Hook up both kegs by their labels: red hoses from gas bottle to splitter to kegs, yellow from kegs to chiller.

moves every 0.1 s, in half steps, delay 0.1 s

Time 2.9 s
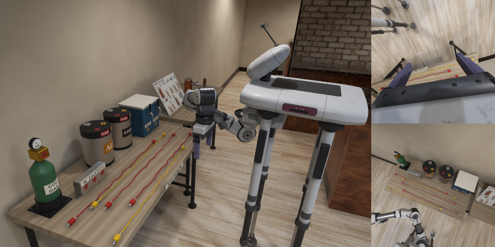C525 R520636472500600500454500411110e511612555

hold
R500496500
R500488500e500488500
R500474500e500474500
R500462500e500460500
R500452500e502454498
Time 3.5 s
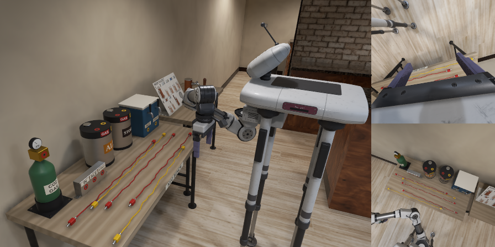C525 R520632472500600500454500411110e511608555

R500448500e502452498
R502448500e502454498
R500454500e500456498
R500456500e500456500
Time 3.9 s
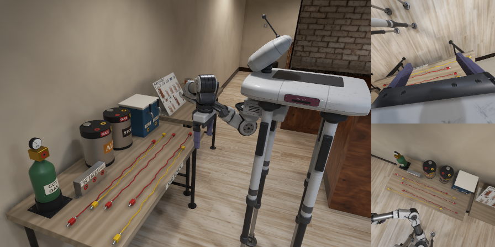C525 R520621472500600500454500411110e511598555

R500458500e500456500
R500456500e500456500
R500456500e500456500
R500456500e500456500
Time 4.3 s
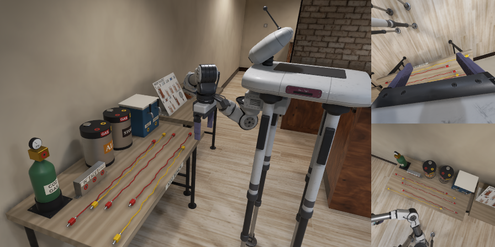C525 R520612472500600500454500411110e511589555

R500458500e500458500
R500460500e500458500
R500460500e500458500
R500460500e500458500
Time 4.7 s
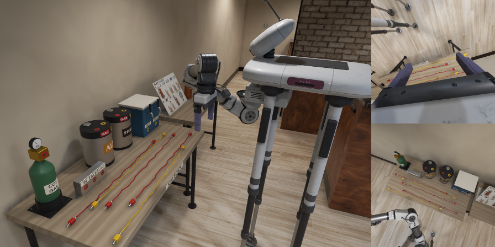C525 R520604472500600500454500411110e511580555

R500458500e500458500
R500464500e498460502
R500474500e494466502
R500488500
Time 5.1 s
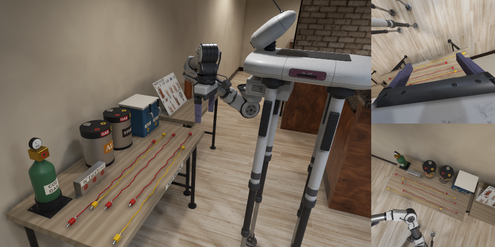C525 R520597472500600500454500411110e511574555

hold
hold
hold
hold
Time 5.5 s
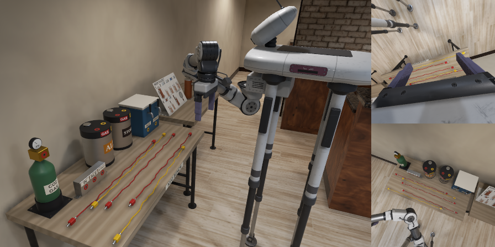C525 R520595472500600500454500411110e510572555

hold
B502503500
B506509500
B511517500
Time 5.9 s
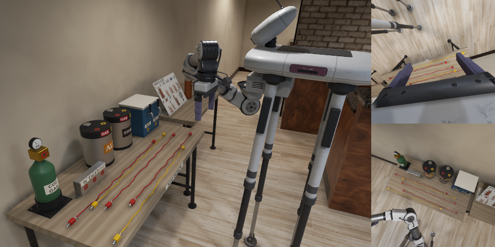C525 R519595472500600500454500411110e509572554

B517524500
B521531500
B525536500
B527539499
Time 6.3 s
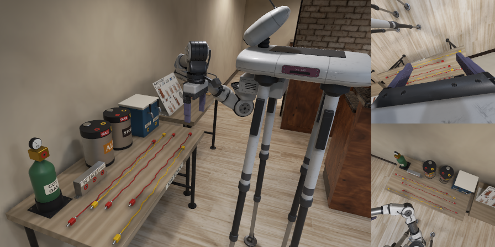C525 R506595465500600500454500411110e497572548

B528541499
B528542500
B527541500
B526537500
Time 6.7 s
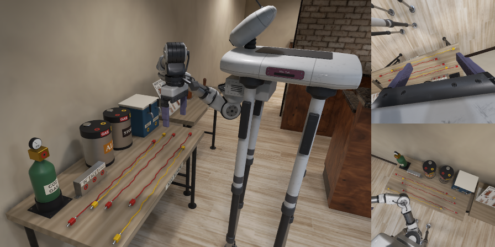C525 R488595455500600500454500411110e478572538

B523533500
B519527500
B514521500
B509513500
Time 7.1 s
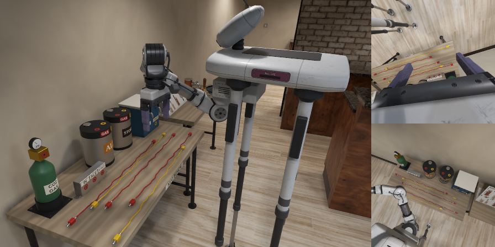C525 R475595449500600500454500411110e466572532

hold
hold
hold
hold
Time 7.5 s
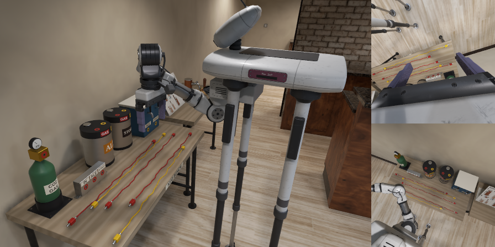C525 R474595448500600500454500411110e464572531

hold
R484508510500500500460
R468514526500500500460
R454530548500500500460
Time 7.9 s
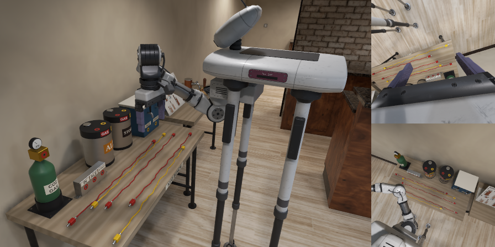C525 R471596450500600500454500411110e463573533

R450544568500502500500
R459558592504508502500
R473566608508514502500
R481572616510518504500
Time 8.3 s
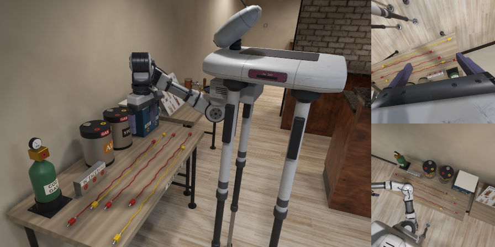C525 R462607467499600502450501414110e459579551

R483574616510520504500
R485574618510522504460
R485574618510524506460
R485574618510526506462
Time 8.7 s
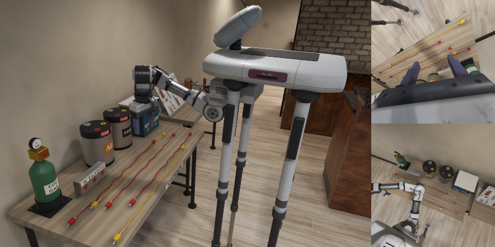C525 R459623491496600509437504422070e460585574

R483572616510526508500
R483572616510528508500
R483572618510530508500e559500596
R485572620510532506500e569492593
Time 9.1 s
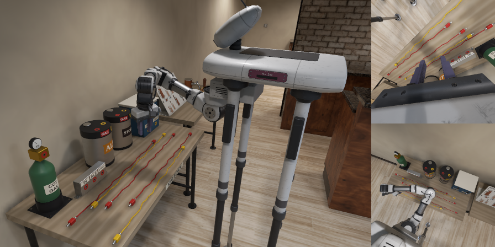C525 R455638515493598516423505437032e469590595

R487570620510532506500
R487570618510532506500
R487568620512532506500
R489568622514532506500
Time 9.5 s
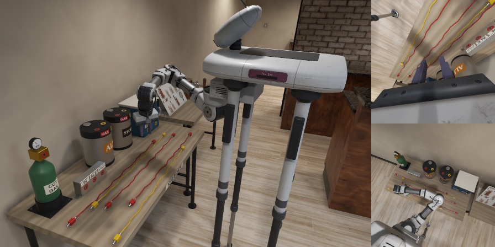C525 R452652540493597525410505457032e483592612

R491568622516532504500
R491568622518532502500
R491568622518532502500
R493566622518532502500
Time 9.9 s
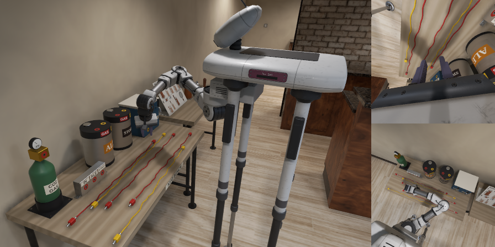C525 R451665562497594535403506476032e491595620

R493566622520532502500
R493566622520530500500
R493568622520530500500e526526520
R493568620520528502500e522530518
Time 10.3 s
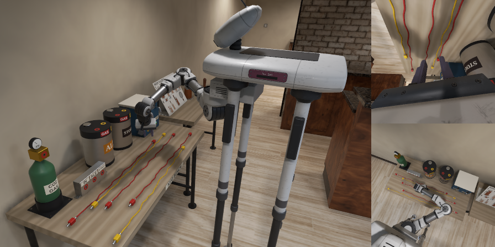C525 R449680590507587548400507502032e501600626

R493568620518528502500e516534514
R493566620518526502500e512532512
R493566620516524502500e510534510
R491564618514522502500e510534510
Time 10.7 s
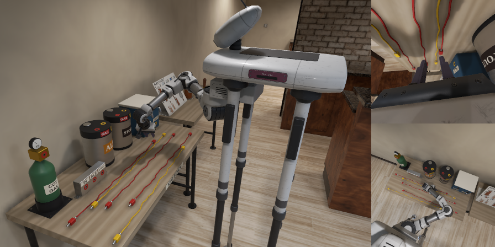C525 R448695614516581556402505521032e504607629

R491562618512520504500e512540510
R491556606510516504500e514546510
R495550588508512502500e508546506
R496542558506508502500
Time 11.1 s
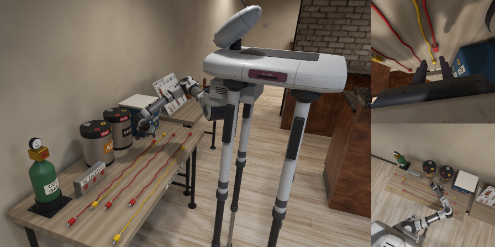C525 R447706636522577559406501534032e506616631

R496534532
R496520512
hold
hold
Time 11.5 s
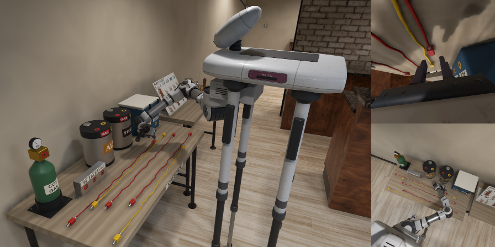C525 R446711640523577560406500535032e506619631

hold
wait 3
R506522510
R510544518
R510552518500502500500
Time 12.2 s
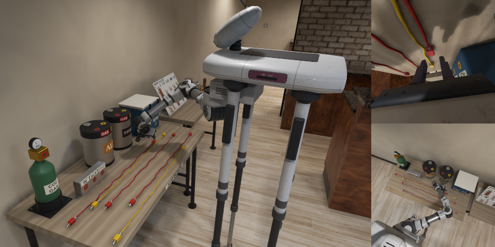C525 R447714641523577560406500535032e506621631

R504540510
R500522504
hold
R500504500500500500468
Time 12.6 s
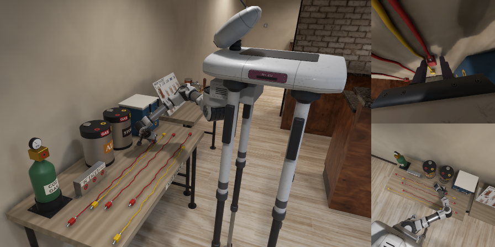C525 R447720643523577560407500536032e505624631

hold
hold
hold
hold
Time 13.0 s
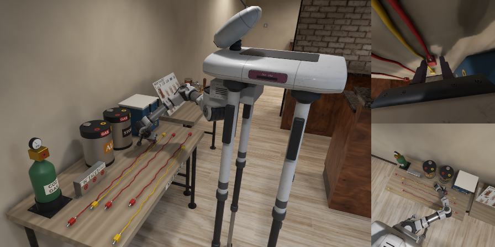C525 R448720643524576560407501536027e505624630

hold
hold
hold
R498480500
R496454500496500504500
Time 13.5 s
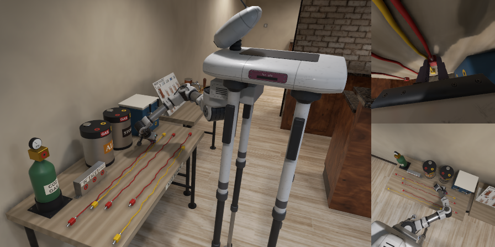C525 R448720643524576560407501536018e505624631

R490424496486504512500
R484406488476508518500e556452518
R478390484464512526500
R472386480456514530500
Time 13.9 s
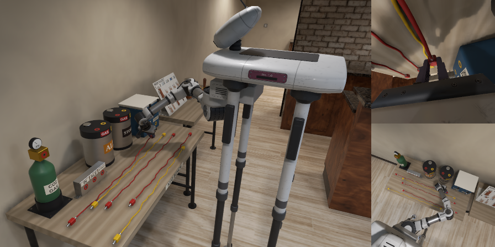C525 R445704641518585550408497539018e515614634

R462386478450516534500
R454388476448516536500
R448394476448516538500
R444400476448518538500
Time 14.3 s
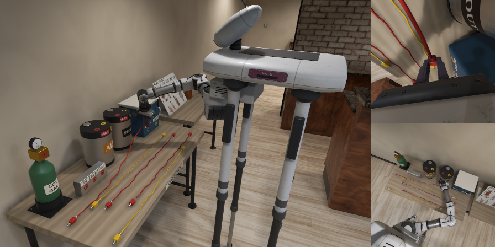C525 R437681637500599516415491551018e528610636

R438402476448518538500
R430402475448518540500
R422404475448518540500
R414408477450518540500
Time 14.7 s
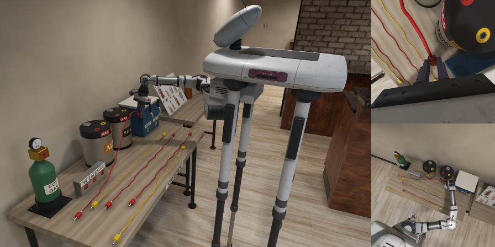C525 R424660632473595482424491565018e529615637

R400418479452516540500
R390434483456514536500
R392460485464512530500
R406484491474510522500
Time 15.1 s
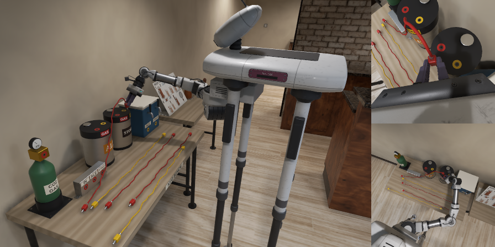C525 R404644628448574457434497575018e519623635

R434494496484508514500
R460496498492504508500
R482496498496502504500
R494500500
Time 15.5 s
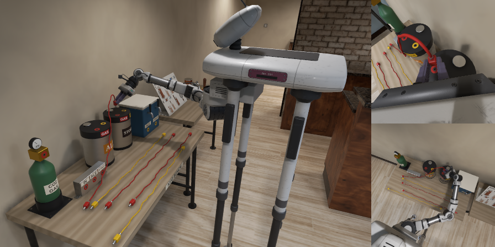C525 R392643627440564452437499578018e512626633

hold
hold
hold
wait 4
R508510498
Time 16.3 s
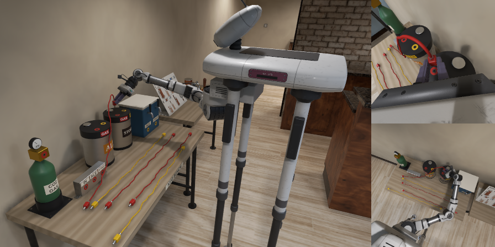C525 R391643627440564452437499578018e512626633

R514522496
R518536496
R514540496
R508538498
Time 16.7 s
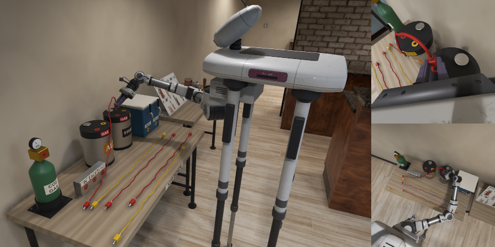C525 R394649626440564452437499578018e516630634

R502530498
R500526498
R500522500
R500522500
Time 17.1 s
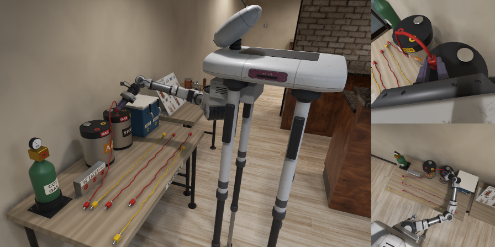C525 R395655626440564452437500578018e516633633

R500524502500500498500
R500528500502500498500
R502538500502500496500
R502546500502500494500
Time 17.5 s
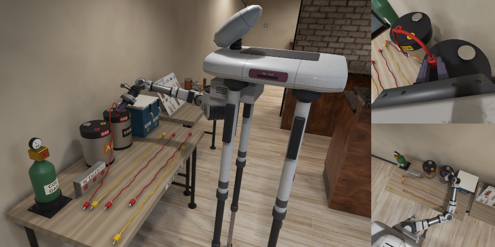C525 R395658626439564452437499578018e517635633

R502552500
R500552500
hold
R500544500504498490500
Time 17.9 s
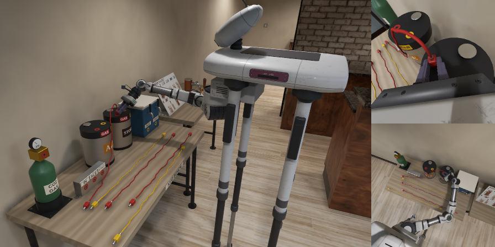C525 R395659626438562452438498578018e517637633

hold
R500542500
R500530500
R500516500502498492500
R500506500
R502496500500500496500
hold
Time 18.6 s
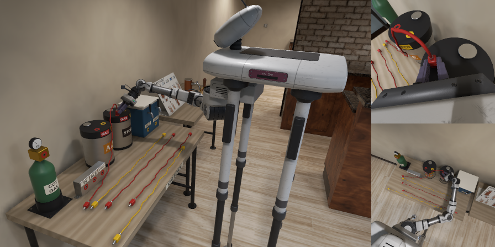C525 R395659626440564452437500578018e517636633

R502494500
hold
hold
R500498500
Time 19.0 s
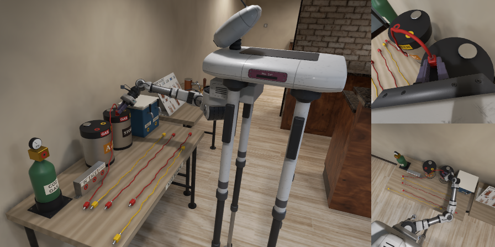C525 R395659626440564452437500578018e517635633

hold
hold
hold
R500500500
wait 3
R500500500500500500513
hold
hold
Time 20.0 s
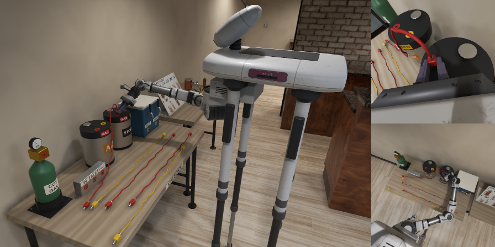C525 R394659626440564452437500578018e516635633

hold
hold
hold
R504498500
R518486504
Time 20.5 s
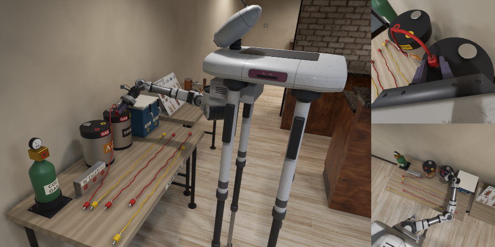C525 R395659626440564452437500578031e517635633

R538476506
R562478492496506496500
R576490467492514490500
R571510429484524480500
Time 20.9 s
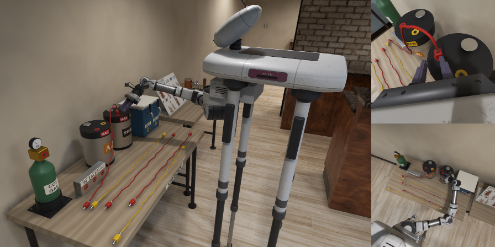C525 R404655625440565453440502580031e523634635

R553524398478530470500
R529534380472534464500
R511534378470538460500
R501536380468540458500
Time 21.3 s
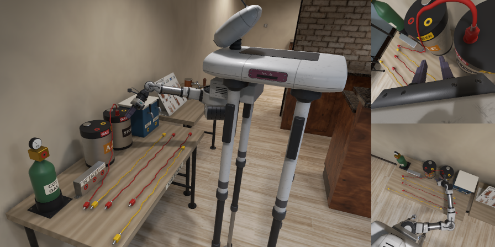C525 R413661602445571455465530589031e535630637

R495534384466540456500
R491534390466542456500
R489534394468542454500
R489536398470542454500
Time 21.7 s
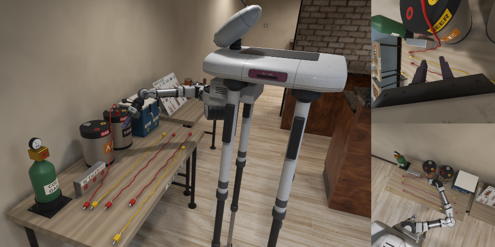C525 R412668579455576453505554584031e524623636

R489536398470542454500
R489536398472544454500
R487538400474544454500
R485540400476546456500
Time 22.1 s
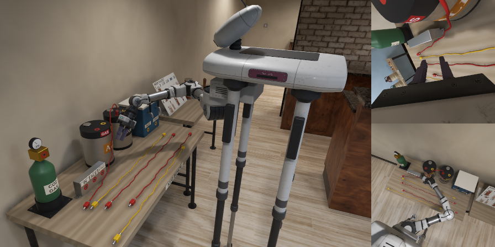C525 R410676558467580450547560565031e508619632

R485540402476548456500
R483542400478550458500
R481544398478552460500
R481546394480552460500
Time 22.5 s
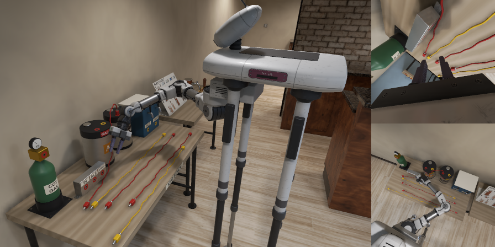C525 R407684537474581447581548533031e491617623

R479548394480554460500
R477552390478554462500e420516435
R475556386478552464500
R475558384478548466500
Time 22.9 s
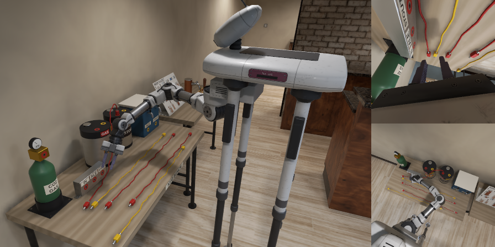C525 R402695514476580445597525494031e474620610

R475556388478544470500
R479552402482536476500
R483548422486526480500
R486542450490516488500
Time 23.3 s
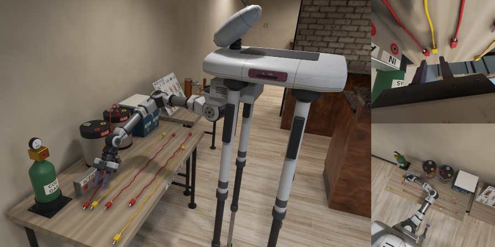C525 R398706494477577441595504468031e463626595

R492534472494510494500
R496518490
hold
R500500502500500500500
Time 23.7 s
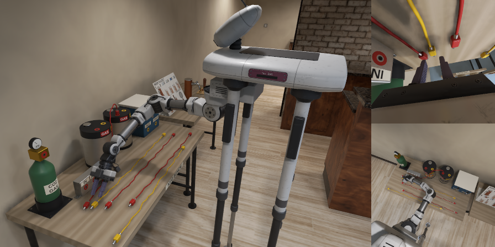C525 R397711490476576440593500464031e461630591

hold
R500500500
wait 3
R494524486500498500500
R488544474
R490554474500498498500
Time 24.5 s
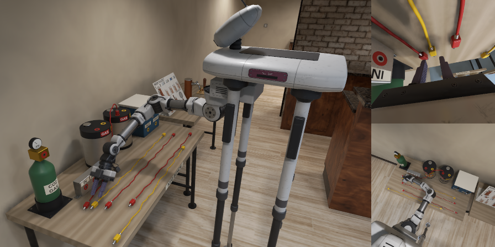C525 R396713488477576440594500465031e460633588

R494542486
R498524496
hold
hold
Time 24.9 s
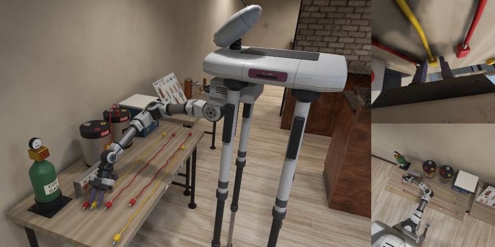C525 R395721486478577440594500465031e460638585

R500500500500500500468
hold
hold
hold
hold
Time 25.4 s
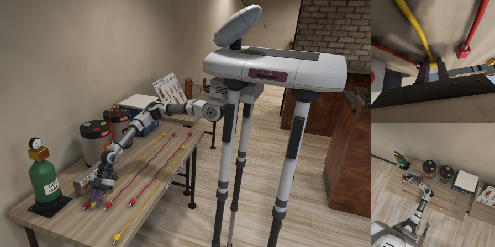C525 R395721486478577440594500465019e460638585

hold
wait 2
R498478506
R496452514
R492428532
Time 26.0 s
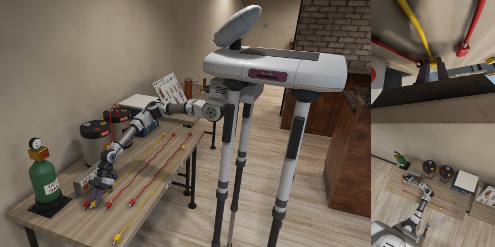C525 R395716487478577440594500465018e460635587

R490420550
R485414570506500498500
R483410582516498494500
R483410590528496490500
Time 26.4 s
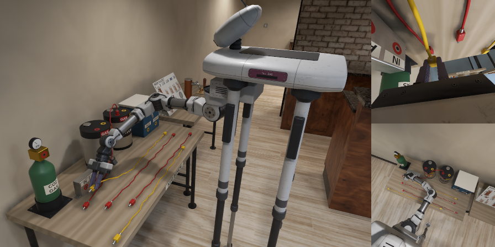C525 R392699500479580444594500465018e463624596

R483412594536494486500e502418502
R483414596544492484500
R485414596548490482500
R485412598552490480500
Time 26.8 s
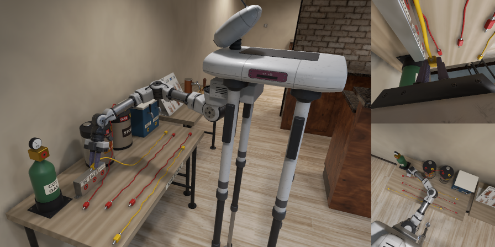C525 R388682520490594468596500471018e463606594

R487412602556490480500
R487412606560490480500
R485414608562490482500
R483416612564492484500
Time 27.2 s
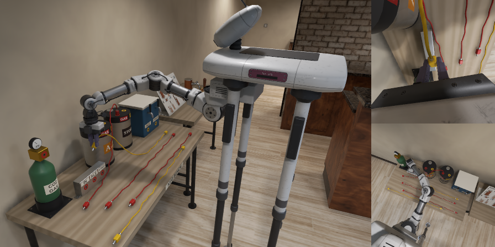C525 R386664541503600507597498477018e461592582

R483420616566494486500
R485426622566496488500
R489434626564498490500
R493444630558498490500
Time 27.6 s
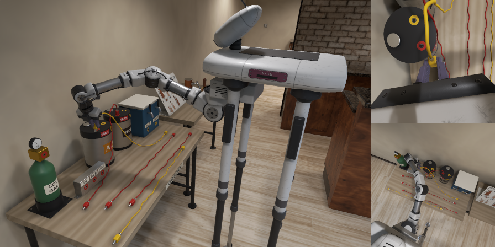C525 R383649565510587549598500480018e459586572

R499452626552498490500e500506504
R505464612540498492500
R509476594530498494500
R510488566520498496500
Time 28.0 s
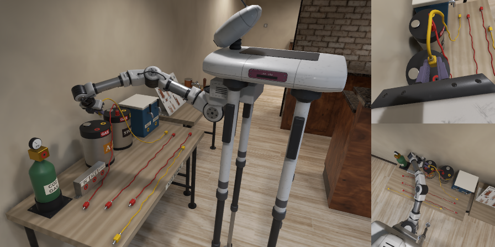C525 R383641588513568572598500481018e460586574

R508500542512500498500
R504506520
hold
hold
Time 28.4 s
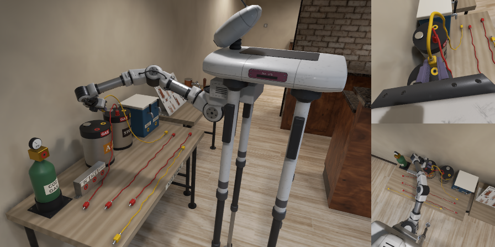C525 R384642594514564575598501482018e461586576

hold
hold
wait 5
R494516500
R488534498
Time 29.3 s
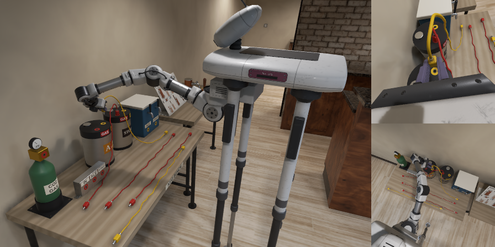C525 R384642594514565575598501481018e460586576

R486548498
R488550498
R494544498
R498534498
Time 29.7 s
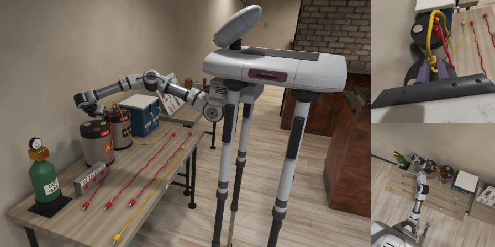C525 R381652593514564575598500481018e457593574

R498524500
R500522500
R500522500
R500524500498498500500
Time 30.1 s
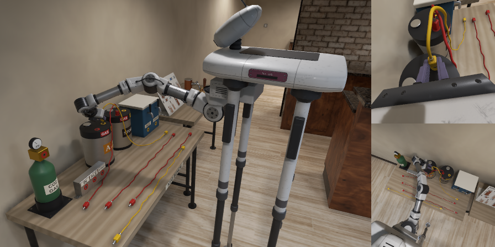C525 R381657593514564575598501481018e457595575

R500528500
R500538498496500500500
R498546498494500498500
R498550498
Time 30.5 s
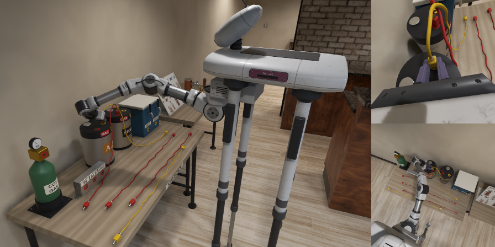C525 R381659593513564576598502481018e456597574

R498552500
hold
hold
R500530500
R500516500494498498500
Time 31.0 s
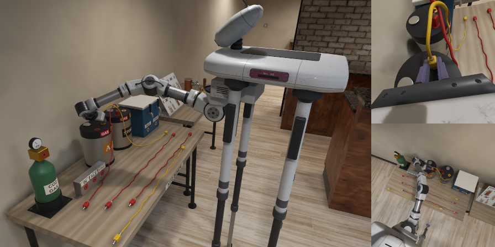C525 R381660593514563576598501481018e456598574

R500506500496500498500
R500496500
hold
R500494500
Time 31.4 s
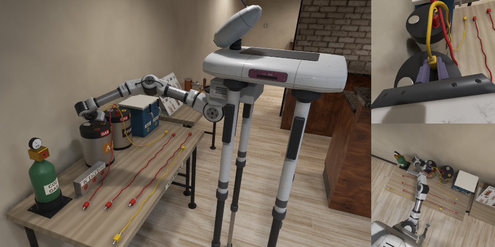C525 R381660593514564575598500481018e456597575

hold
hold
R500498500
hold
hold
hold
R500500500500500500500
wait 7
R500500500500500500513
hold
hold
hold
hold
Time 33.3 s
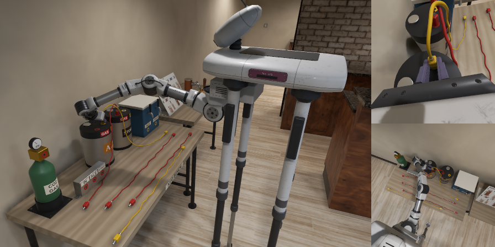C525 R381660593514565575598500481018e456597575

hold
hold
hold
R500498498
R498488486
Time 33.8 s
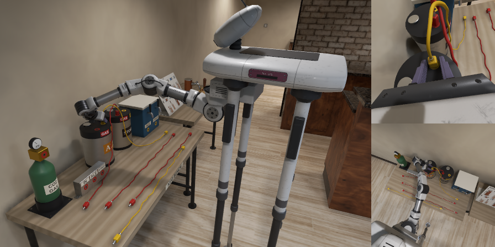C525 R381660593514565575598500481031e456597575

R496476468
R492474440496500504500
R493480418490502506500
R495488392478506510500
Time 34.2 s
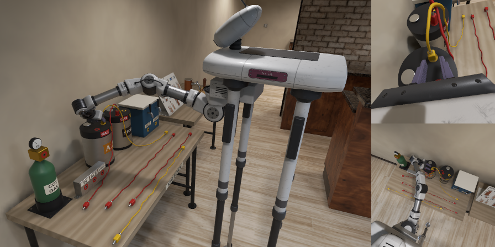C525 R380656583513567573598501481031e455595570

R499494376468510514500
R505508366460514522500
R509526366454516526507
R513550372450518530500
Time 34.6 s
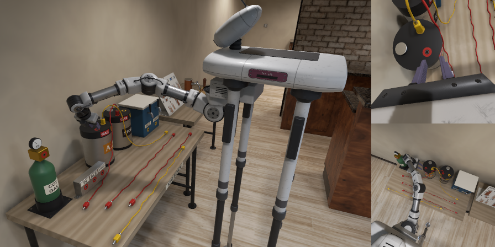C525 R381657556508585552596508472031e455593568

R513568378448518532500
R513580382444516532500
R513584384442512532500
R515586386440506528500
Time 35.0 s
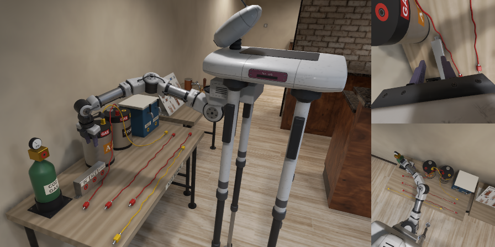C525 R384672532492598516589515457038e458597578

R515586386438500526500
R513586388436498522500
R513586388438496520500e508574538
R511586394444496518500e500534508
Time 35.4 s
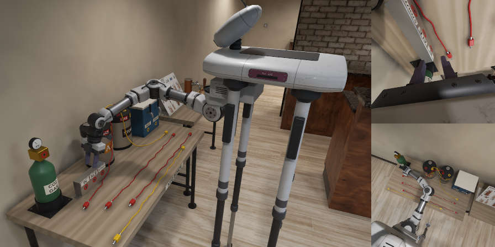C525 R387688509477594474587508452038e459610588

R509588402450498516500e490512482
R503582422460500514500e484514470
R500576440468502510500e484528470
R496560462480502508500
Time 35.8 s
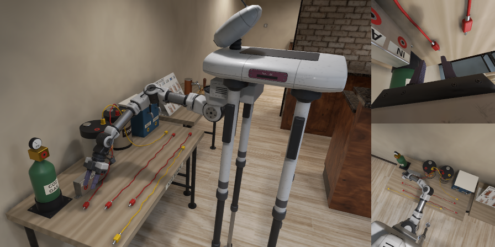C525 R388704492470580448587501451038e457614583

R498546480488502504500
R498526492
hold
hold
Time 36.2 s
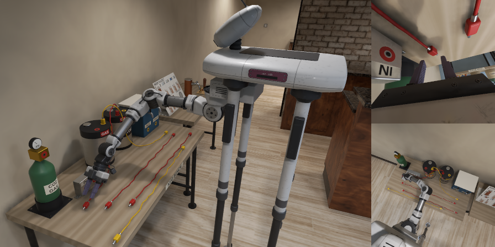C525 R388711489468577445586500450038e456619581

hold
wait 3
R500512484500506500503e478436432
R490518476500514502500e469404382
R480520478500518504500
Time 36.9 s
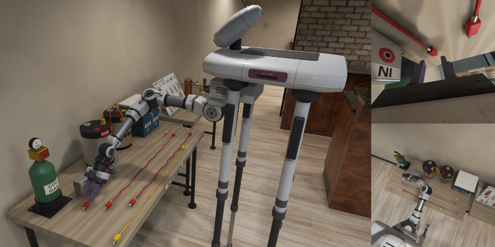C525 R388713487467577445585499448038e452609570

R484536490500518502500
R492540496500512500500
R496532498
R508522496502486500500
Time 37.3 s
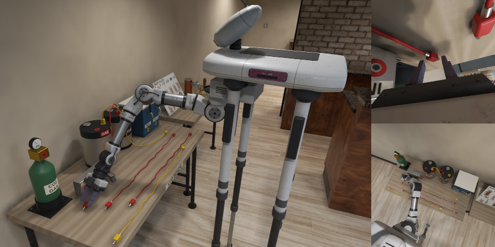C525 R385719485460576449579500439041e450607557

R520514492502466500500
R520504496500456500500e521612608
R520498496500452500500
R524498492500450500500
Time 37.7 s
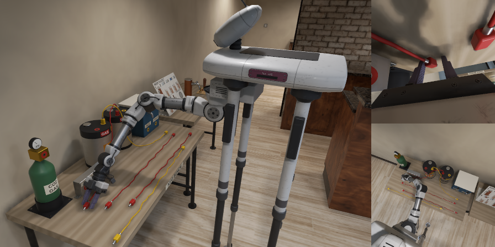C525 R388721484473577442591501459041e453626574

R524500492498450500460
R518500494498464498460
R508500498498482500460
hold
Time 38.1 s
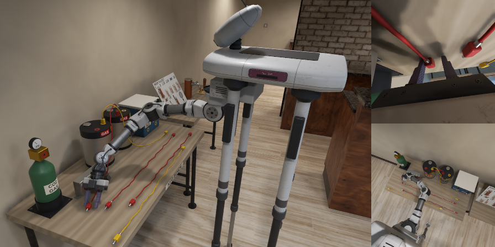C525 R392721482491576436599500486041e456637577

R500500500500500500500
R500500498500500500471
hold
hold
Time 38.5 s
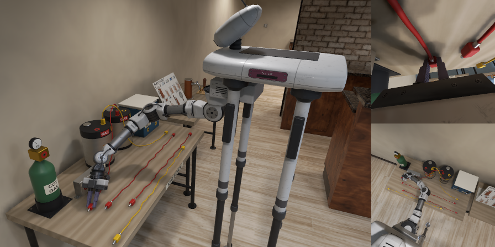C525 R392721482491576436599501487019e456637577

hold
hold
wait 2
R502478506502502500500
R502454514
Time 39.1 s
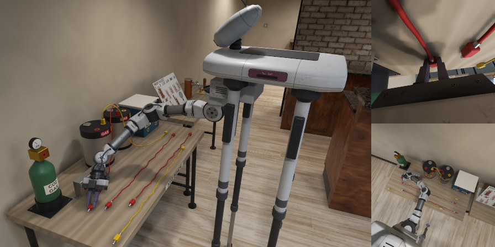C525 R392721482491576436599501487018e456636577

R508440532498512500500
R514446548494526498500
R516460550490540502500
R516474542486548504500
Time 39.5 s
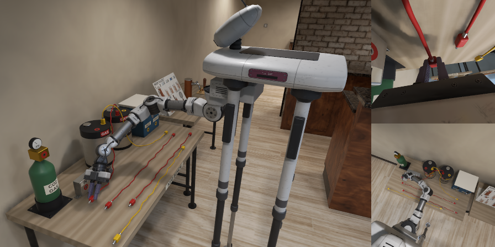C525 R394710489483575436597500475018e459622588

R514486530484548506500
R510488526484542506500e490386452
R506490522486536506500e490414448
R504490522488536506500e496448464
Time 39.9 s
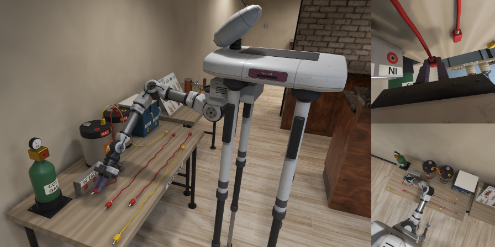C525 R397707496460567437584499446018e458601582

R504492524484542508500e500474484
R508492528480548508500e504498508
R514494536476556504500e508522532
R516496542476560498500e516546556
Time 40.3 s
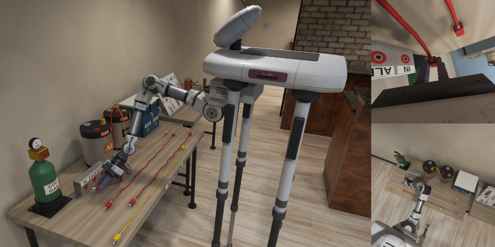C525 R398705501439558446563494423018e459599583

R520502544476560488500e522558566
R522506544478560480500e526566564
R524512546480558474500e526560554
R524518548484558470500e516540530
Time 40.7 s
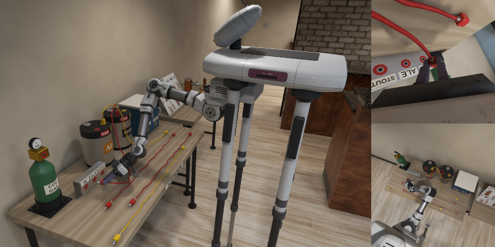C525 R402706510426558466524476406018e463611595

R524520550486558472500e506516512
R526522552488558474500e502512504
R524524556490550480500e508522512
R518524556494540488500e518538528
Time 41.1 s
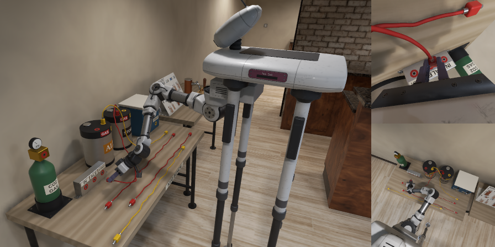C525 R407710521429570490480467408018e465615598

R506524546496522494500e524544532
R496522532498508498500
R492512518
hold
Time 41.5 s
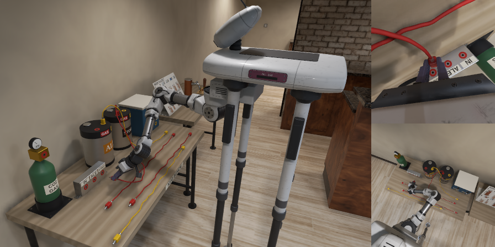C525 R408714529431573498466466412018e469621603

hold
hold
hold
hold
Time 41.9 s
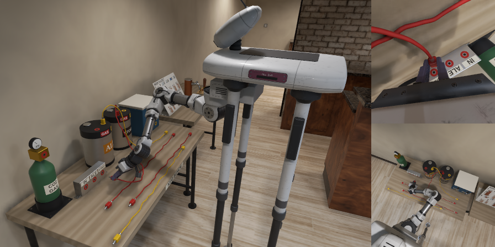C525 R408715530431573498467466412018e469621603

hold
hold
hold
hold
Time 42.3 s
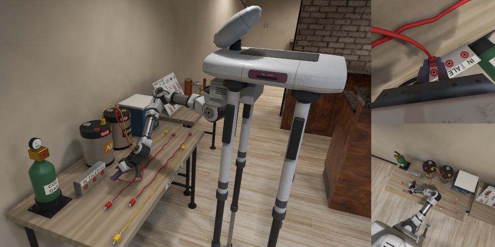C525 R408715530431573498467466412018e469621603

R490500514500502502500
R478498526
R468498534502502502500
R464496532502500502500e504488504
R466498524e500486502
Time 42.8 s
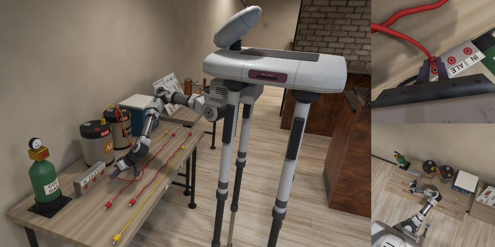C525 R404714534431572499466466412018e470621605

R470498516
R478500510
R480500508
R480500508500502502500
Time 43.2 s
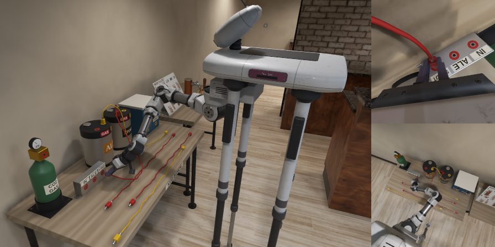C525 R397714538430572499467466412018e470619605

R478500508
R478500512e496498496
R474500516502500504500e496496496
R472500518
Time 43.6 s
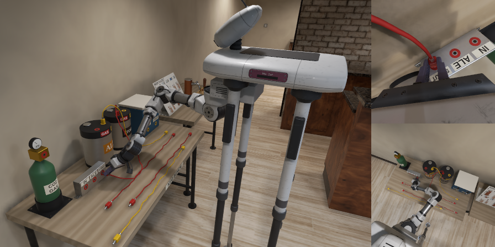C525 R394714539430571499467465412018e470619604

R468500520
R468500520502504504500
R470500520
hold
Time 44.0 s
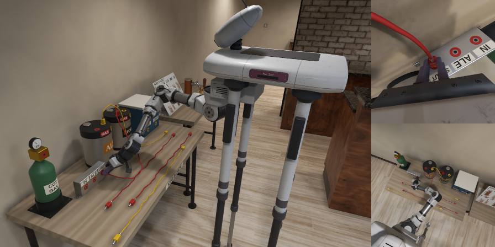C525 R393714539430572498467465412018e470619604

hold
R484500512
R494500506502502504500
R500500502502502502500
R504500500e498500498
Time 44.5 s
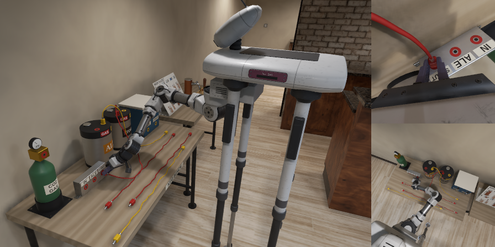C525 R393714539430572498467465412018e470619605

R506500498e496498498
hold
R506500500500500500500
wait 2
R500500500
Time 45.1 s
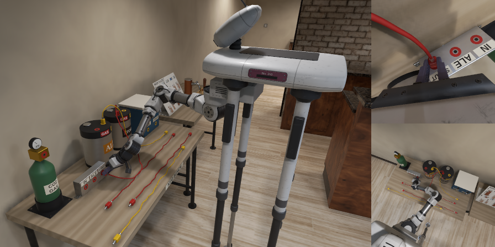C525 R393714539430571499467466412018e469619604

hold
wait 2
R502500500500500500513
hold
hold
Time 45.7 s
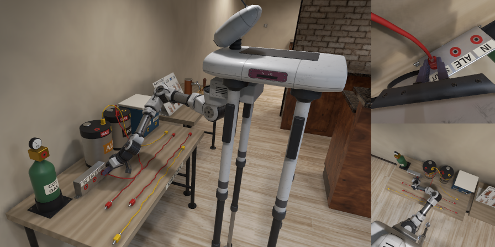C525 R393714539430571499467466412018e469619604

hold
R500498500
R514490498
R532476494
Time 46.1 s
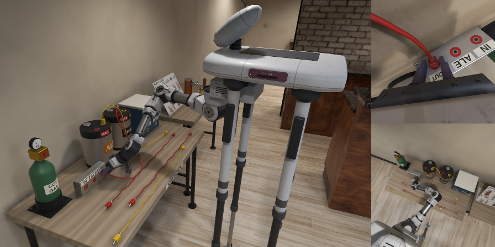C525 R393714539430571499467466412031e470619605

R546464478502488500500e510466510
R548454460506474502500e506452502
R542458442512456502500e498444490
R537470428516442502500e494446484
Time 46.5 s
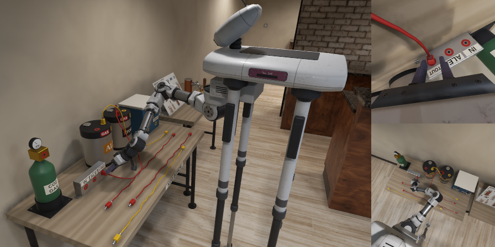C525 R403706534430571492478468408031e471610606

R529478424516434502500e488444474
R525486426516432502500e486448468
R519490430516432504500e488466474
R516496432516432504500e488476476
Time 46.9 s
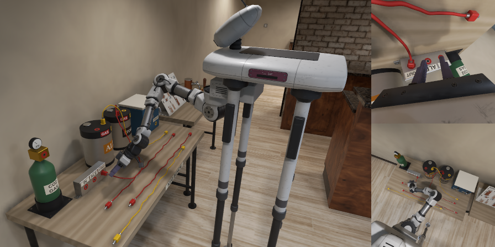C525 R409702519437572470522479405031e469600600

R514500432514432506500e482474466
R515504430514432506500
R515510430514432506500
R515516430512434506500
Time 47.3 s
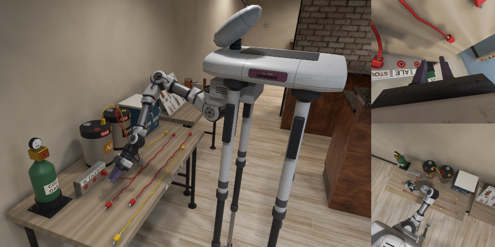C525 R412702505454573450565490425031e464595591

R510524434512440506500
R508530442510448506500
R504534456508462504500
R504534474506476502500
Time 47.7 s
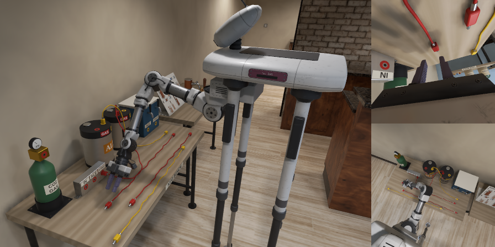C525 R414708492473576441590499457031e458596579

R500524488504488502500
R500510496
R500502500500500500500
hold
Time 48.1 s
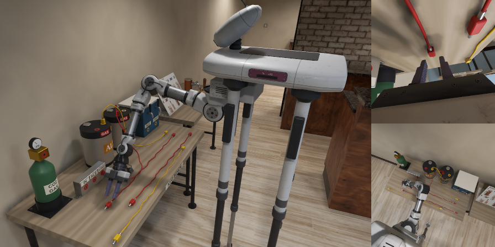C525 R414712489477577441593501464031e457598577

hold
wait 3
R490522490
R484542478498500500500
R486550478
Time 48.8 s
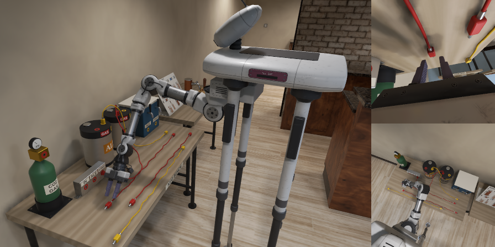C525 R413714488477577440593500464031e455603575

R492540488
R498522498
hold
hold
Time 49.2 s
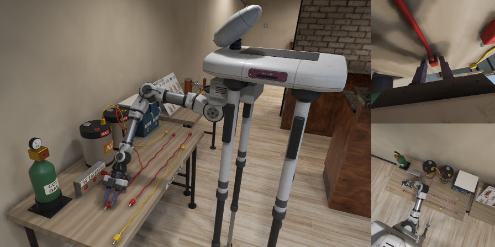C525 R412721486477576440593500464031e454608574

R500500500500500500468
hold
hold
hold
hold
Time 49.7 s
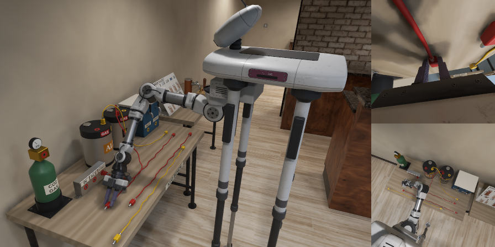C525 R412721486477576440593500464019e454608574

hold
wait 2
R500480504500502500500
R500460510500506500500
R496456520500524500500
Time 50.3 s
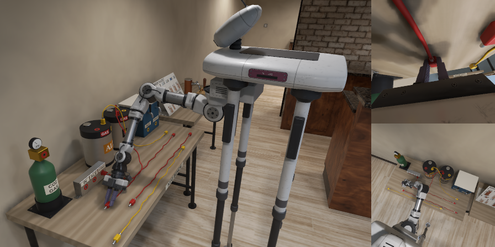C525 R412719486476576440593500463018e455604575

R494468528500544500500
R492480534500558500500e510480516
R492486536500562500500e508496518
R490492538498564500500e508528534
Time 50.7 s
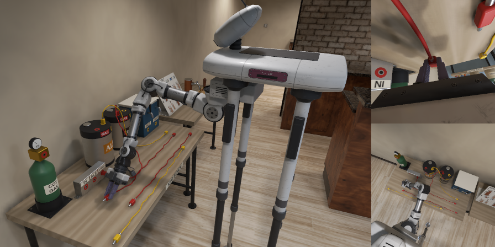C525 R410712492459576450577500436018e457600578

R490496538500566500500e506546536
R490500540500566500500e500544518
R490502540500566500500e494534498
R490502538500564500500e490530484
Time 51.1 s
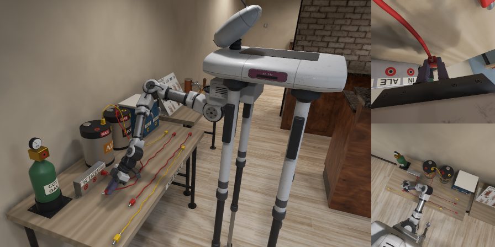C525 R408712500441576474540499408018e457608582

R490506538502564500500e488534480
R488508540502564500500e486532472
R488510538500562500500e486530470
R488510536500556500500
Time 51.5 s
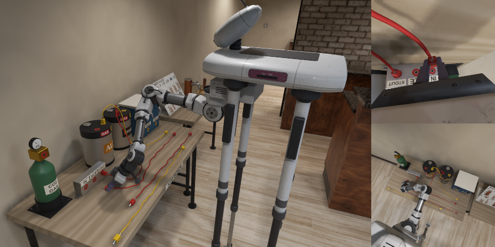C525 R406713508436577503496500400018e454615578

R488510530500546500500
R488512524502532500500
R486510516500518500500
R490506508500508500500
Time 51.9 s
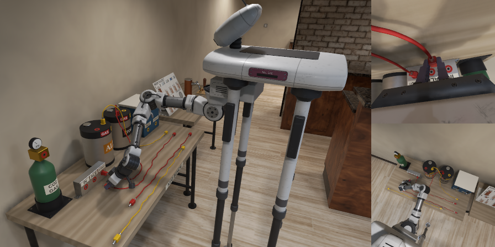C525 R403715514440577521467500406018e453620575

hold
hold
hold
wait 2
R490496514
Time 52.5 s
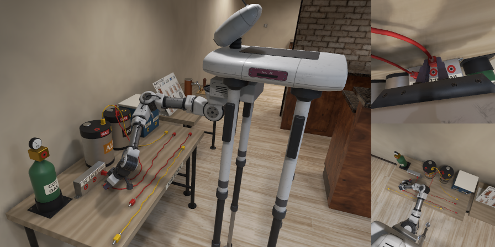C525 R402716514440577522465500406018e453620575

R478492526e504488514
R466490534e506486518
R462492532e506490516
R464494526e504492510
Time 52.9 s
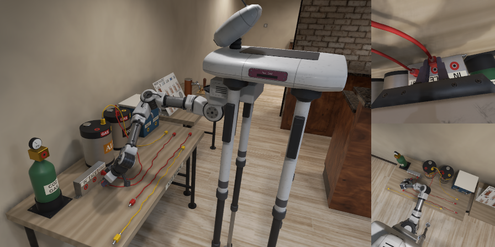C525 R396714520440577522465500406018e455618578

R470498516e500498500
R476500510
R480500508
R480500508500500502500
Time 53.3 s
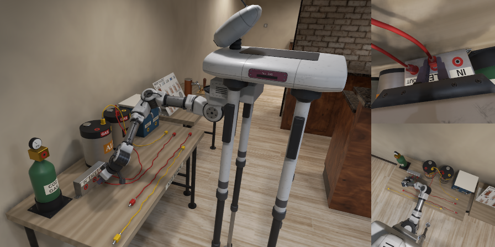C525 R391714523440577522465500406018e455618579

R478498510
R478500512502500502500
R472498516502500504500e500500500
R470498520e500496500
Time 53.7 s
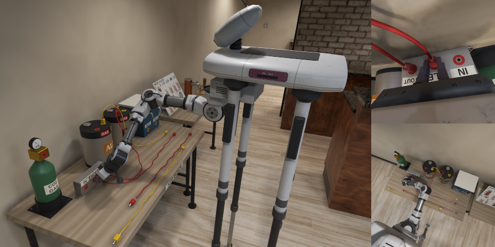C525 R388714524440577522465500406018e455618579

R468498524502502506500
R468498522
R474498520
hold
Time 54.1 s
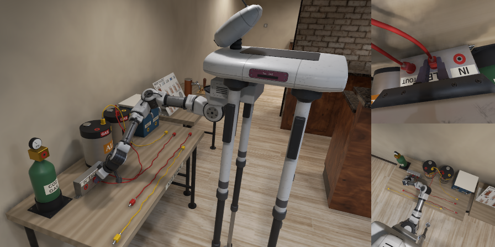C525 R387714524440577522466500406018e455618579

hold
R484498514502502504500
R492500508502502502500
R500500502
R504500500500502500500
R506500500
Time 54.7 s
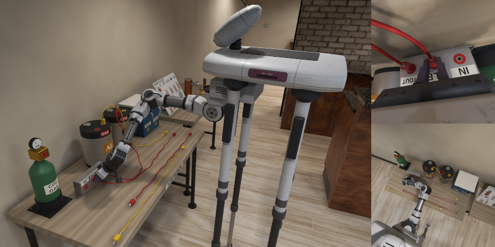C525 R387714524440577522465500406018e455619579

hold
hold
R500498500500500500500
hold
hold
hold
R502500500500500500513
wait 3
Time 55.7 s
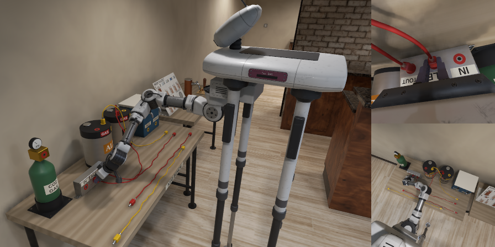C525 R387714524440577522465499406018e455619579

hold
hold
R506494498
R520482492
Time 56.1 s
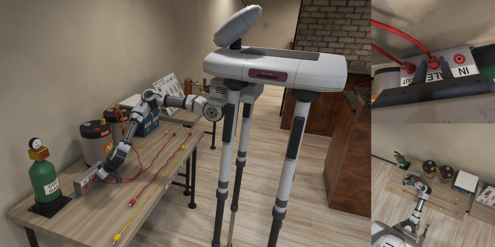C525 R388714524440577522465499406031e455619580

R538468484502496500500
R554456474502484500500e508456514
R564454468502468498500e514446524
R570462465500450496500e522442534
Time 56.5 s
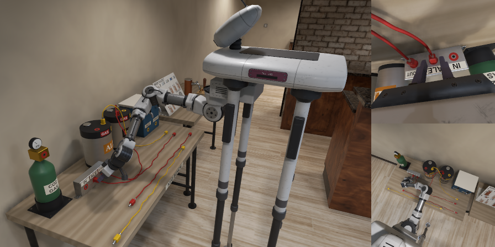C525 R398706519438577516476500403031e457611583

R572474463500438494500
R570484463502432494500
R568488462502432494500e528458536
R566494462500432494500e526462530
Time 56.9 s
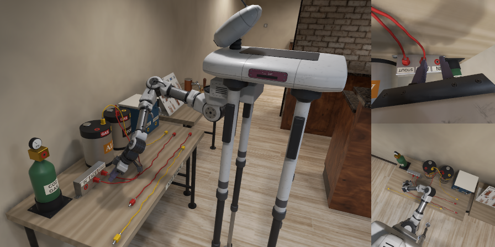C525 R411702513439579491516501401031e461604589

R568500462498430496500e530486544
R568504462496430500500e528504542
R570508463496432502500
R572514461496432504500
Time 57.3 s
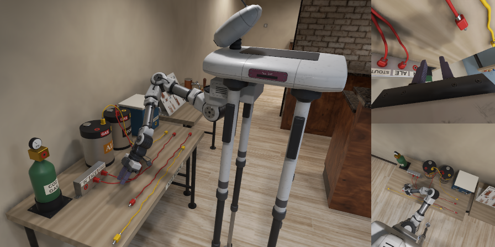C525 R427702504453579460565500424031e467600598

R572522461496436504500
R566532462496444504500
R552536468498454502500
R532538476500470500500
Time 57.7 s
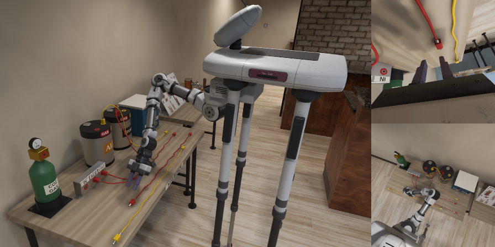C525 R439707498469577444588501453031e467602599

R516532486500484500500
R504518494500494500500
hold
R500500500
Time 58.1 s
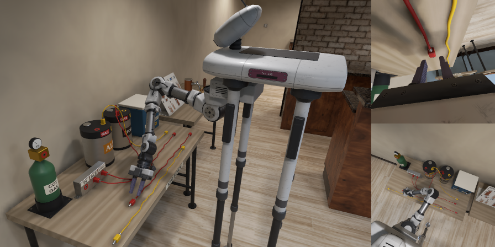C525 R442712495476577440593501463031e465606596

hold
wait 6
R498500500
hold
hold
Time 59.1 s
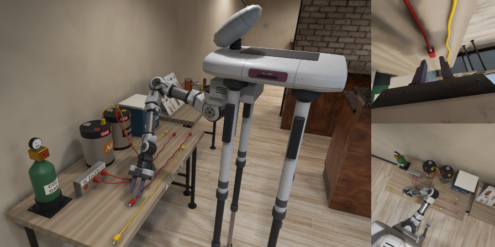C525 R442712495475577441593501462031e465606596

hold
R490520488
R484540476500498498500
R486546476
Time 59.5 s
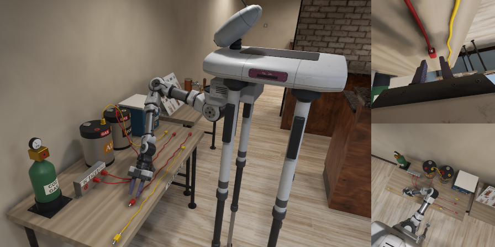C525 R440716493476577440593500463031e463609594

R492538488500500500500e488534486
R498522498
R500508500
hold
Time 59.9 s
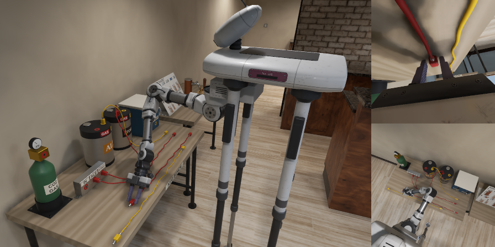C525 R439721491476577440593500463031e461614592

R500500500500500500468
hold
hold
hold
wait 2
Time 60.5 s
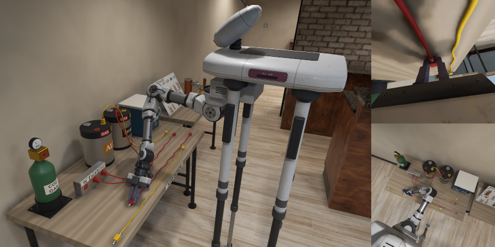C525 R439721491476577440593500463019e461614592

hold
hold
R494478500500502500500
R486458500500508500500
R468452500500524500500
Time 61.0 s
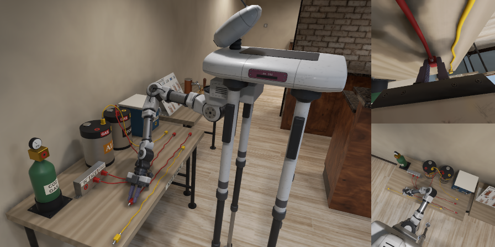C525 R438718491475577441592500462018e461613592

R452462500500542500500
R440474504500556500500e498520500
R438482506500564500500e494538496
R440490506500566500500e490550490
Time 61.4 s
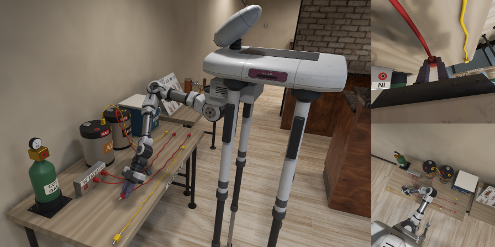C525 R427711492456577454573500431018e461613592

R442496508500566500500e484550478
R446500510500564502500e482548468
R448502510500564502500e480546460
R448504512500566502500e478544450
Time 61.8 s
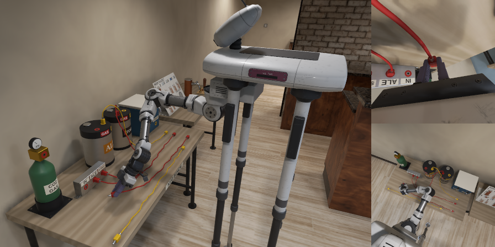C525 R416710493440577478534500406018e458623586

R448506516500566500500e478540442
R450510516500564500500e480540440
R450514516500560502500e484542442
R454516516500554502500e488538448
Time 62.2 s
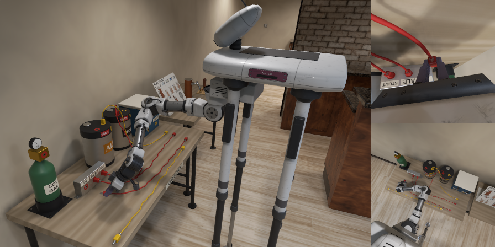C525 R406712496436577503495500400018e455629578

R456514514500546500500e490528452
R464514512500532500500
R474514510500518500500
R486508508
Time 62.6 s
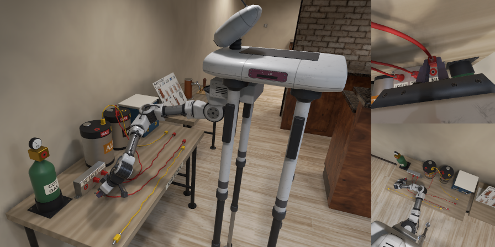C525 R398715499440577521466500406018e453635568

R494502504500502500500
hold
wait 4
R488494512
R474490524
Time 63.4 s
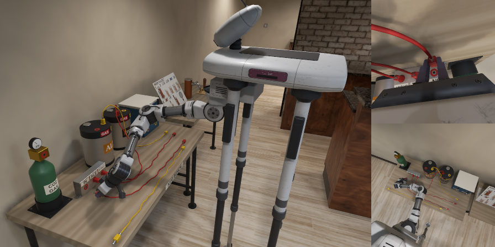C525 R397716499440577522465500406018e453636568

R464488532e502486518
R462490530e502486516
R464494524e500492506
R470498516e500498502
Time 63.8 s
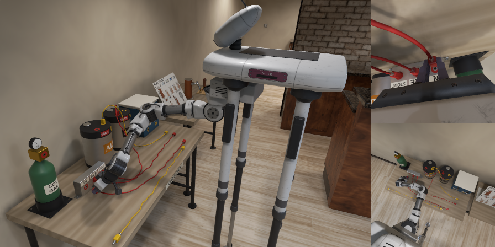C525 R389714505440577523465500406018e453634571

R476500510
R480500508
R480500508500500502500
R480498510
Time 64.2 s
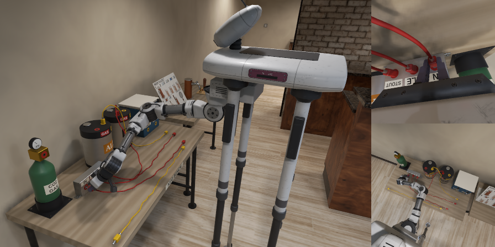C525 R384714507440577522465500406018e453634571

R476498512502500504500
R472498518
R470498522502500506500e500496502
R464498526e498492500
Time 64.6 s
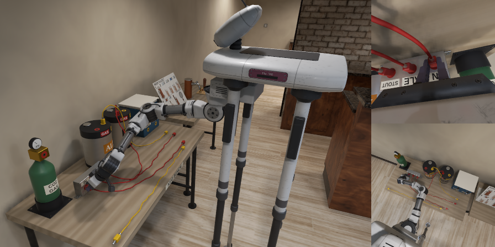C525 R382714508440577522465500406018e454634571

R466498526e500496502
hold
hold
hold
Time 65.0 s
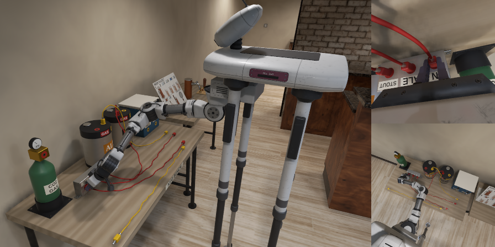C525 R381714509440577521466499406018e454634571

R480498514
R490498508502502504500
R498498502502502502500
R504500498
R504500498502502500500
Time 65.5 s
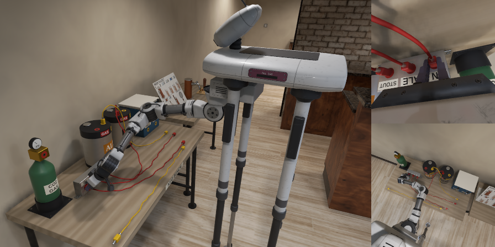C525 R381714509440577522466499406018e454634571

hold
hold
R504500500500502500513
hold
hold
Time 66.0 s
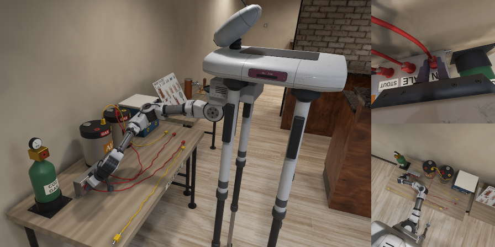C525 R381714509439576523465500406018e454635571

hold
hold
hold
R502496498
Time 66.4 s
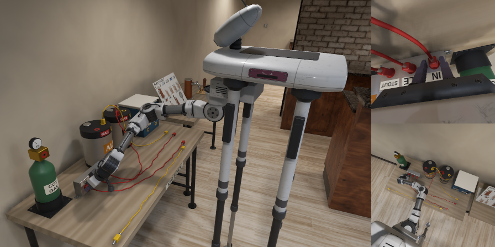C525 R382714508440576523464500407031e454635570

R514484498e498484504
R526468500
R540454520
R550446546500504500500e518462564
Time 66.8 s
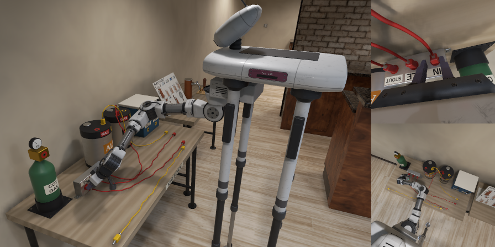C525 R387708509440576523465500406031e454631574

R561452578500512498500e527464580
R571460599500520498500e535470584
R577472611498526498500e545478590
R581478615498530498500e551476590
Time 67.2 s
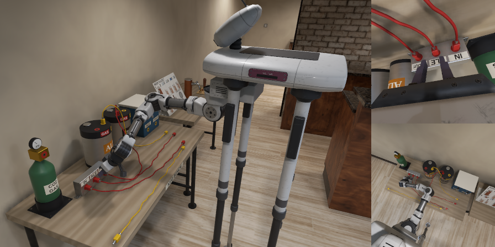C525 R400700528443577529454499411031e461624592

R583482617496534498500e555484582
R583482615496536498500e563486584
R581482615496538496500e569488583
R581482615496538494500e575486579
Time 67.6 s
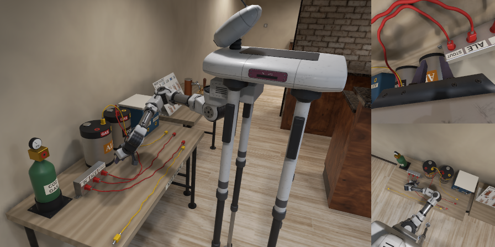C525 R417696551452579539434498425031e473621609

R583484617496540494500e579488573
R583484617498542496500
R585486617498544496500
R587486615500546496500
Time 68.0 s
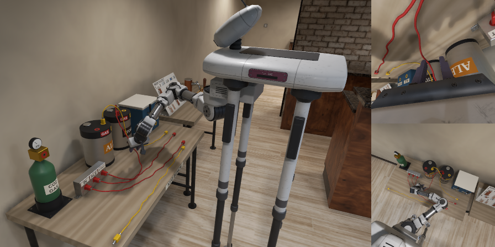C525 R433692575467581549416498446031e491619624

R589490613502548496500e590480547
R591496611504548496500e586472539
R593502609506548498500e590480535
R595508605506548498500e594494531
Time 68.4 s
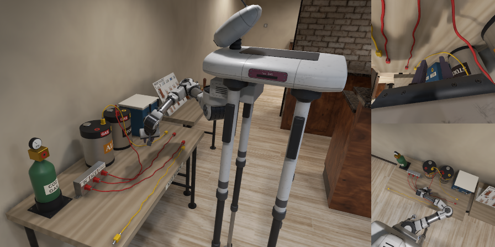C525 R451691597487580558403501477031e510615633

R599518599506548500500e596504525
R601522595506546500500e596502519
R603530591506542500500e600502515
R603534587506538500500e600504509
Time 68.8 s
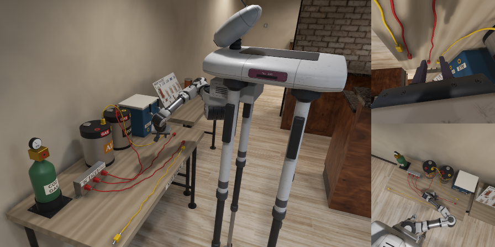C525 R472696617506578562400501509031e531616637

R605540581504536500500e600506503
R601542575502532500500e594504497
R590546563502524500500
R572546551502518500500
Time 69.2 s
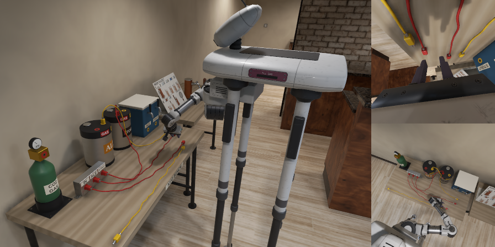C525 R492704633520577561405500531031e550617637

R548542532
R526536520e514508498
R510522508e500502500
Re500500500
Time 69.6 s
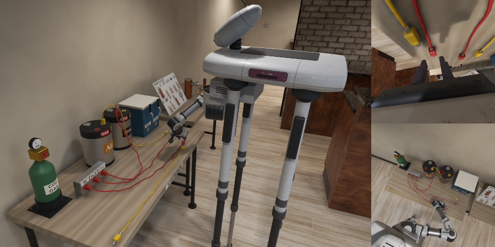C525 R499712638523576560406500535031e555619636

hold
hold
hold
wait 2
R502522514500502500500
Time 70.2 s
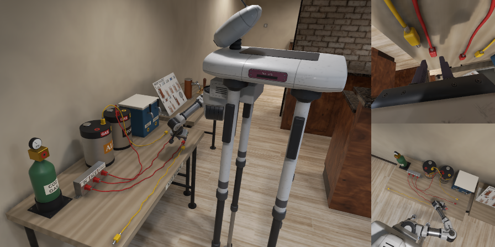C525 R499712638522577560406500535031e555619636

R506542528e516538496
R506548526498502500500e522554492
R506540512e516546492
R502522504
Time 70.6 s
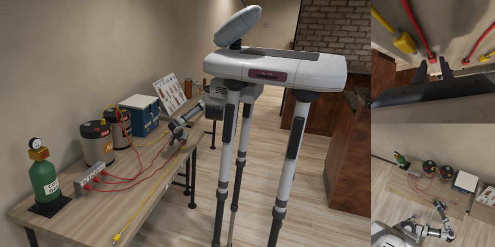C525 R500719642523577559407500536031e558626635

hold
R500500500
R500500500500500500468
hold
hold
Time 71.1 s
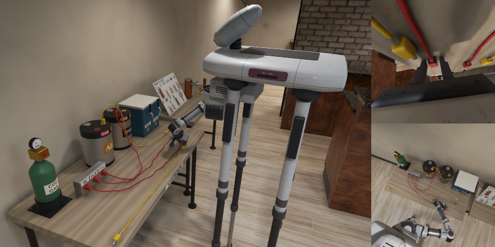C525 R500721642523577559407500536029e558628635

hold
hold
hold
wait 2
R488478494
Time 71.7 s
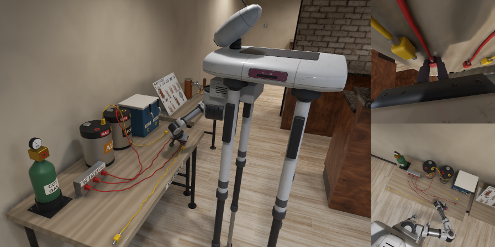C525 R500721642523577559407500536018e558628635

R474454486
R458430478500496500500e476470508
R448414474500490500500e468460508
R438400470500484500500e464452508
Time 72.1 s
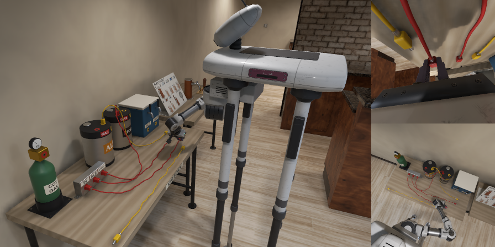C525 R494711639522577560406500534018e556625636

R434394466500482500500
R428394461498478500500e456448504
R426396459498476500500e452438502
R424398457498474502500e442412494
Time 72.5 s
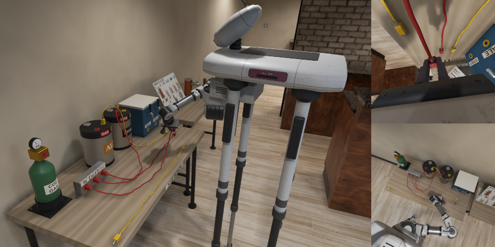C525 R478687630512578562402500518018e546612637

R422402453496472502500e444414490
R418406445494470502500e450436490
R416414437494468502500e448458490
R417420429494468502500e440468488
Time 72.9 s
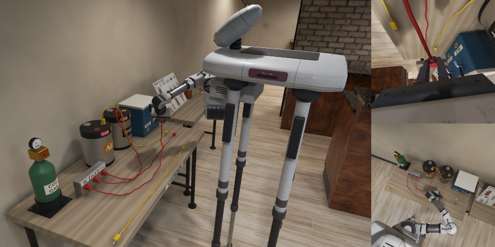C525 R462667619498580560400499498018e535598635

R417428421494466502500e436472486
R417438411494466504500e428478483
R419448403496466504500e422480481
R423458395496466504500e414486475
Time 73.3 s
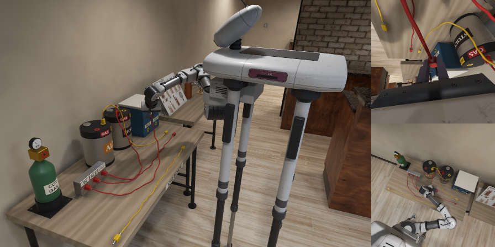C525 R446654601483582555403497474018e520593631

R425466391496466504500e412488469
R427470387498466504500e408490463
R429474385500466504500e406490455
R431478383502468504500e406488447
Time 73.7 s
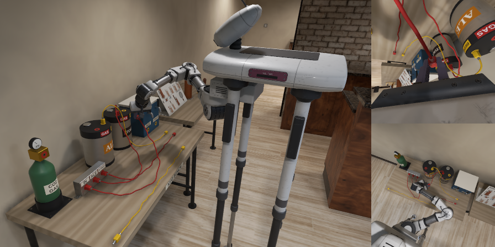C525 R431648579468582548413495452018e501590624

R431478383502468504500e408488439
R433478384504470504500e408504439
R433478386504470502500
R433478386506472502500
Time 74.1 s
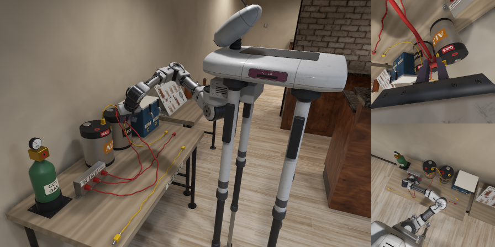C525 R417643555457580542425495434018e482590611

R431478385506472502500e425492417
R433478384506472502500e433488414
R433478384504472502500e441490412
R433480384504474502500e445496410
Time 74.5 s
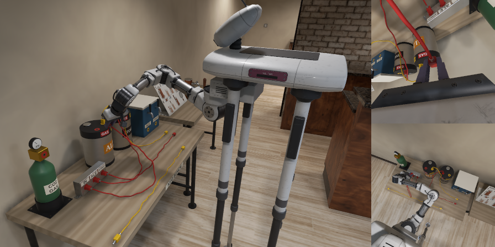C525 R403639531449578537439497421018e468588593

R433482386504476502500e449502406
R433486384504476502500e453506404
R433492384502478500500e459512402
R433502384502478500500e463518400
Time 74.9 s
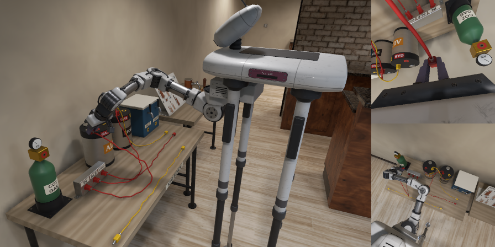C525 R390636507443577530453500412018e458589573

R433516386502480502500e467526398
R435532390500484502500e473534400
R441550400498488502500e477542400
R449558418e485544412
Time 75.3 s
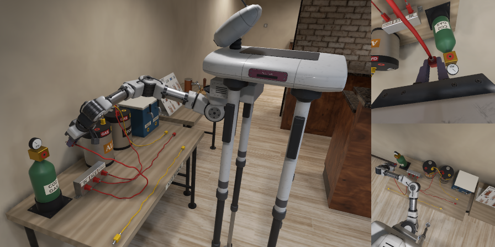C525 R377642484440577524463500407018e452596551

R458560438
R470550460500500500500
R480538476
R490520490
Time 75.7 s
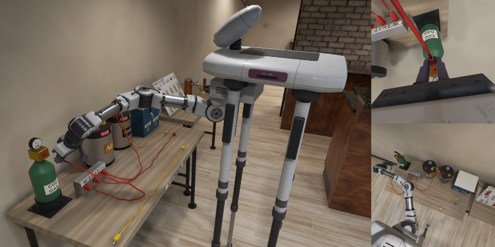C525 R371651474440577523464500407018e451602540

hold
hold
hold
hold
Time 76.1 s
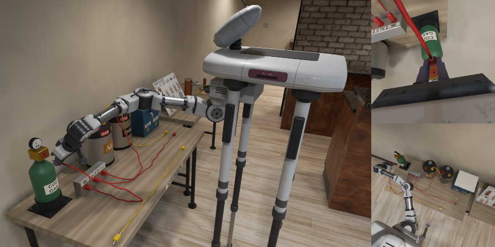C525 R370653473440576523464500407018e451604538

hold
hold
hold
hold
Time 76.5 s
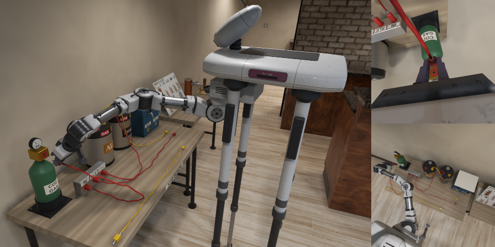C525 R370653473440576523464500407018e451604538

R488494512
R476490526498500498500
R464490534
R462494532e500498508
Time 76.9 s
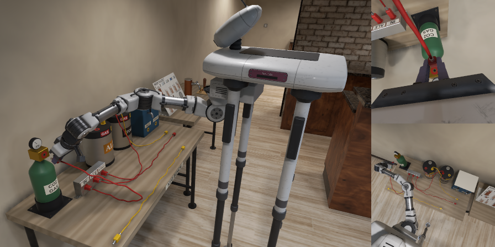C525 R366651477441577522464499407018e451604540

R464496524e500498498
R470496516500498500500
R478500510
R480500508
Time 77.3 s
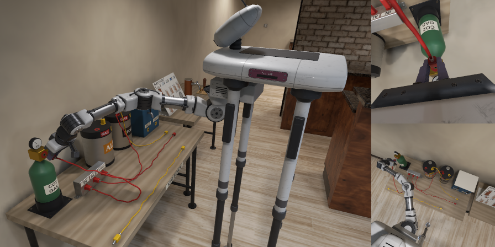C525 R360651481441578522465500406018e450605539

R480498508
R478498508502500502500
R476498514
R470498522502500506500
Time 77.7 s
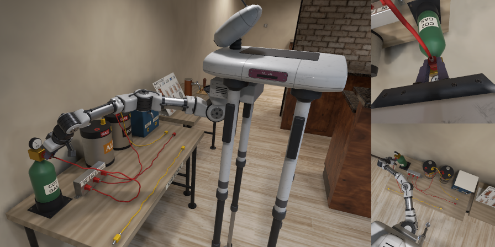C525 R357651482441578522465500406018e451606537

R464498528
R464498532
R462498532502502508500
hold
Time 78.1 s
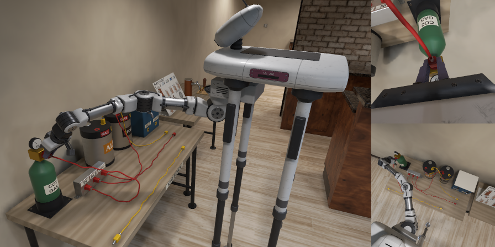C525 R355651483442579521466500406018e451607537

hold
hold
R470498530
R474498526
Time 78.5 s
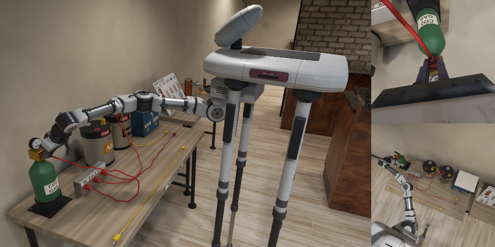C525 R355651483441578521466500406018e450607537

R484498516502502506500
R492498508502504504500e502494498
R500498502e502490496
R504498500502502502500
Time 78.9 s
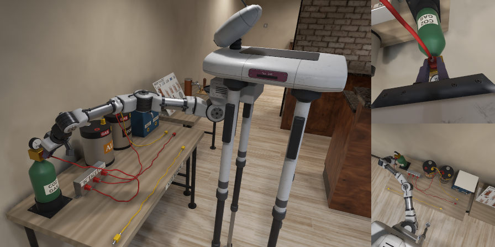C525 R355651483441578521465500406018e450606537

hold
hold
R502498500500500500500 B500500500
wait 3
R500500500
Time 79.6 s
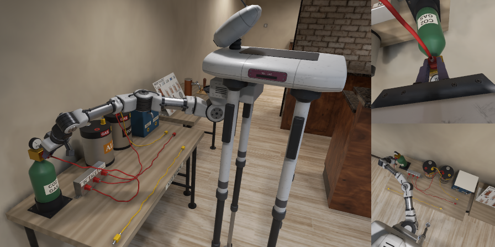C525 R355651483441577522466500406018e450605538

hold
hold
hold
hold
R500500500500500500513
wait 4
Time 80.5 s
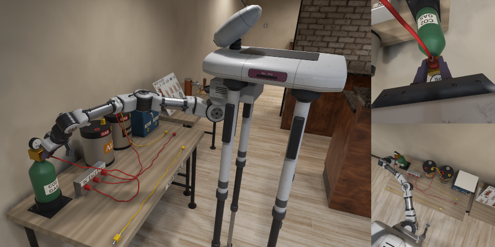C525 R355651483441577522465500406031e450606537

hold
R508490500
R518474502500502500500
R528460522500504500500
R530458554500506500500
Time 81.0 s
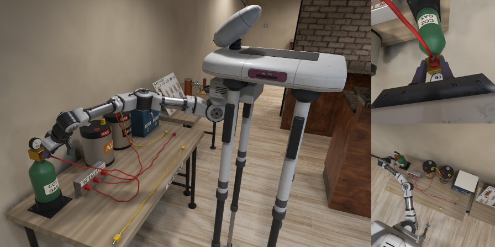C525 R357647483441577522465500406031e451603541

R535470588500510500500e507466594
R547488608500514500500e513468610
R561508618500518498500e519476616
R569522619500522498500e525486612
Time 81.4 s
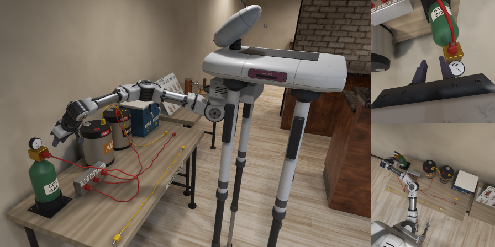C525 R365643501442577527458499409031e453597562

R573532617500524498500e529492604
R575538613500526498500e533498596
R577538611500528498500e535502590
R579542609502528498500e537506584
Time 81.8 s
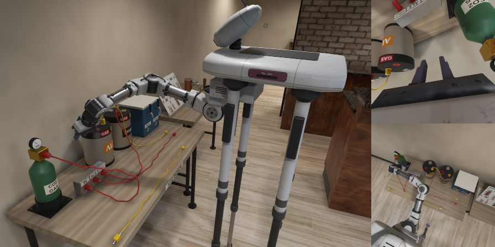C525 R380649525447577535443499418031e460596583

R579544609502530500500e541504580
R581546609500532500500e543506574
R581544609500532498500e545508570
R579544609500532498500e549510570
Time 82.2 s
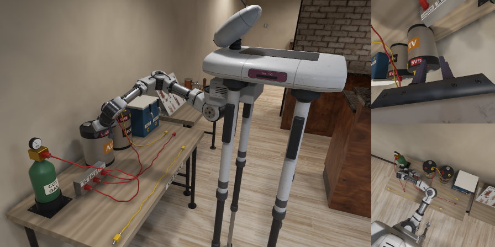C525 R396657547456577546428499431031e469597599

R579546609500534498500e554510568
R579546609500534500500e556514564
R579544607502534500500e560518564
R579544607502534498500e564516562
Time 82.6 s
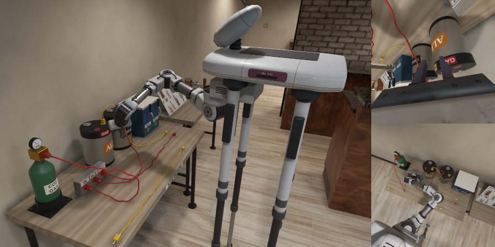C525 R412666569467577555414500449031e480600613

R579546607500534498500e566518556
R577546607500534498500e570518555
R577546607500532500500e576514551
R575548607500532500500e576512545
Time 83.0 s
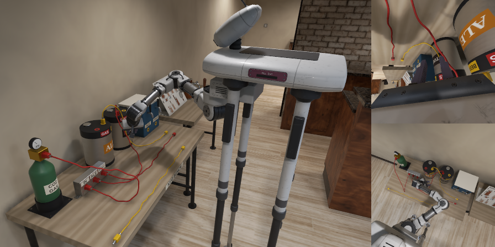C525 R428675591482577561404500471031e494603624

R575548605502532500500e574518541
R575548605502532500500e578520539
R575550605500532500500e578520533
R575552605500530500500e576518527
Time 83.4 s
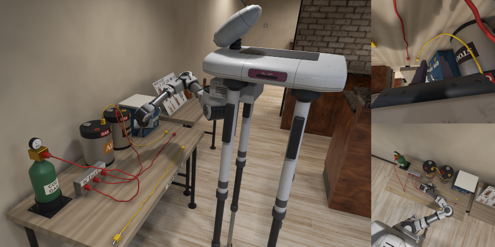C525 R443685612496577564400500493031e510607632

R573552603500528498500e572516523
R573552603500528500500e572518519
R573550603500526500500e570520515
R573550603500524500500e572518513
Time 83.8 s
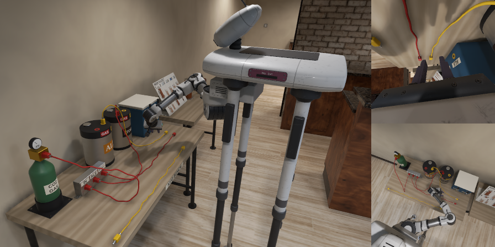C525 R458696634509577563401500514031e525610636

R573546603500524500500e566514508
R573544605502522500500e558516504
R569536597502518500500e552512502
R561526586500514500500e546508500
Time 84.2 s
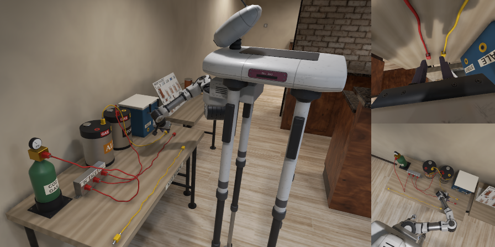C525 R471705652518577561404500528031e535613637

R548520566500510500500
R530524542500508500500
R514520522
R504512508
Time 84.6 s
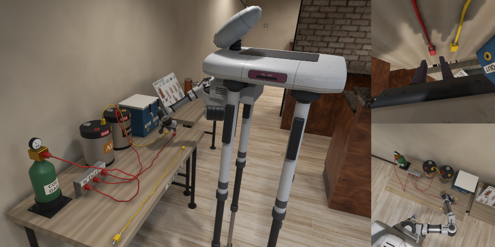C525 R481711667524577560407500536031e543616637

hold
hold
hold
hold
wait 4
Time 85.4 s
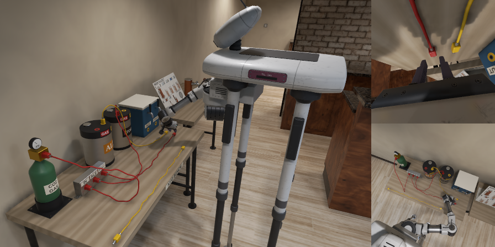C525 R481711668524577560407500536031e543616637

hold
hold
R502500500
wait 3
R504522514
R508544526e496524502
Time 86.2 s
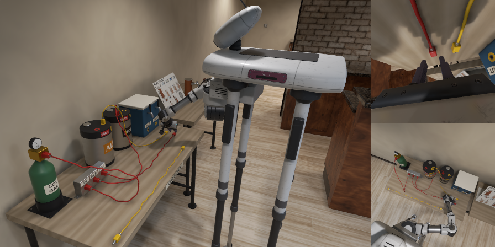C525 R482712668524577560407500536031e543617637

R510552524500498500500
R506540514
R502524504
hold
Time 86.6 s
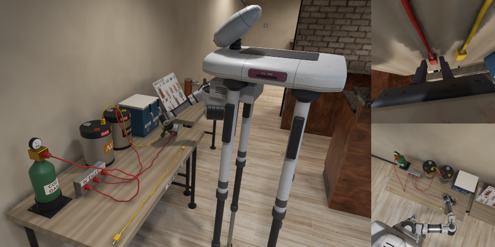C525 R483721672523577560407500536031e542622637

hold
R500500500500500500468
hold
hold
hold
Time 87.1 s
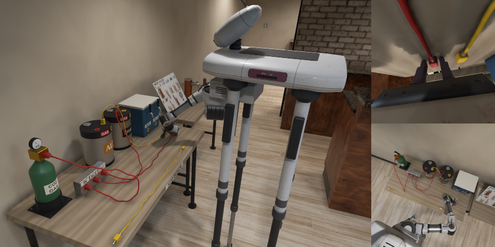C525 R483721672523577560407500536019e542622637

hold
hold
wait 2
R496476496
R488452488498502502500e506468502
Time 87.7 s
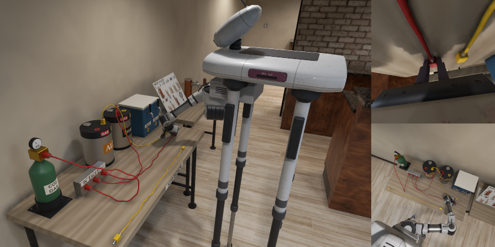C525 R483720672523577560407500536018e543622637

R472432468492504508500
R454428446486506514500e502458498
R441426426480508518500e500464498
R433424418474510522500e498472498
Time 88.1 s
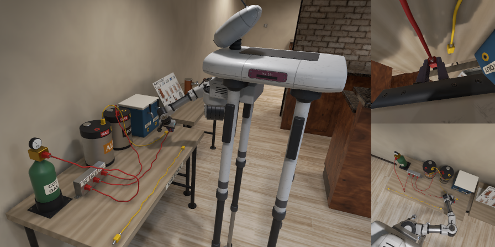C525 R475706662519583552408496539018e543614637

R429422413470512526500e500480498
R429426411468512526500e504494500
R427424411466510528500e504500500
R425422409464510530500
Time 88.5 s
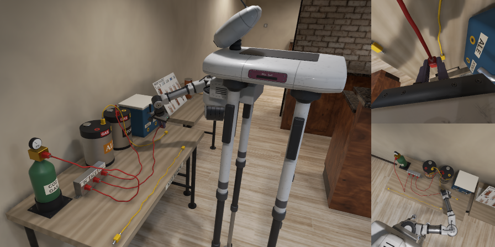C525 R460690644506595532413489548018e544611637

R425424407462512532500e496506500
R423422409460514532500e494512502
R421422411460514532500e488516502
R421422411460516532500e482524502
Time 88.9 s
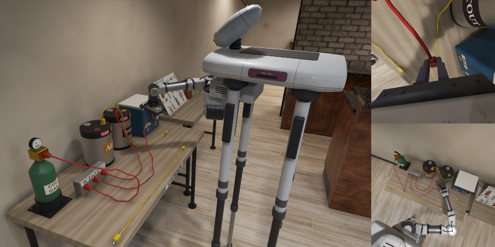C525 R445673625486599505421486559018e542613637

R419426409462518532500e476528502
R415426411462520530500
R407432413464520530500
R403440417466520530500e452522500
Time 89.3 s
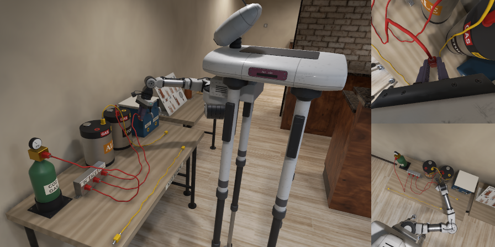C525 R428659607465592483432488573018e535619637

R397444421468520530500e446516496
R393448425468520528500e434522492
R391454429472518526500e432520490
R396466435476514524500
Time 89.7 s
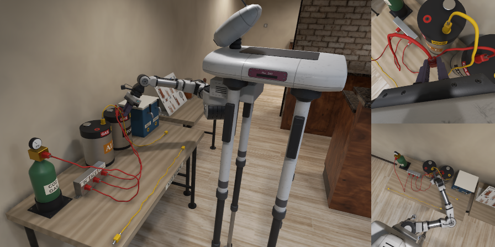C525 R406648591446579470445494583018e522622636

R412474449482510518500e458404488
R432480466486508514500e474350484
R444480480492508512500e474360476
R444486476492506510500e466418474
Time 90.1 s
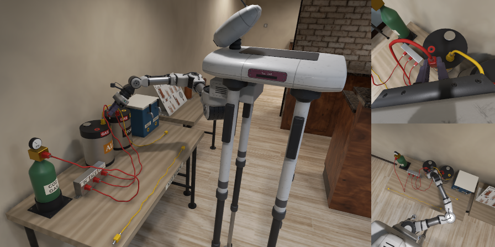C525 R391643582437569465450498587018e514602632

R434488474492506508500e450444470
R428488469494504506500e438466468
R438494474496502504500e442486472
R456502482
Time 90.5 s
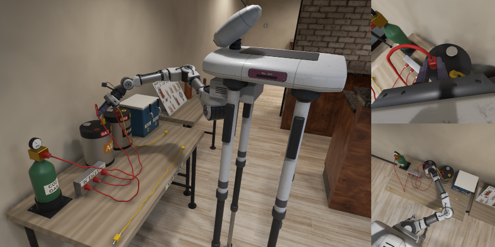C525 R379641577433565464452500588018e506595627

R478508492
hold
R500500502
hold
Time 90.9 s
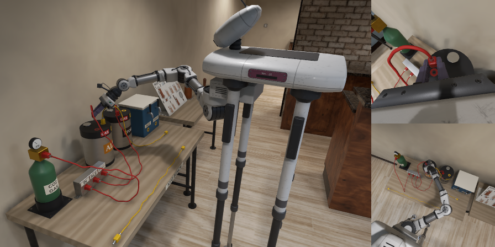C525 R375642575433564464453500588018e500595625

hold
hold
hold
hold
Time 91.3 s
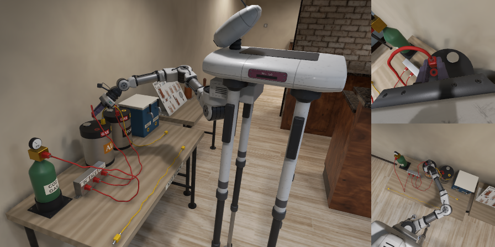C525 R375642575433564464453500588018e500595625

hold
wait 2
R506514494e502484496
R514530488e502472492
R516542488e502468490
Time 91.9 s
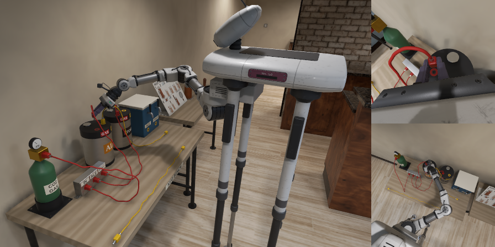C525 R375643575433564464453501588018e500594625

R514546490e500480492
R508540494e498492496
R504534498
R500526500
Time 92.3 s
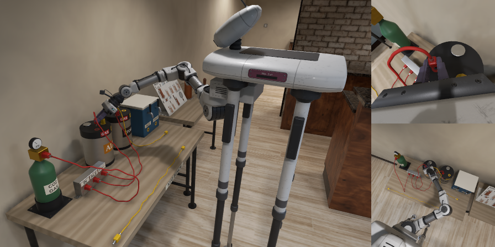C525 R378652573433564464453501588018e500590623

R500522500
R500522500
R500524500502500498500
R500530500e490498494
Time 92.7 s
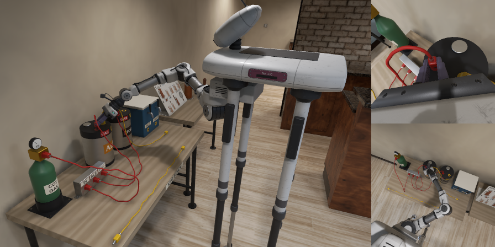C525 R378657573433564464453500588018e499592623

R502542500502500496500
R502552500
R502558500
R500558500502500490500
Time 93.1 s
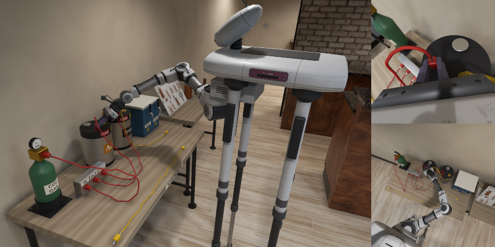C525 R378659573431563464453499588018e498592623

hold
hold
R502534500502500490500
R500520500502500492500
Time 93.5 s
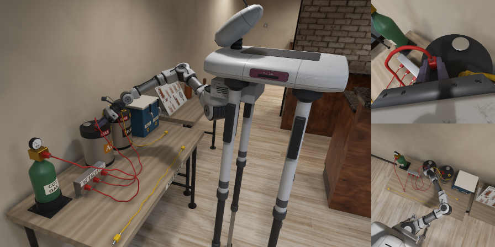C525 R378660573431563464453499588018e498592623

R500506500502500494500
R502498500500500496500
R502496500
hold
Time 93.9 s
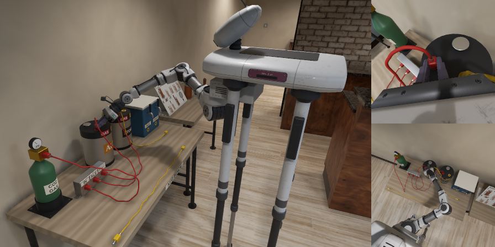C525 R378660573432564464453500588018e498591623

R502494498
hold
R500498500500500500500
hold
hold
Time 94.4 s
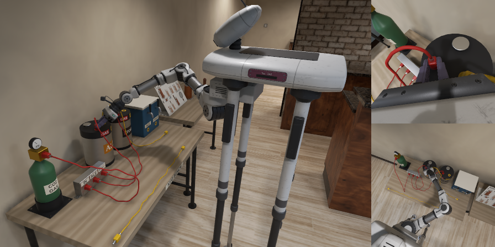C525 R378660573432564464453500588018e498591623

hold
R502500500500500500513
hold
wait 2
R500498502
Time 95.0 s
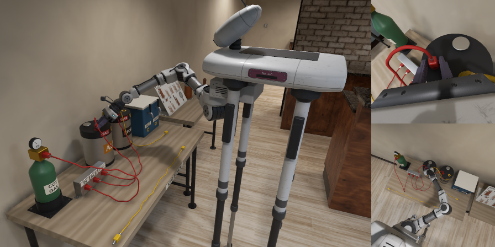C525 R378660572432564464453500588031e498591623

R510488506
R524474512
R544460524
R558452536
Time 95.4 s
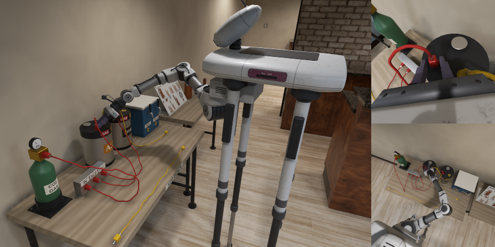C525 R381656574432564464453500588031e504589625

R576450551
R592454559e610502533
R599468571502498496500e616508529
R603482577506494494504e614518523
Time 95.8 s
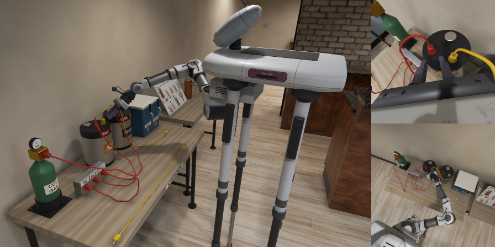C525 R398646585432564465453500589031e525588631

R603500581514488488500e600524517
R603516585520480480500e582520511
R601528585526470474500e558518506
R601538587528464472500e542514502
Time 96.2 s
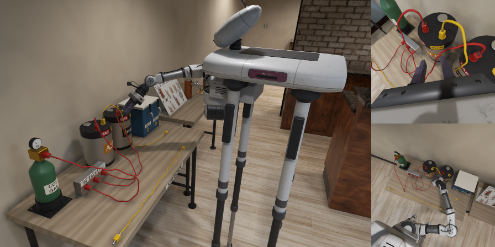C525 R419647602442574466445495583035e543592633

R599548589530458472500e528510500
R595554591532452472500
R589562593538452472500
R583570595542454472500e500492498
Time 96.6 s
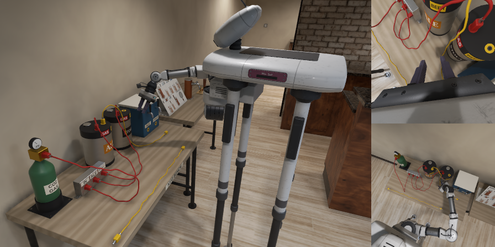C525 R438656620467590471421491561035e548594634

R579578595550462472500e500480494
R573584595556472474500e504500500
R569588595560482474500e500498500
R565588592560490474500e494510504
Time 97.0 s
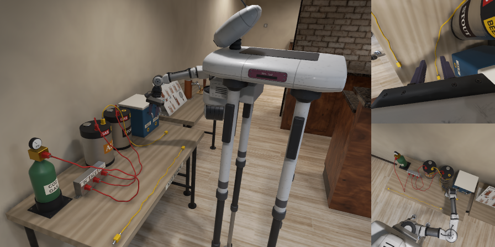C525 R453672639488599499408489537035e549593633

R559588590562496472500e478514506
R553592590560498472500e462524510
R541592590554498474500e442526510
R529592588548496474500
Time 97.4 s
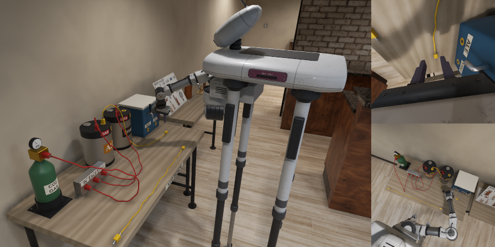C525 R465690658505592539405492529035e542597635

R513586576538494478500
R500578562528492482500
R494560542518494488500e452544504
R494546524510496494500
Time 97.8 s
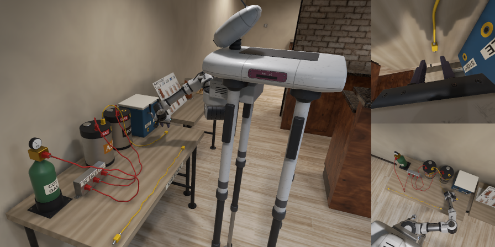C525 R467707672515579560403499524035e531608636

R496526512
hold
hold
hold
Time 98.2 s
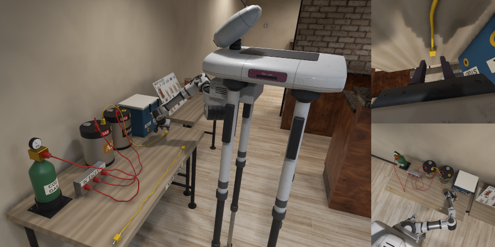C525 R467711674515577562403500523035e529610636

hold
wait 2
R502524514502502498500e510540504
R506546526
R508556524500502500500
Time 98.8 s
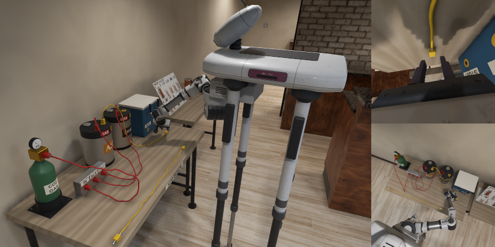C525 R467716677516576563403501524035e530616637

R504544516
R500524506
R500510502
hold
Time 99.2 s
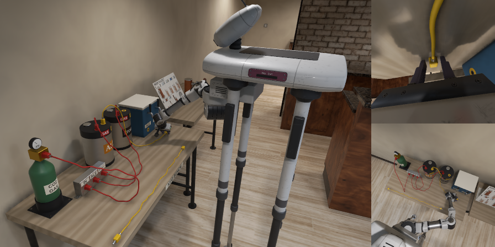C525 R468721679516576563403500524035e530621637

R500500498500500500464
hold
hold
hold
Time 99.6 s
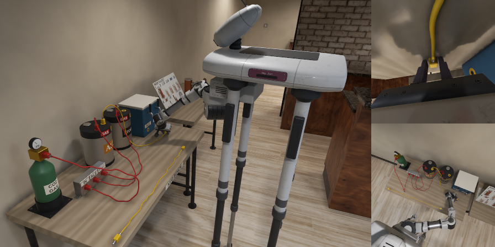C525 R468721679516576563403500524019e530621637

hold
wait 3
R500480496500498500500
R498462492500494502500
R494460488500478510500
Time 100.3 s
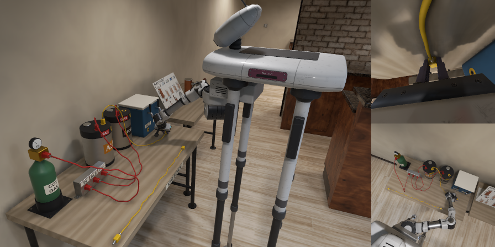C525 R467719678515576563403500523018e531618637

R488474484500462518500e560462500
R486482482504450524500
R482486482510444526500
R482484482512442528500
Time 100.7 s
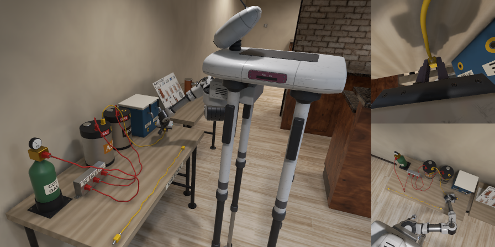C525 R465714675488575565401487496018e546613637

R482488478510440526500e590508489
R480490476506438520500e578502487
R480494474502436512500e560496486
R480500474494436506500e534480490
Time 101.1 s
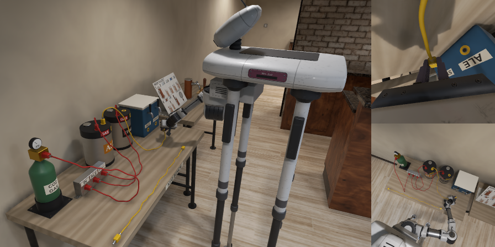C525 R461711670450567555415473455018e561614635

R480500474486436500500
R480502472480438498500
R480504472478442498500
R480506478480448500500
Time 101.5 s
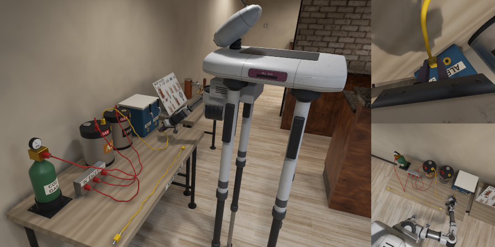C525 R457711665432570522442466426018e559607634

R480506482484456502500
R480508490490470504500
R482508496496482502500
R488506498498492502500
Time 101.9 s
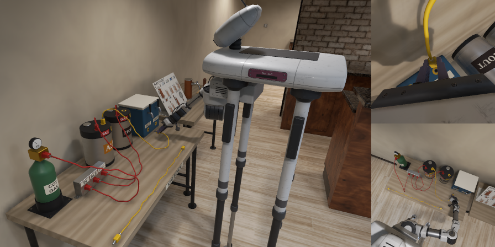C525 R454712662429570497462459417018e555608636

hold
hold
hold
hold
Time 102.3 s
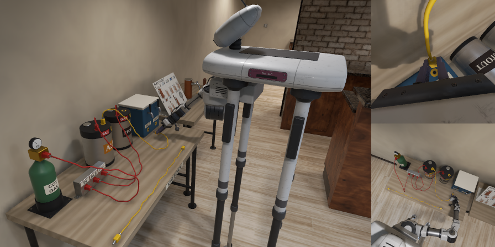C525 R452713662428570494466458416018e553610636

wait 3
R490498512
R480496526
R470496532
R468496530
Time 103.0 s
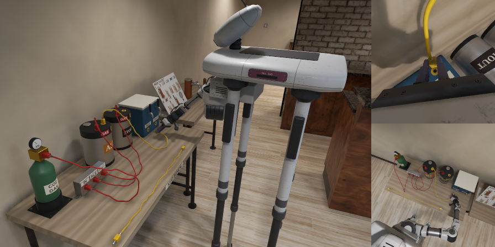C525 R450713665428570494466458416018e549610637

R468498522
R472498514
R476500510
R480500510
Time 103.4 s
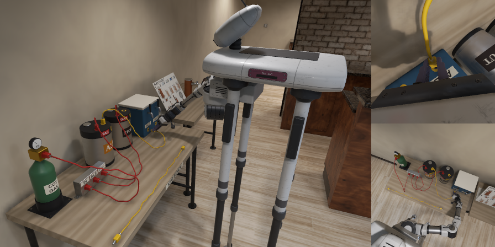C525 R443712669428570494466458416018e543612637

R480500508
R478498508502500502500
R472498508
R464498510502502504500
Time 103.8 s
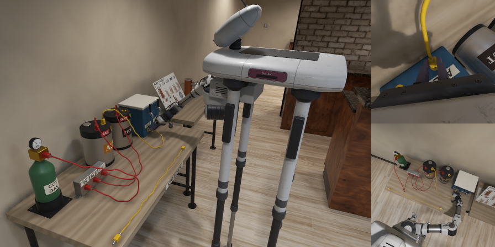C525 R441713670428570494466458416018e540612637

R458498508502504504500
R452498508
R452498508
R460498506
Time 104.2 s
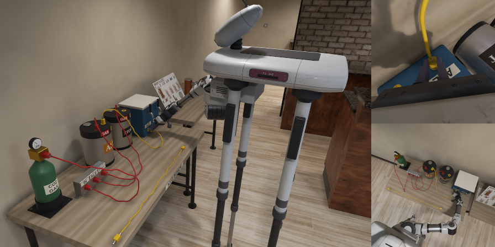C525 R438713671429570495465458416019e537613637

hold
hold
R474498504502500506500
R486498502502500504500
R496498500500500502500
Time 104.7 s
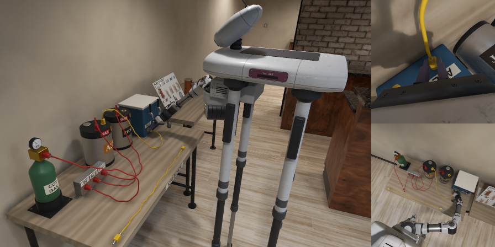C525 R438713671429570495465458416018e538612637

R502498498500498502500
R502498498
hold
hold
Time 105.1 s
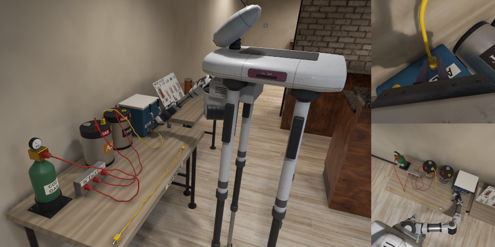C525 R438713671429570494465458416018e538613637

R502498500500500500500 B500500500
R502498500
hold
hold
R500500500500500500513
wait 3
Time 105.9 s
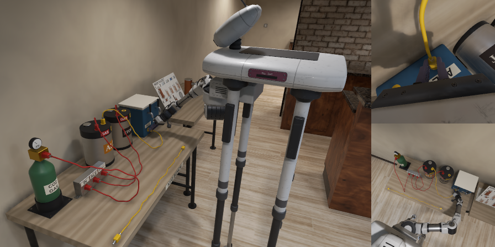C525 R438713671429570495465458416027e538613637

hold
hold
R508496498
R524488496
R542476492500502500500
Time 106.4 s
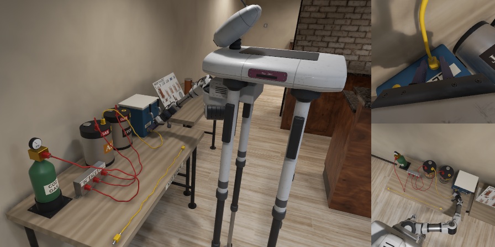C525 R439712671429570495465458416031e540611637

R558462484502510498500
R566458470502524496500
R574468453504540496500
R574484439506554496500
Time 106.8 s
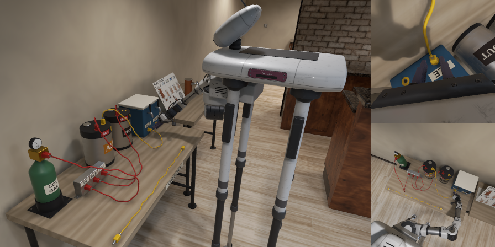C525 R451705667430571504455460420031e553600634

R572494433506562498500
R566496434504564498500e574514483
R566500436504564496500e550522488
R564502438502564490500e516520498
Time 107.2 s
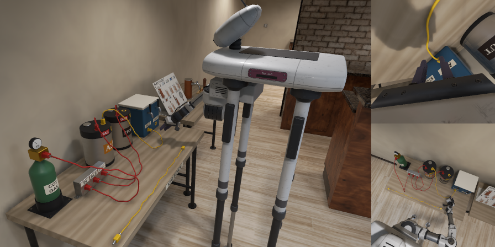C525 R466703654440572535425464445031e569600631

R564506436500564484500e484520508
R560506436500562476500e452514520
R560510434500560470500e430522525
R563510430500560468500e436556526
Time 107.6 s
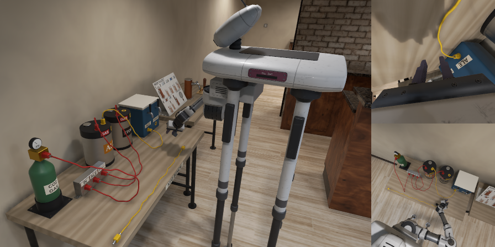C525 R479704641470577556405475483031e562604633

R565512424502560468500e436584524
R567516420504554470500e436588520
R561520424504546476500e436578512
R550526438504536484500
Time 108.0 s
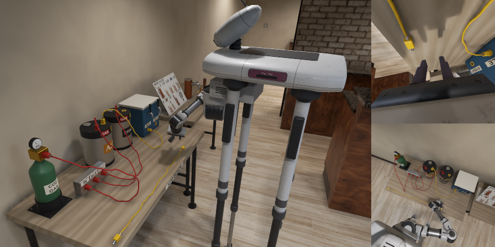C525 R493706625509578562402495521031e551620637

R534530462502520492500
R520528482
R506518494
hold
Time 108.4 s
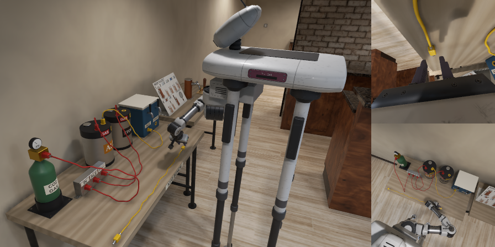C525 R499711618521577561406499533031e548627637

hold
R500500500
hold
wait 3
R504520516
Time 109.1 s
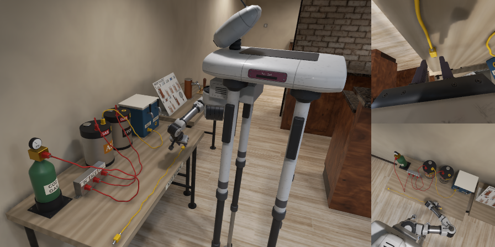C525 R499712618521577561406500533031e548628637

R506540528500502498500
R506546526e498512498
R502538514
R500522504
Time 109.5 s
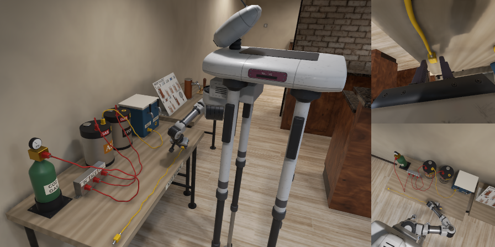C525 R500720623522576560406501534031e548630636

hold
hold
R502500500500500500468
hold
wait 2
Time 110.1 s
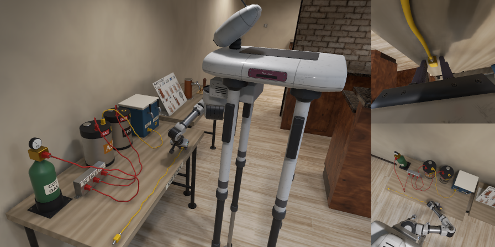C525 R500721623522576561406500534026e548630636

hold
hold
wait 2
R496478510
R492456524500496500500
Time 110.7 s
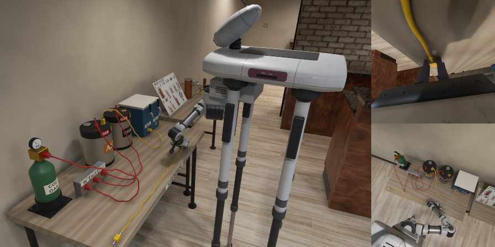C525 R500721623522577560406500534018e549630636

R480448554496482502500
R469456582490466504500e544406494
R465466602480454500500e552394486
R465476604472446496500e550398480
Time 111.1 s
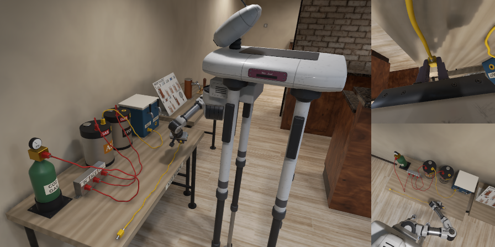C525 R495711635512580559402501519018e557612636

R465486598468444496500e540418478
R463492588468444500500e528438482
R461496580472444508500e540480484
R459498576476444520500e550512486
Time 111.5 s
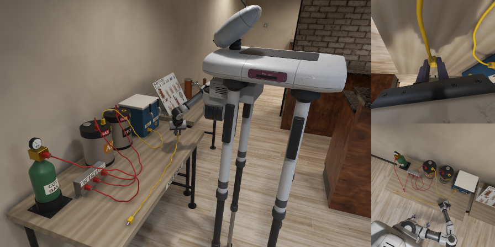C525 R488709654494591542402503479018e564600632

R462502568484448528500e554522486
R464500560492452534500
R468500546496460532500
R474502538498468528500
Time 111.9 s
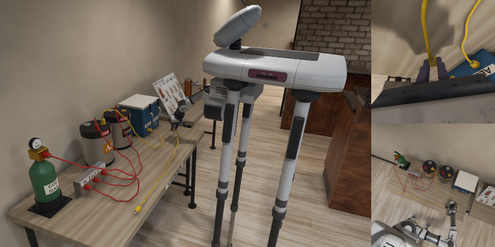C525 R481709666468591526415484451018e571603630

R476504530500474524500
R480504530502476520500
R480504530502474520500
R476506532502472520500
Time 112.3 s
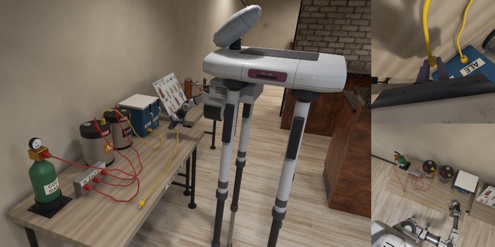C525 R475709675446583516432469434018e577617629

R472508538502470522500
R470508544502468520500
R470510546500468518500e458596500
R468512544500472514500
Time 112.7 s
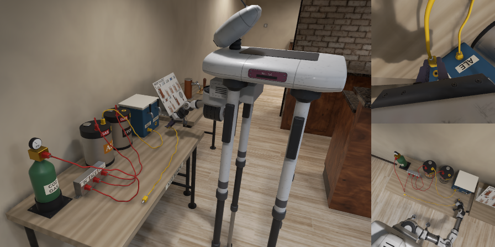C525 R469710683432574503453460421018e575640628

R470514536500480510500
R476514524500488504500
R486508512502494500500
R494502504502498500500
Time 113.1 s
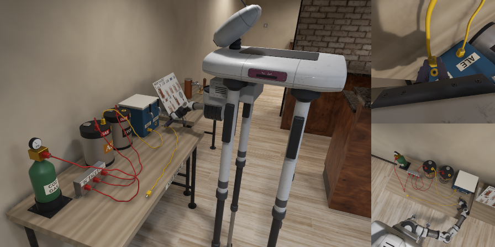C525 R464713689428569494466457416018e565647629

R500500502
hold
hold
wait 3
R492498512
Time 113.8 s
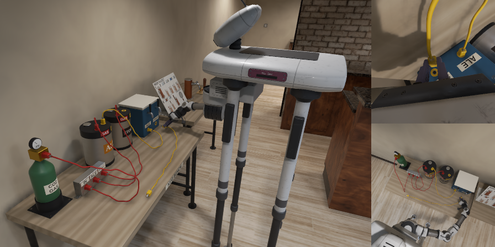C525 R463713689428569494466458416018e565647629

R482494526
R470494532
R466496530
R466498522
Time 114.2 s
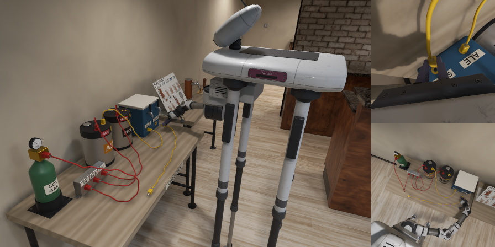C525 R459712694428569494466457416018e556648631

R472498516
R476500510
R480500510e474494506
R480500508
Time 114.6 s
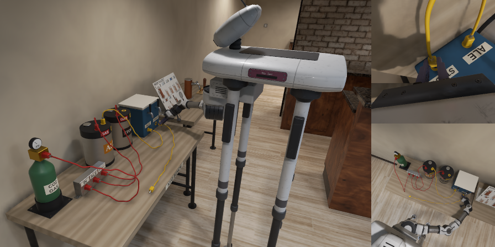C525 R454712697428569494466458416018e550648632

R480498510
R474498508502502502500
R468498506502502504500
R464498504
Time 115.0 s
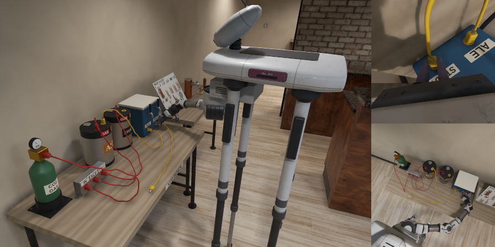C525 R450712699428570494466458416018e545647633

R458498504
R460498504502502506500
hold
hold
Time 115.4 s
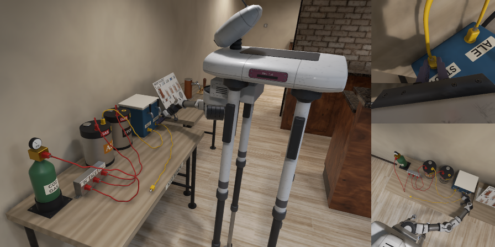C525 R449712699429570494465458416018e543647633

R478498502502500504500
R488498500
R498500500500500502500
R502500498
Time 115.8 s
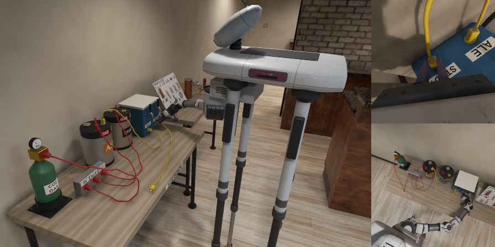C525 R449712699429570494466458416018e543647633

R502500498
hold
hold
R502498498500498500513
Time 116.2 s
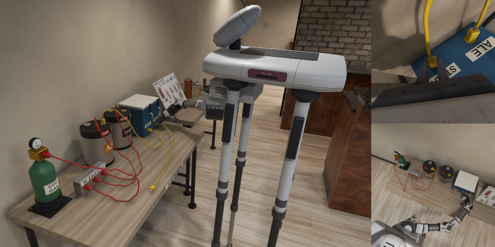C525 R449712699428569494466458416018e544648633

hold
hold
hold
hold
hold
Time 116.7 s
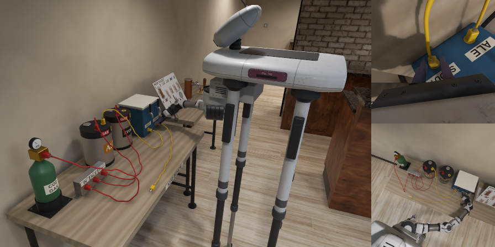C525 R449712699428569494466458416031e544648633

R508496498
R522484496e530486502
R530464488e552474502
R524442472e566466500
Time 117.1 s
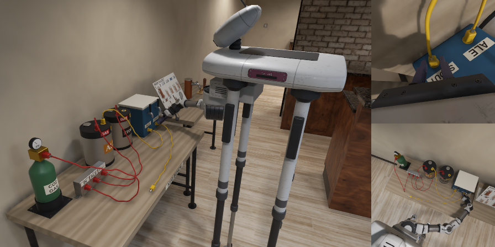C525 R453708698428569494466458416031e550645633

R512438444e578460497
R503450408e586460491
R497470382e584462485
R497484372e574464483
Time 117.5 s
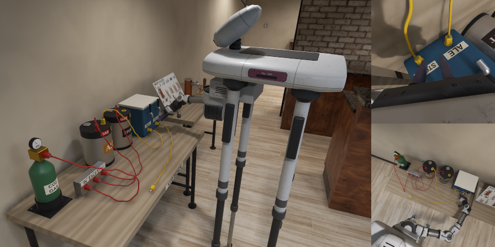C525 R455698682429570494466458416031e567637631

R497492370e560460484
R497498370e548458486
R497500368502492502500e532462490
R497502366506480502500e528472490
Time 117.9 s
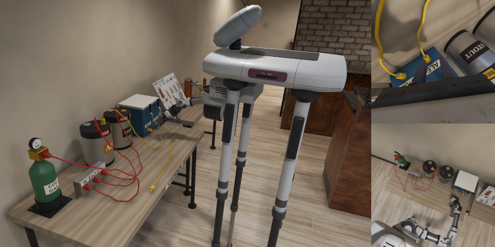C525 R454697655428569494467459415031e577628629

R499504366512468504500e520482492
R499504368518462504500
R499504368524458502500
R499504366528456500500e482458512
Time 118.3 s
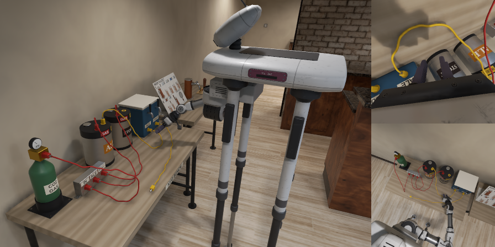C525 R455698628429569485490469405031e580623628

R499506368530452498500
R501508368532450496500
R501510366530446496500
R503512366524444494500
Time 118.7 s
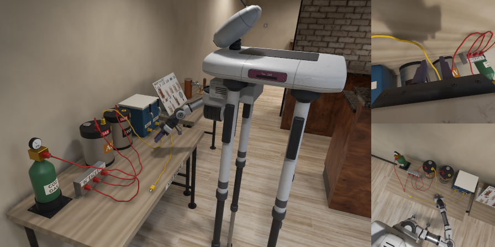C525 R455700600437574477524491403031e572617631

R503514366516440494500e420480527
R505518364510436496500e400474527
R507522364502436498500e392484523
R511526364496436500500e388504515
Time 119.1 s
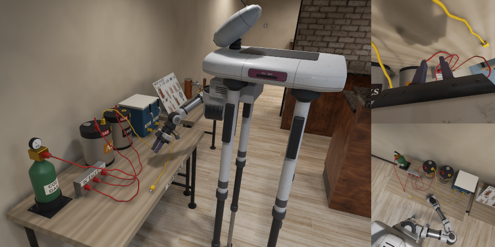C525 R457703573453578459563497422031e554614636

R511526366494436502500e394524511
R513530368496440504500e392542505
R513530370498446504500
R515528372500452504500
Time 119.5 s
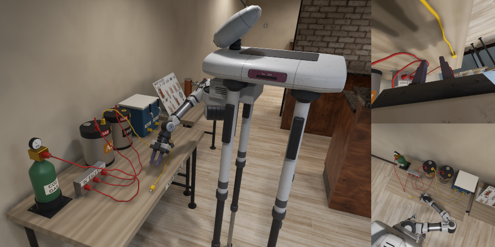C525 R460709546473576441589497455031e531621637

R513520382502462504500
R513508400504474502500
R511500426502486502500
R506500454
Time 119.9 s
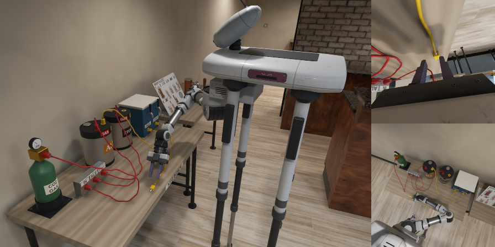C525 R462711525484577438597500474031e514631633

R502502478500498500500
hold
hold
hold
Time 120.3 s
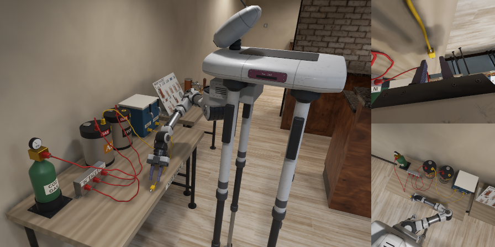C525 R463712522484577438597500475031e512633632

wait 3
R492518486500504500500
R486538472500506502500
R488546472
R494538486
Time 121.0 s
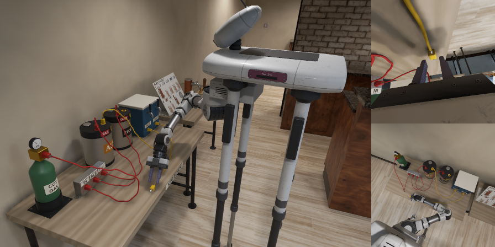C525 R461716519482576438596500473031e511642630

R498522496
hold
R500502500
R500500500502500500468
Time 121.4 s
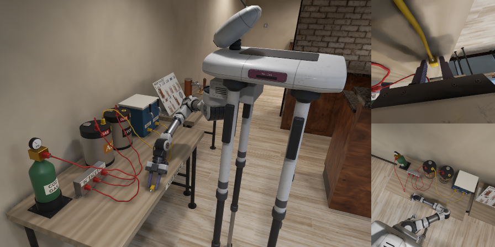C525 R461720518482576438596500473031e511644629

hold
hold
hold
hold
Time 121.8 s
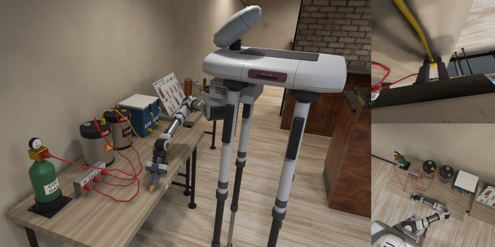C525 R461720518482577439596501473019e510644629

hold
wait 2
R498476502
R492448504
R482418512
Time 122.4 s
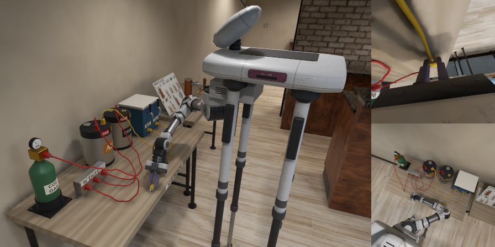C525 R460716518482577439596501472018e510641630

R474402522
R466394542502498500500
R460394562508494502500
R459402580518488504500
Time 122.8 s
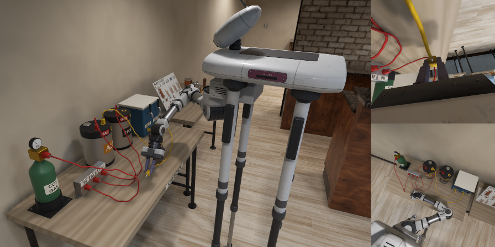C525 R453695526483579441597502474018e511621633

R463412592524480504500
R465422602528474504500e528422500
R467428608530468502500
R469434614532462500500
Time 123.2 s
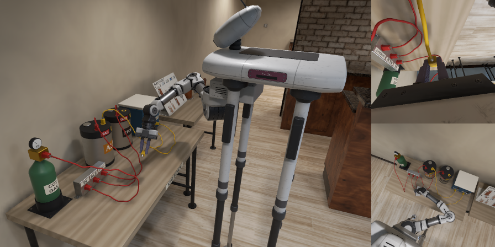C525 R446678546489588454599508492018e516604633

R471440620532458500500e508460494
R471446624532456504500e508456492
R471452628534456508500e510458492
R467456632540458514500e514460492
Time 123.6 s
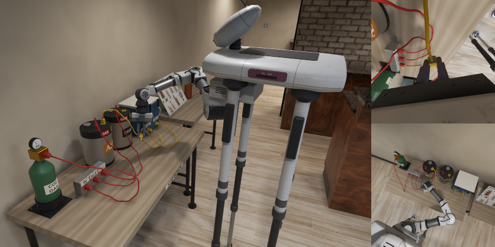C525 R440667571497596473596509524018e519596632

R463460634544462520500e522462494
R459464634548466526500e530486502
R453466636552472532500e536498506
R447466634554478536500e534492502
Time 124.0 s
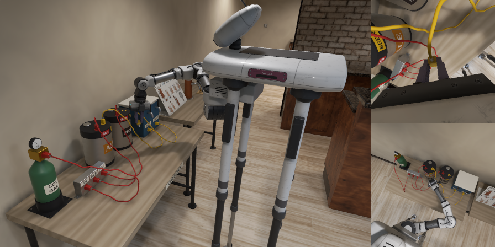C525 R432659598483599502585513551018e524592632

R441464632556482538500e530488500
R433464628556482536500e522514508
R427464625556484534500e510522508
R425466621550486528500e498514504
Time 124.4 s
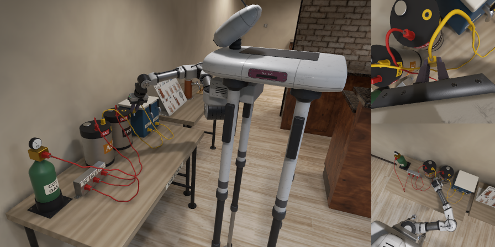C525 R418651624458584533575511566018e528593633

R425464613546486524500e488506500
R431464598536486518500e482506500
R441468578528488512500
R458476552518492508500
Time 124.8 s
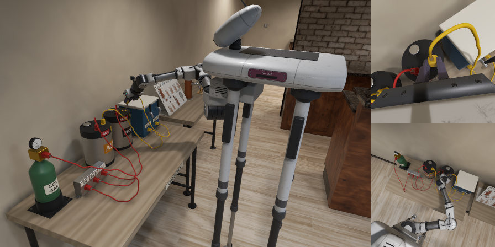C525 R405644644445568548567502574018e525594633

R476488530510496504500
R490496512504498502500
R496500504
hold
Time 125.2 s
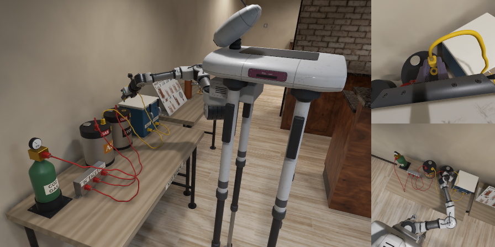C525 R401642648442565550566500575018e524594633

hold
hold
hold
R498500498
hold
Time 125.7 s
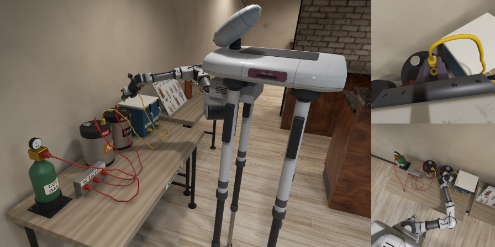C525 R401642648442565550566500575018e524594633

hold
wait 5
R498516492
R496532486
R494544484
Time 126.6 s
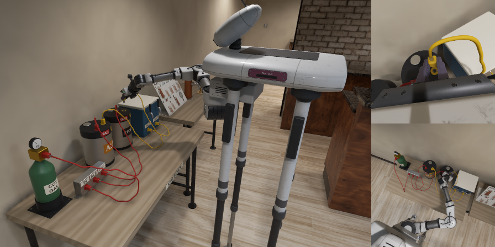C525 R401645646442565550566500575018e523596633

R496546488
R498542494
R500534498
R500526500
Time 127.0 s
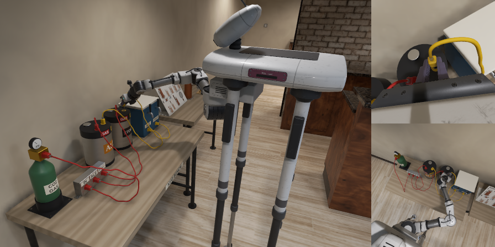C525 R400654645442565550566500575018e521601634

R500522498
R500520498
R500524500500500498500
R500532500e494508500
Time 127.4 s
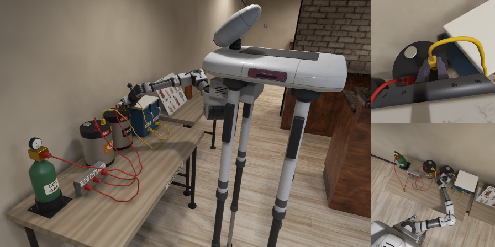C525 R400657645442564551566500575018e521603634

R502540498496500496500
R502544498
R502554498494500494500
R500550498
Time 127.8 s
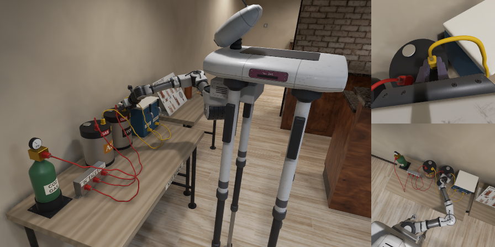C525 R400660645442563551566500575019e521604634

hold
R502548500
hold
R502546500
R500532498492500494500
R500518498494500496500
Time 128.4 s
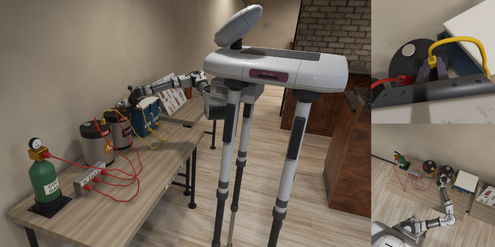C525 R400660645442563551566499575018e520605634

R502506498
R502498498
R502496498496500498500
hold
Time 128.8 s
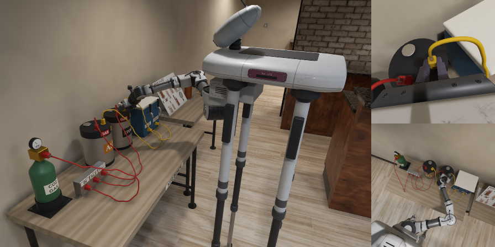C525 R400660645442564551566500575018e521604634

hold
R500498500500500500500
hold
hold
hold
R502498500500500500513
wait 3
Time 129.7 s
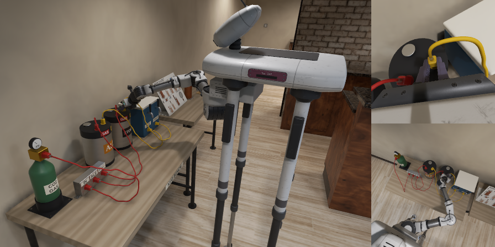C525 R400660645442564551566500575018e521604634

hold
hold
R502498496
R510484488498500500500
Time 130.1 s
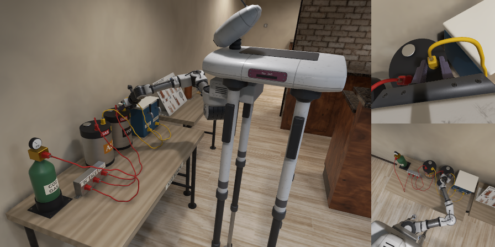C525 R400660645442564551566500575031e521604634

R522468480
R534452472
R544438466
R550422464500504500500
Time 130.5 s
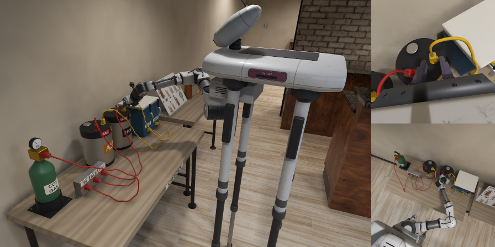C525 R407650639442564550566500575031e527598634

R554410466e546450490
R554400472e550470494
R554400478500500498528e554476494
R550408484500498500500e550500500
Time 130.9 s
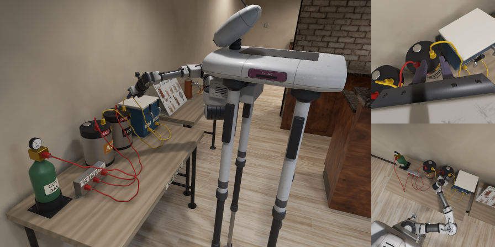C525 R418631634443564551567500574031e537590633

R544420486500496500500e542504500
R536436490
R524454492
R512476496
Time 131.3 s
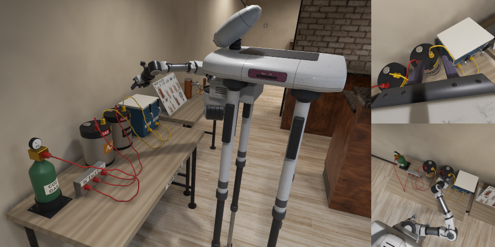C525 R426617631442564550566500575059e544589632

hold
hold
hold
hold
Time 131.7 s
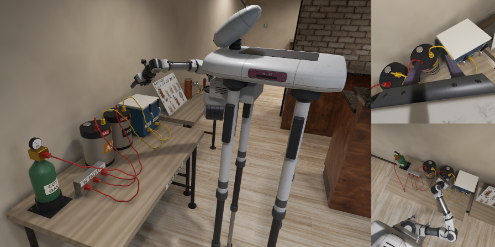C525 R426616631442564550566500575059e545589632

hold
hold
hold
hold
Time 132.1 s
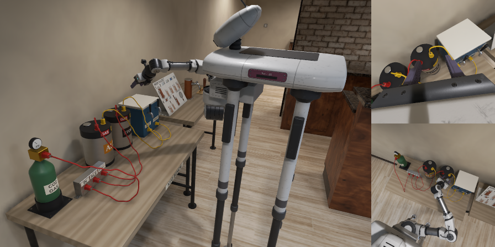C525 R426616631442564550566500575059e545589632

hold
hold
hold
hold
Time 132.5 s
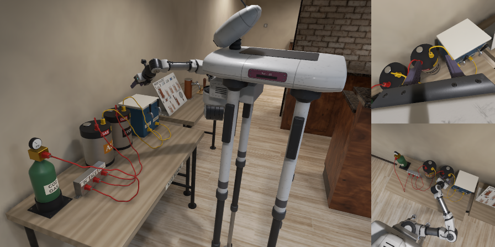C525 R426616631442564550566500575059e545589632

done
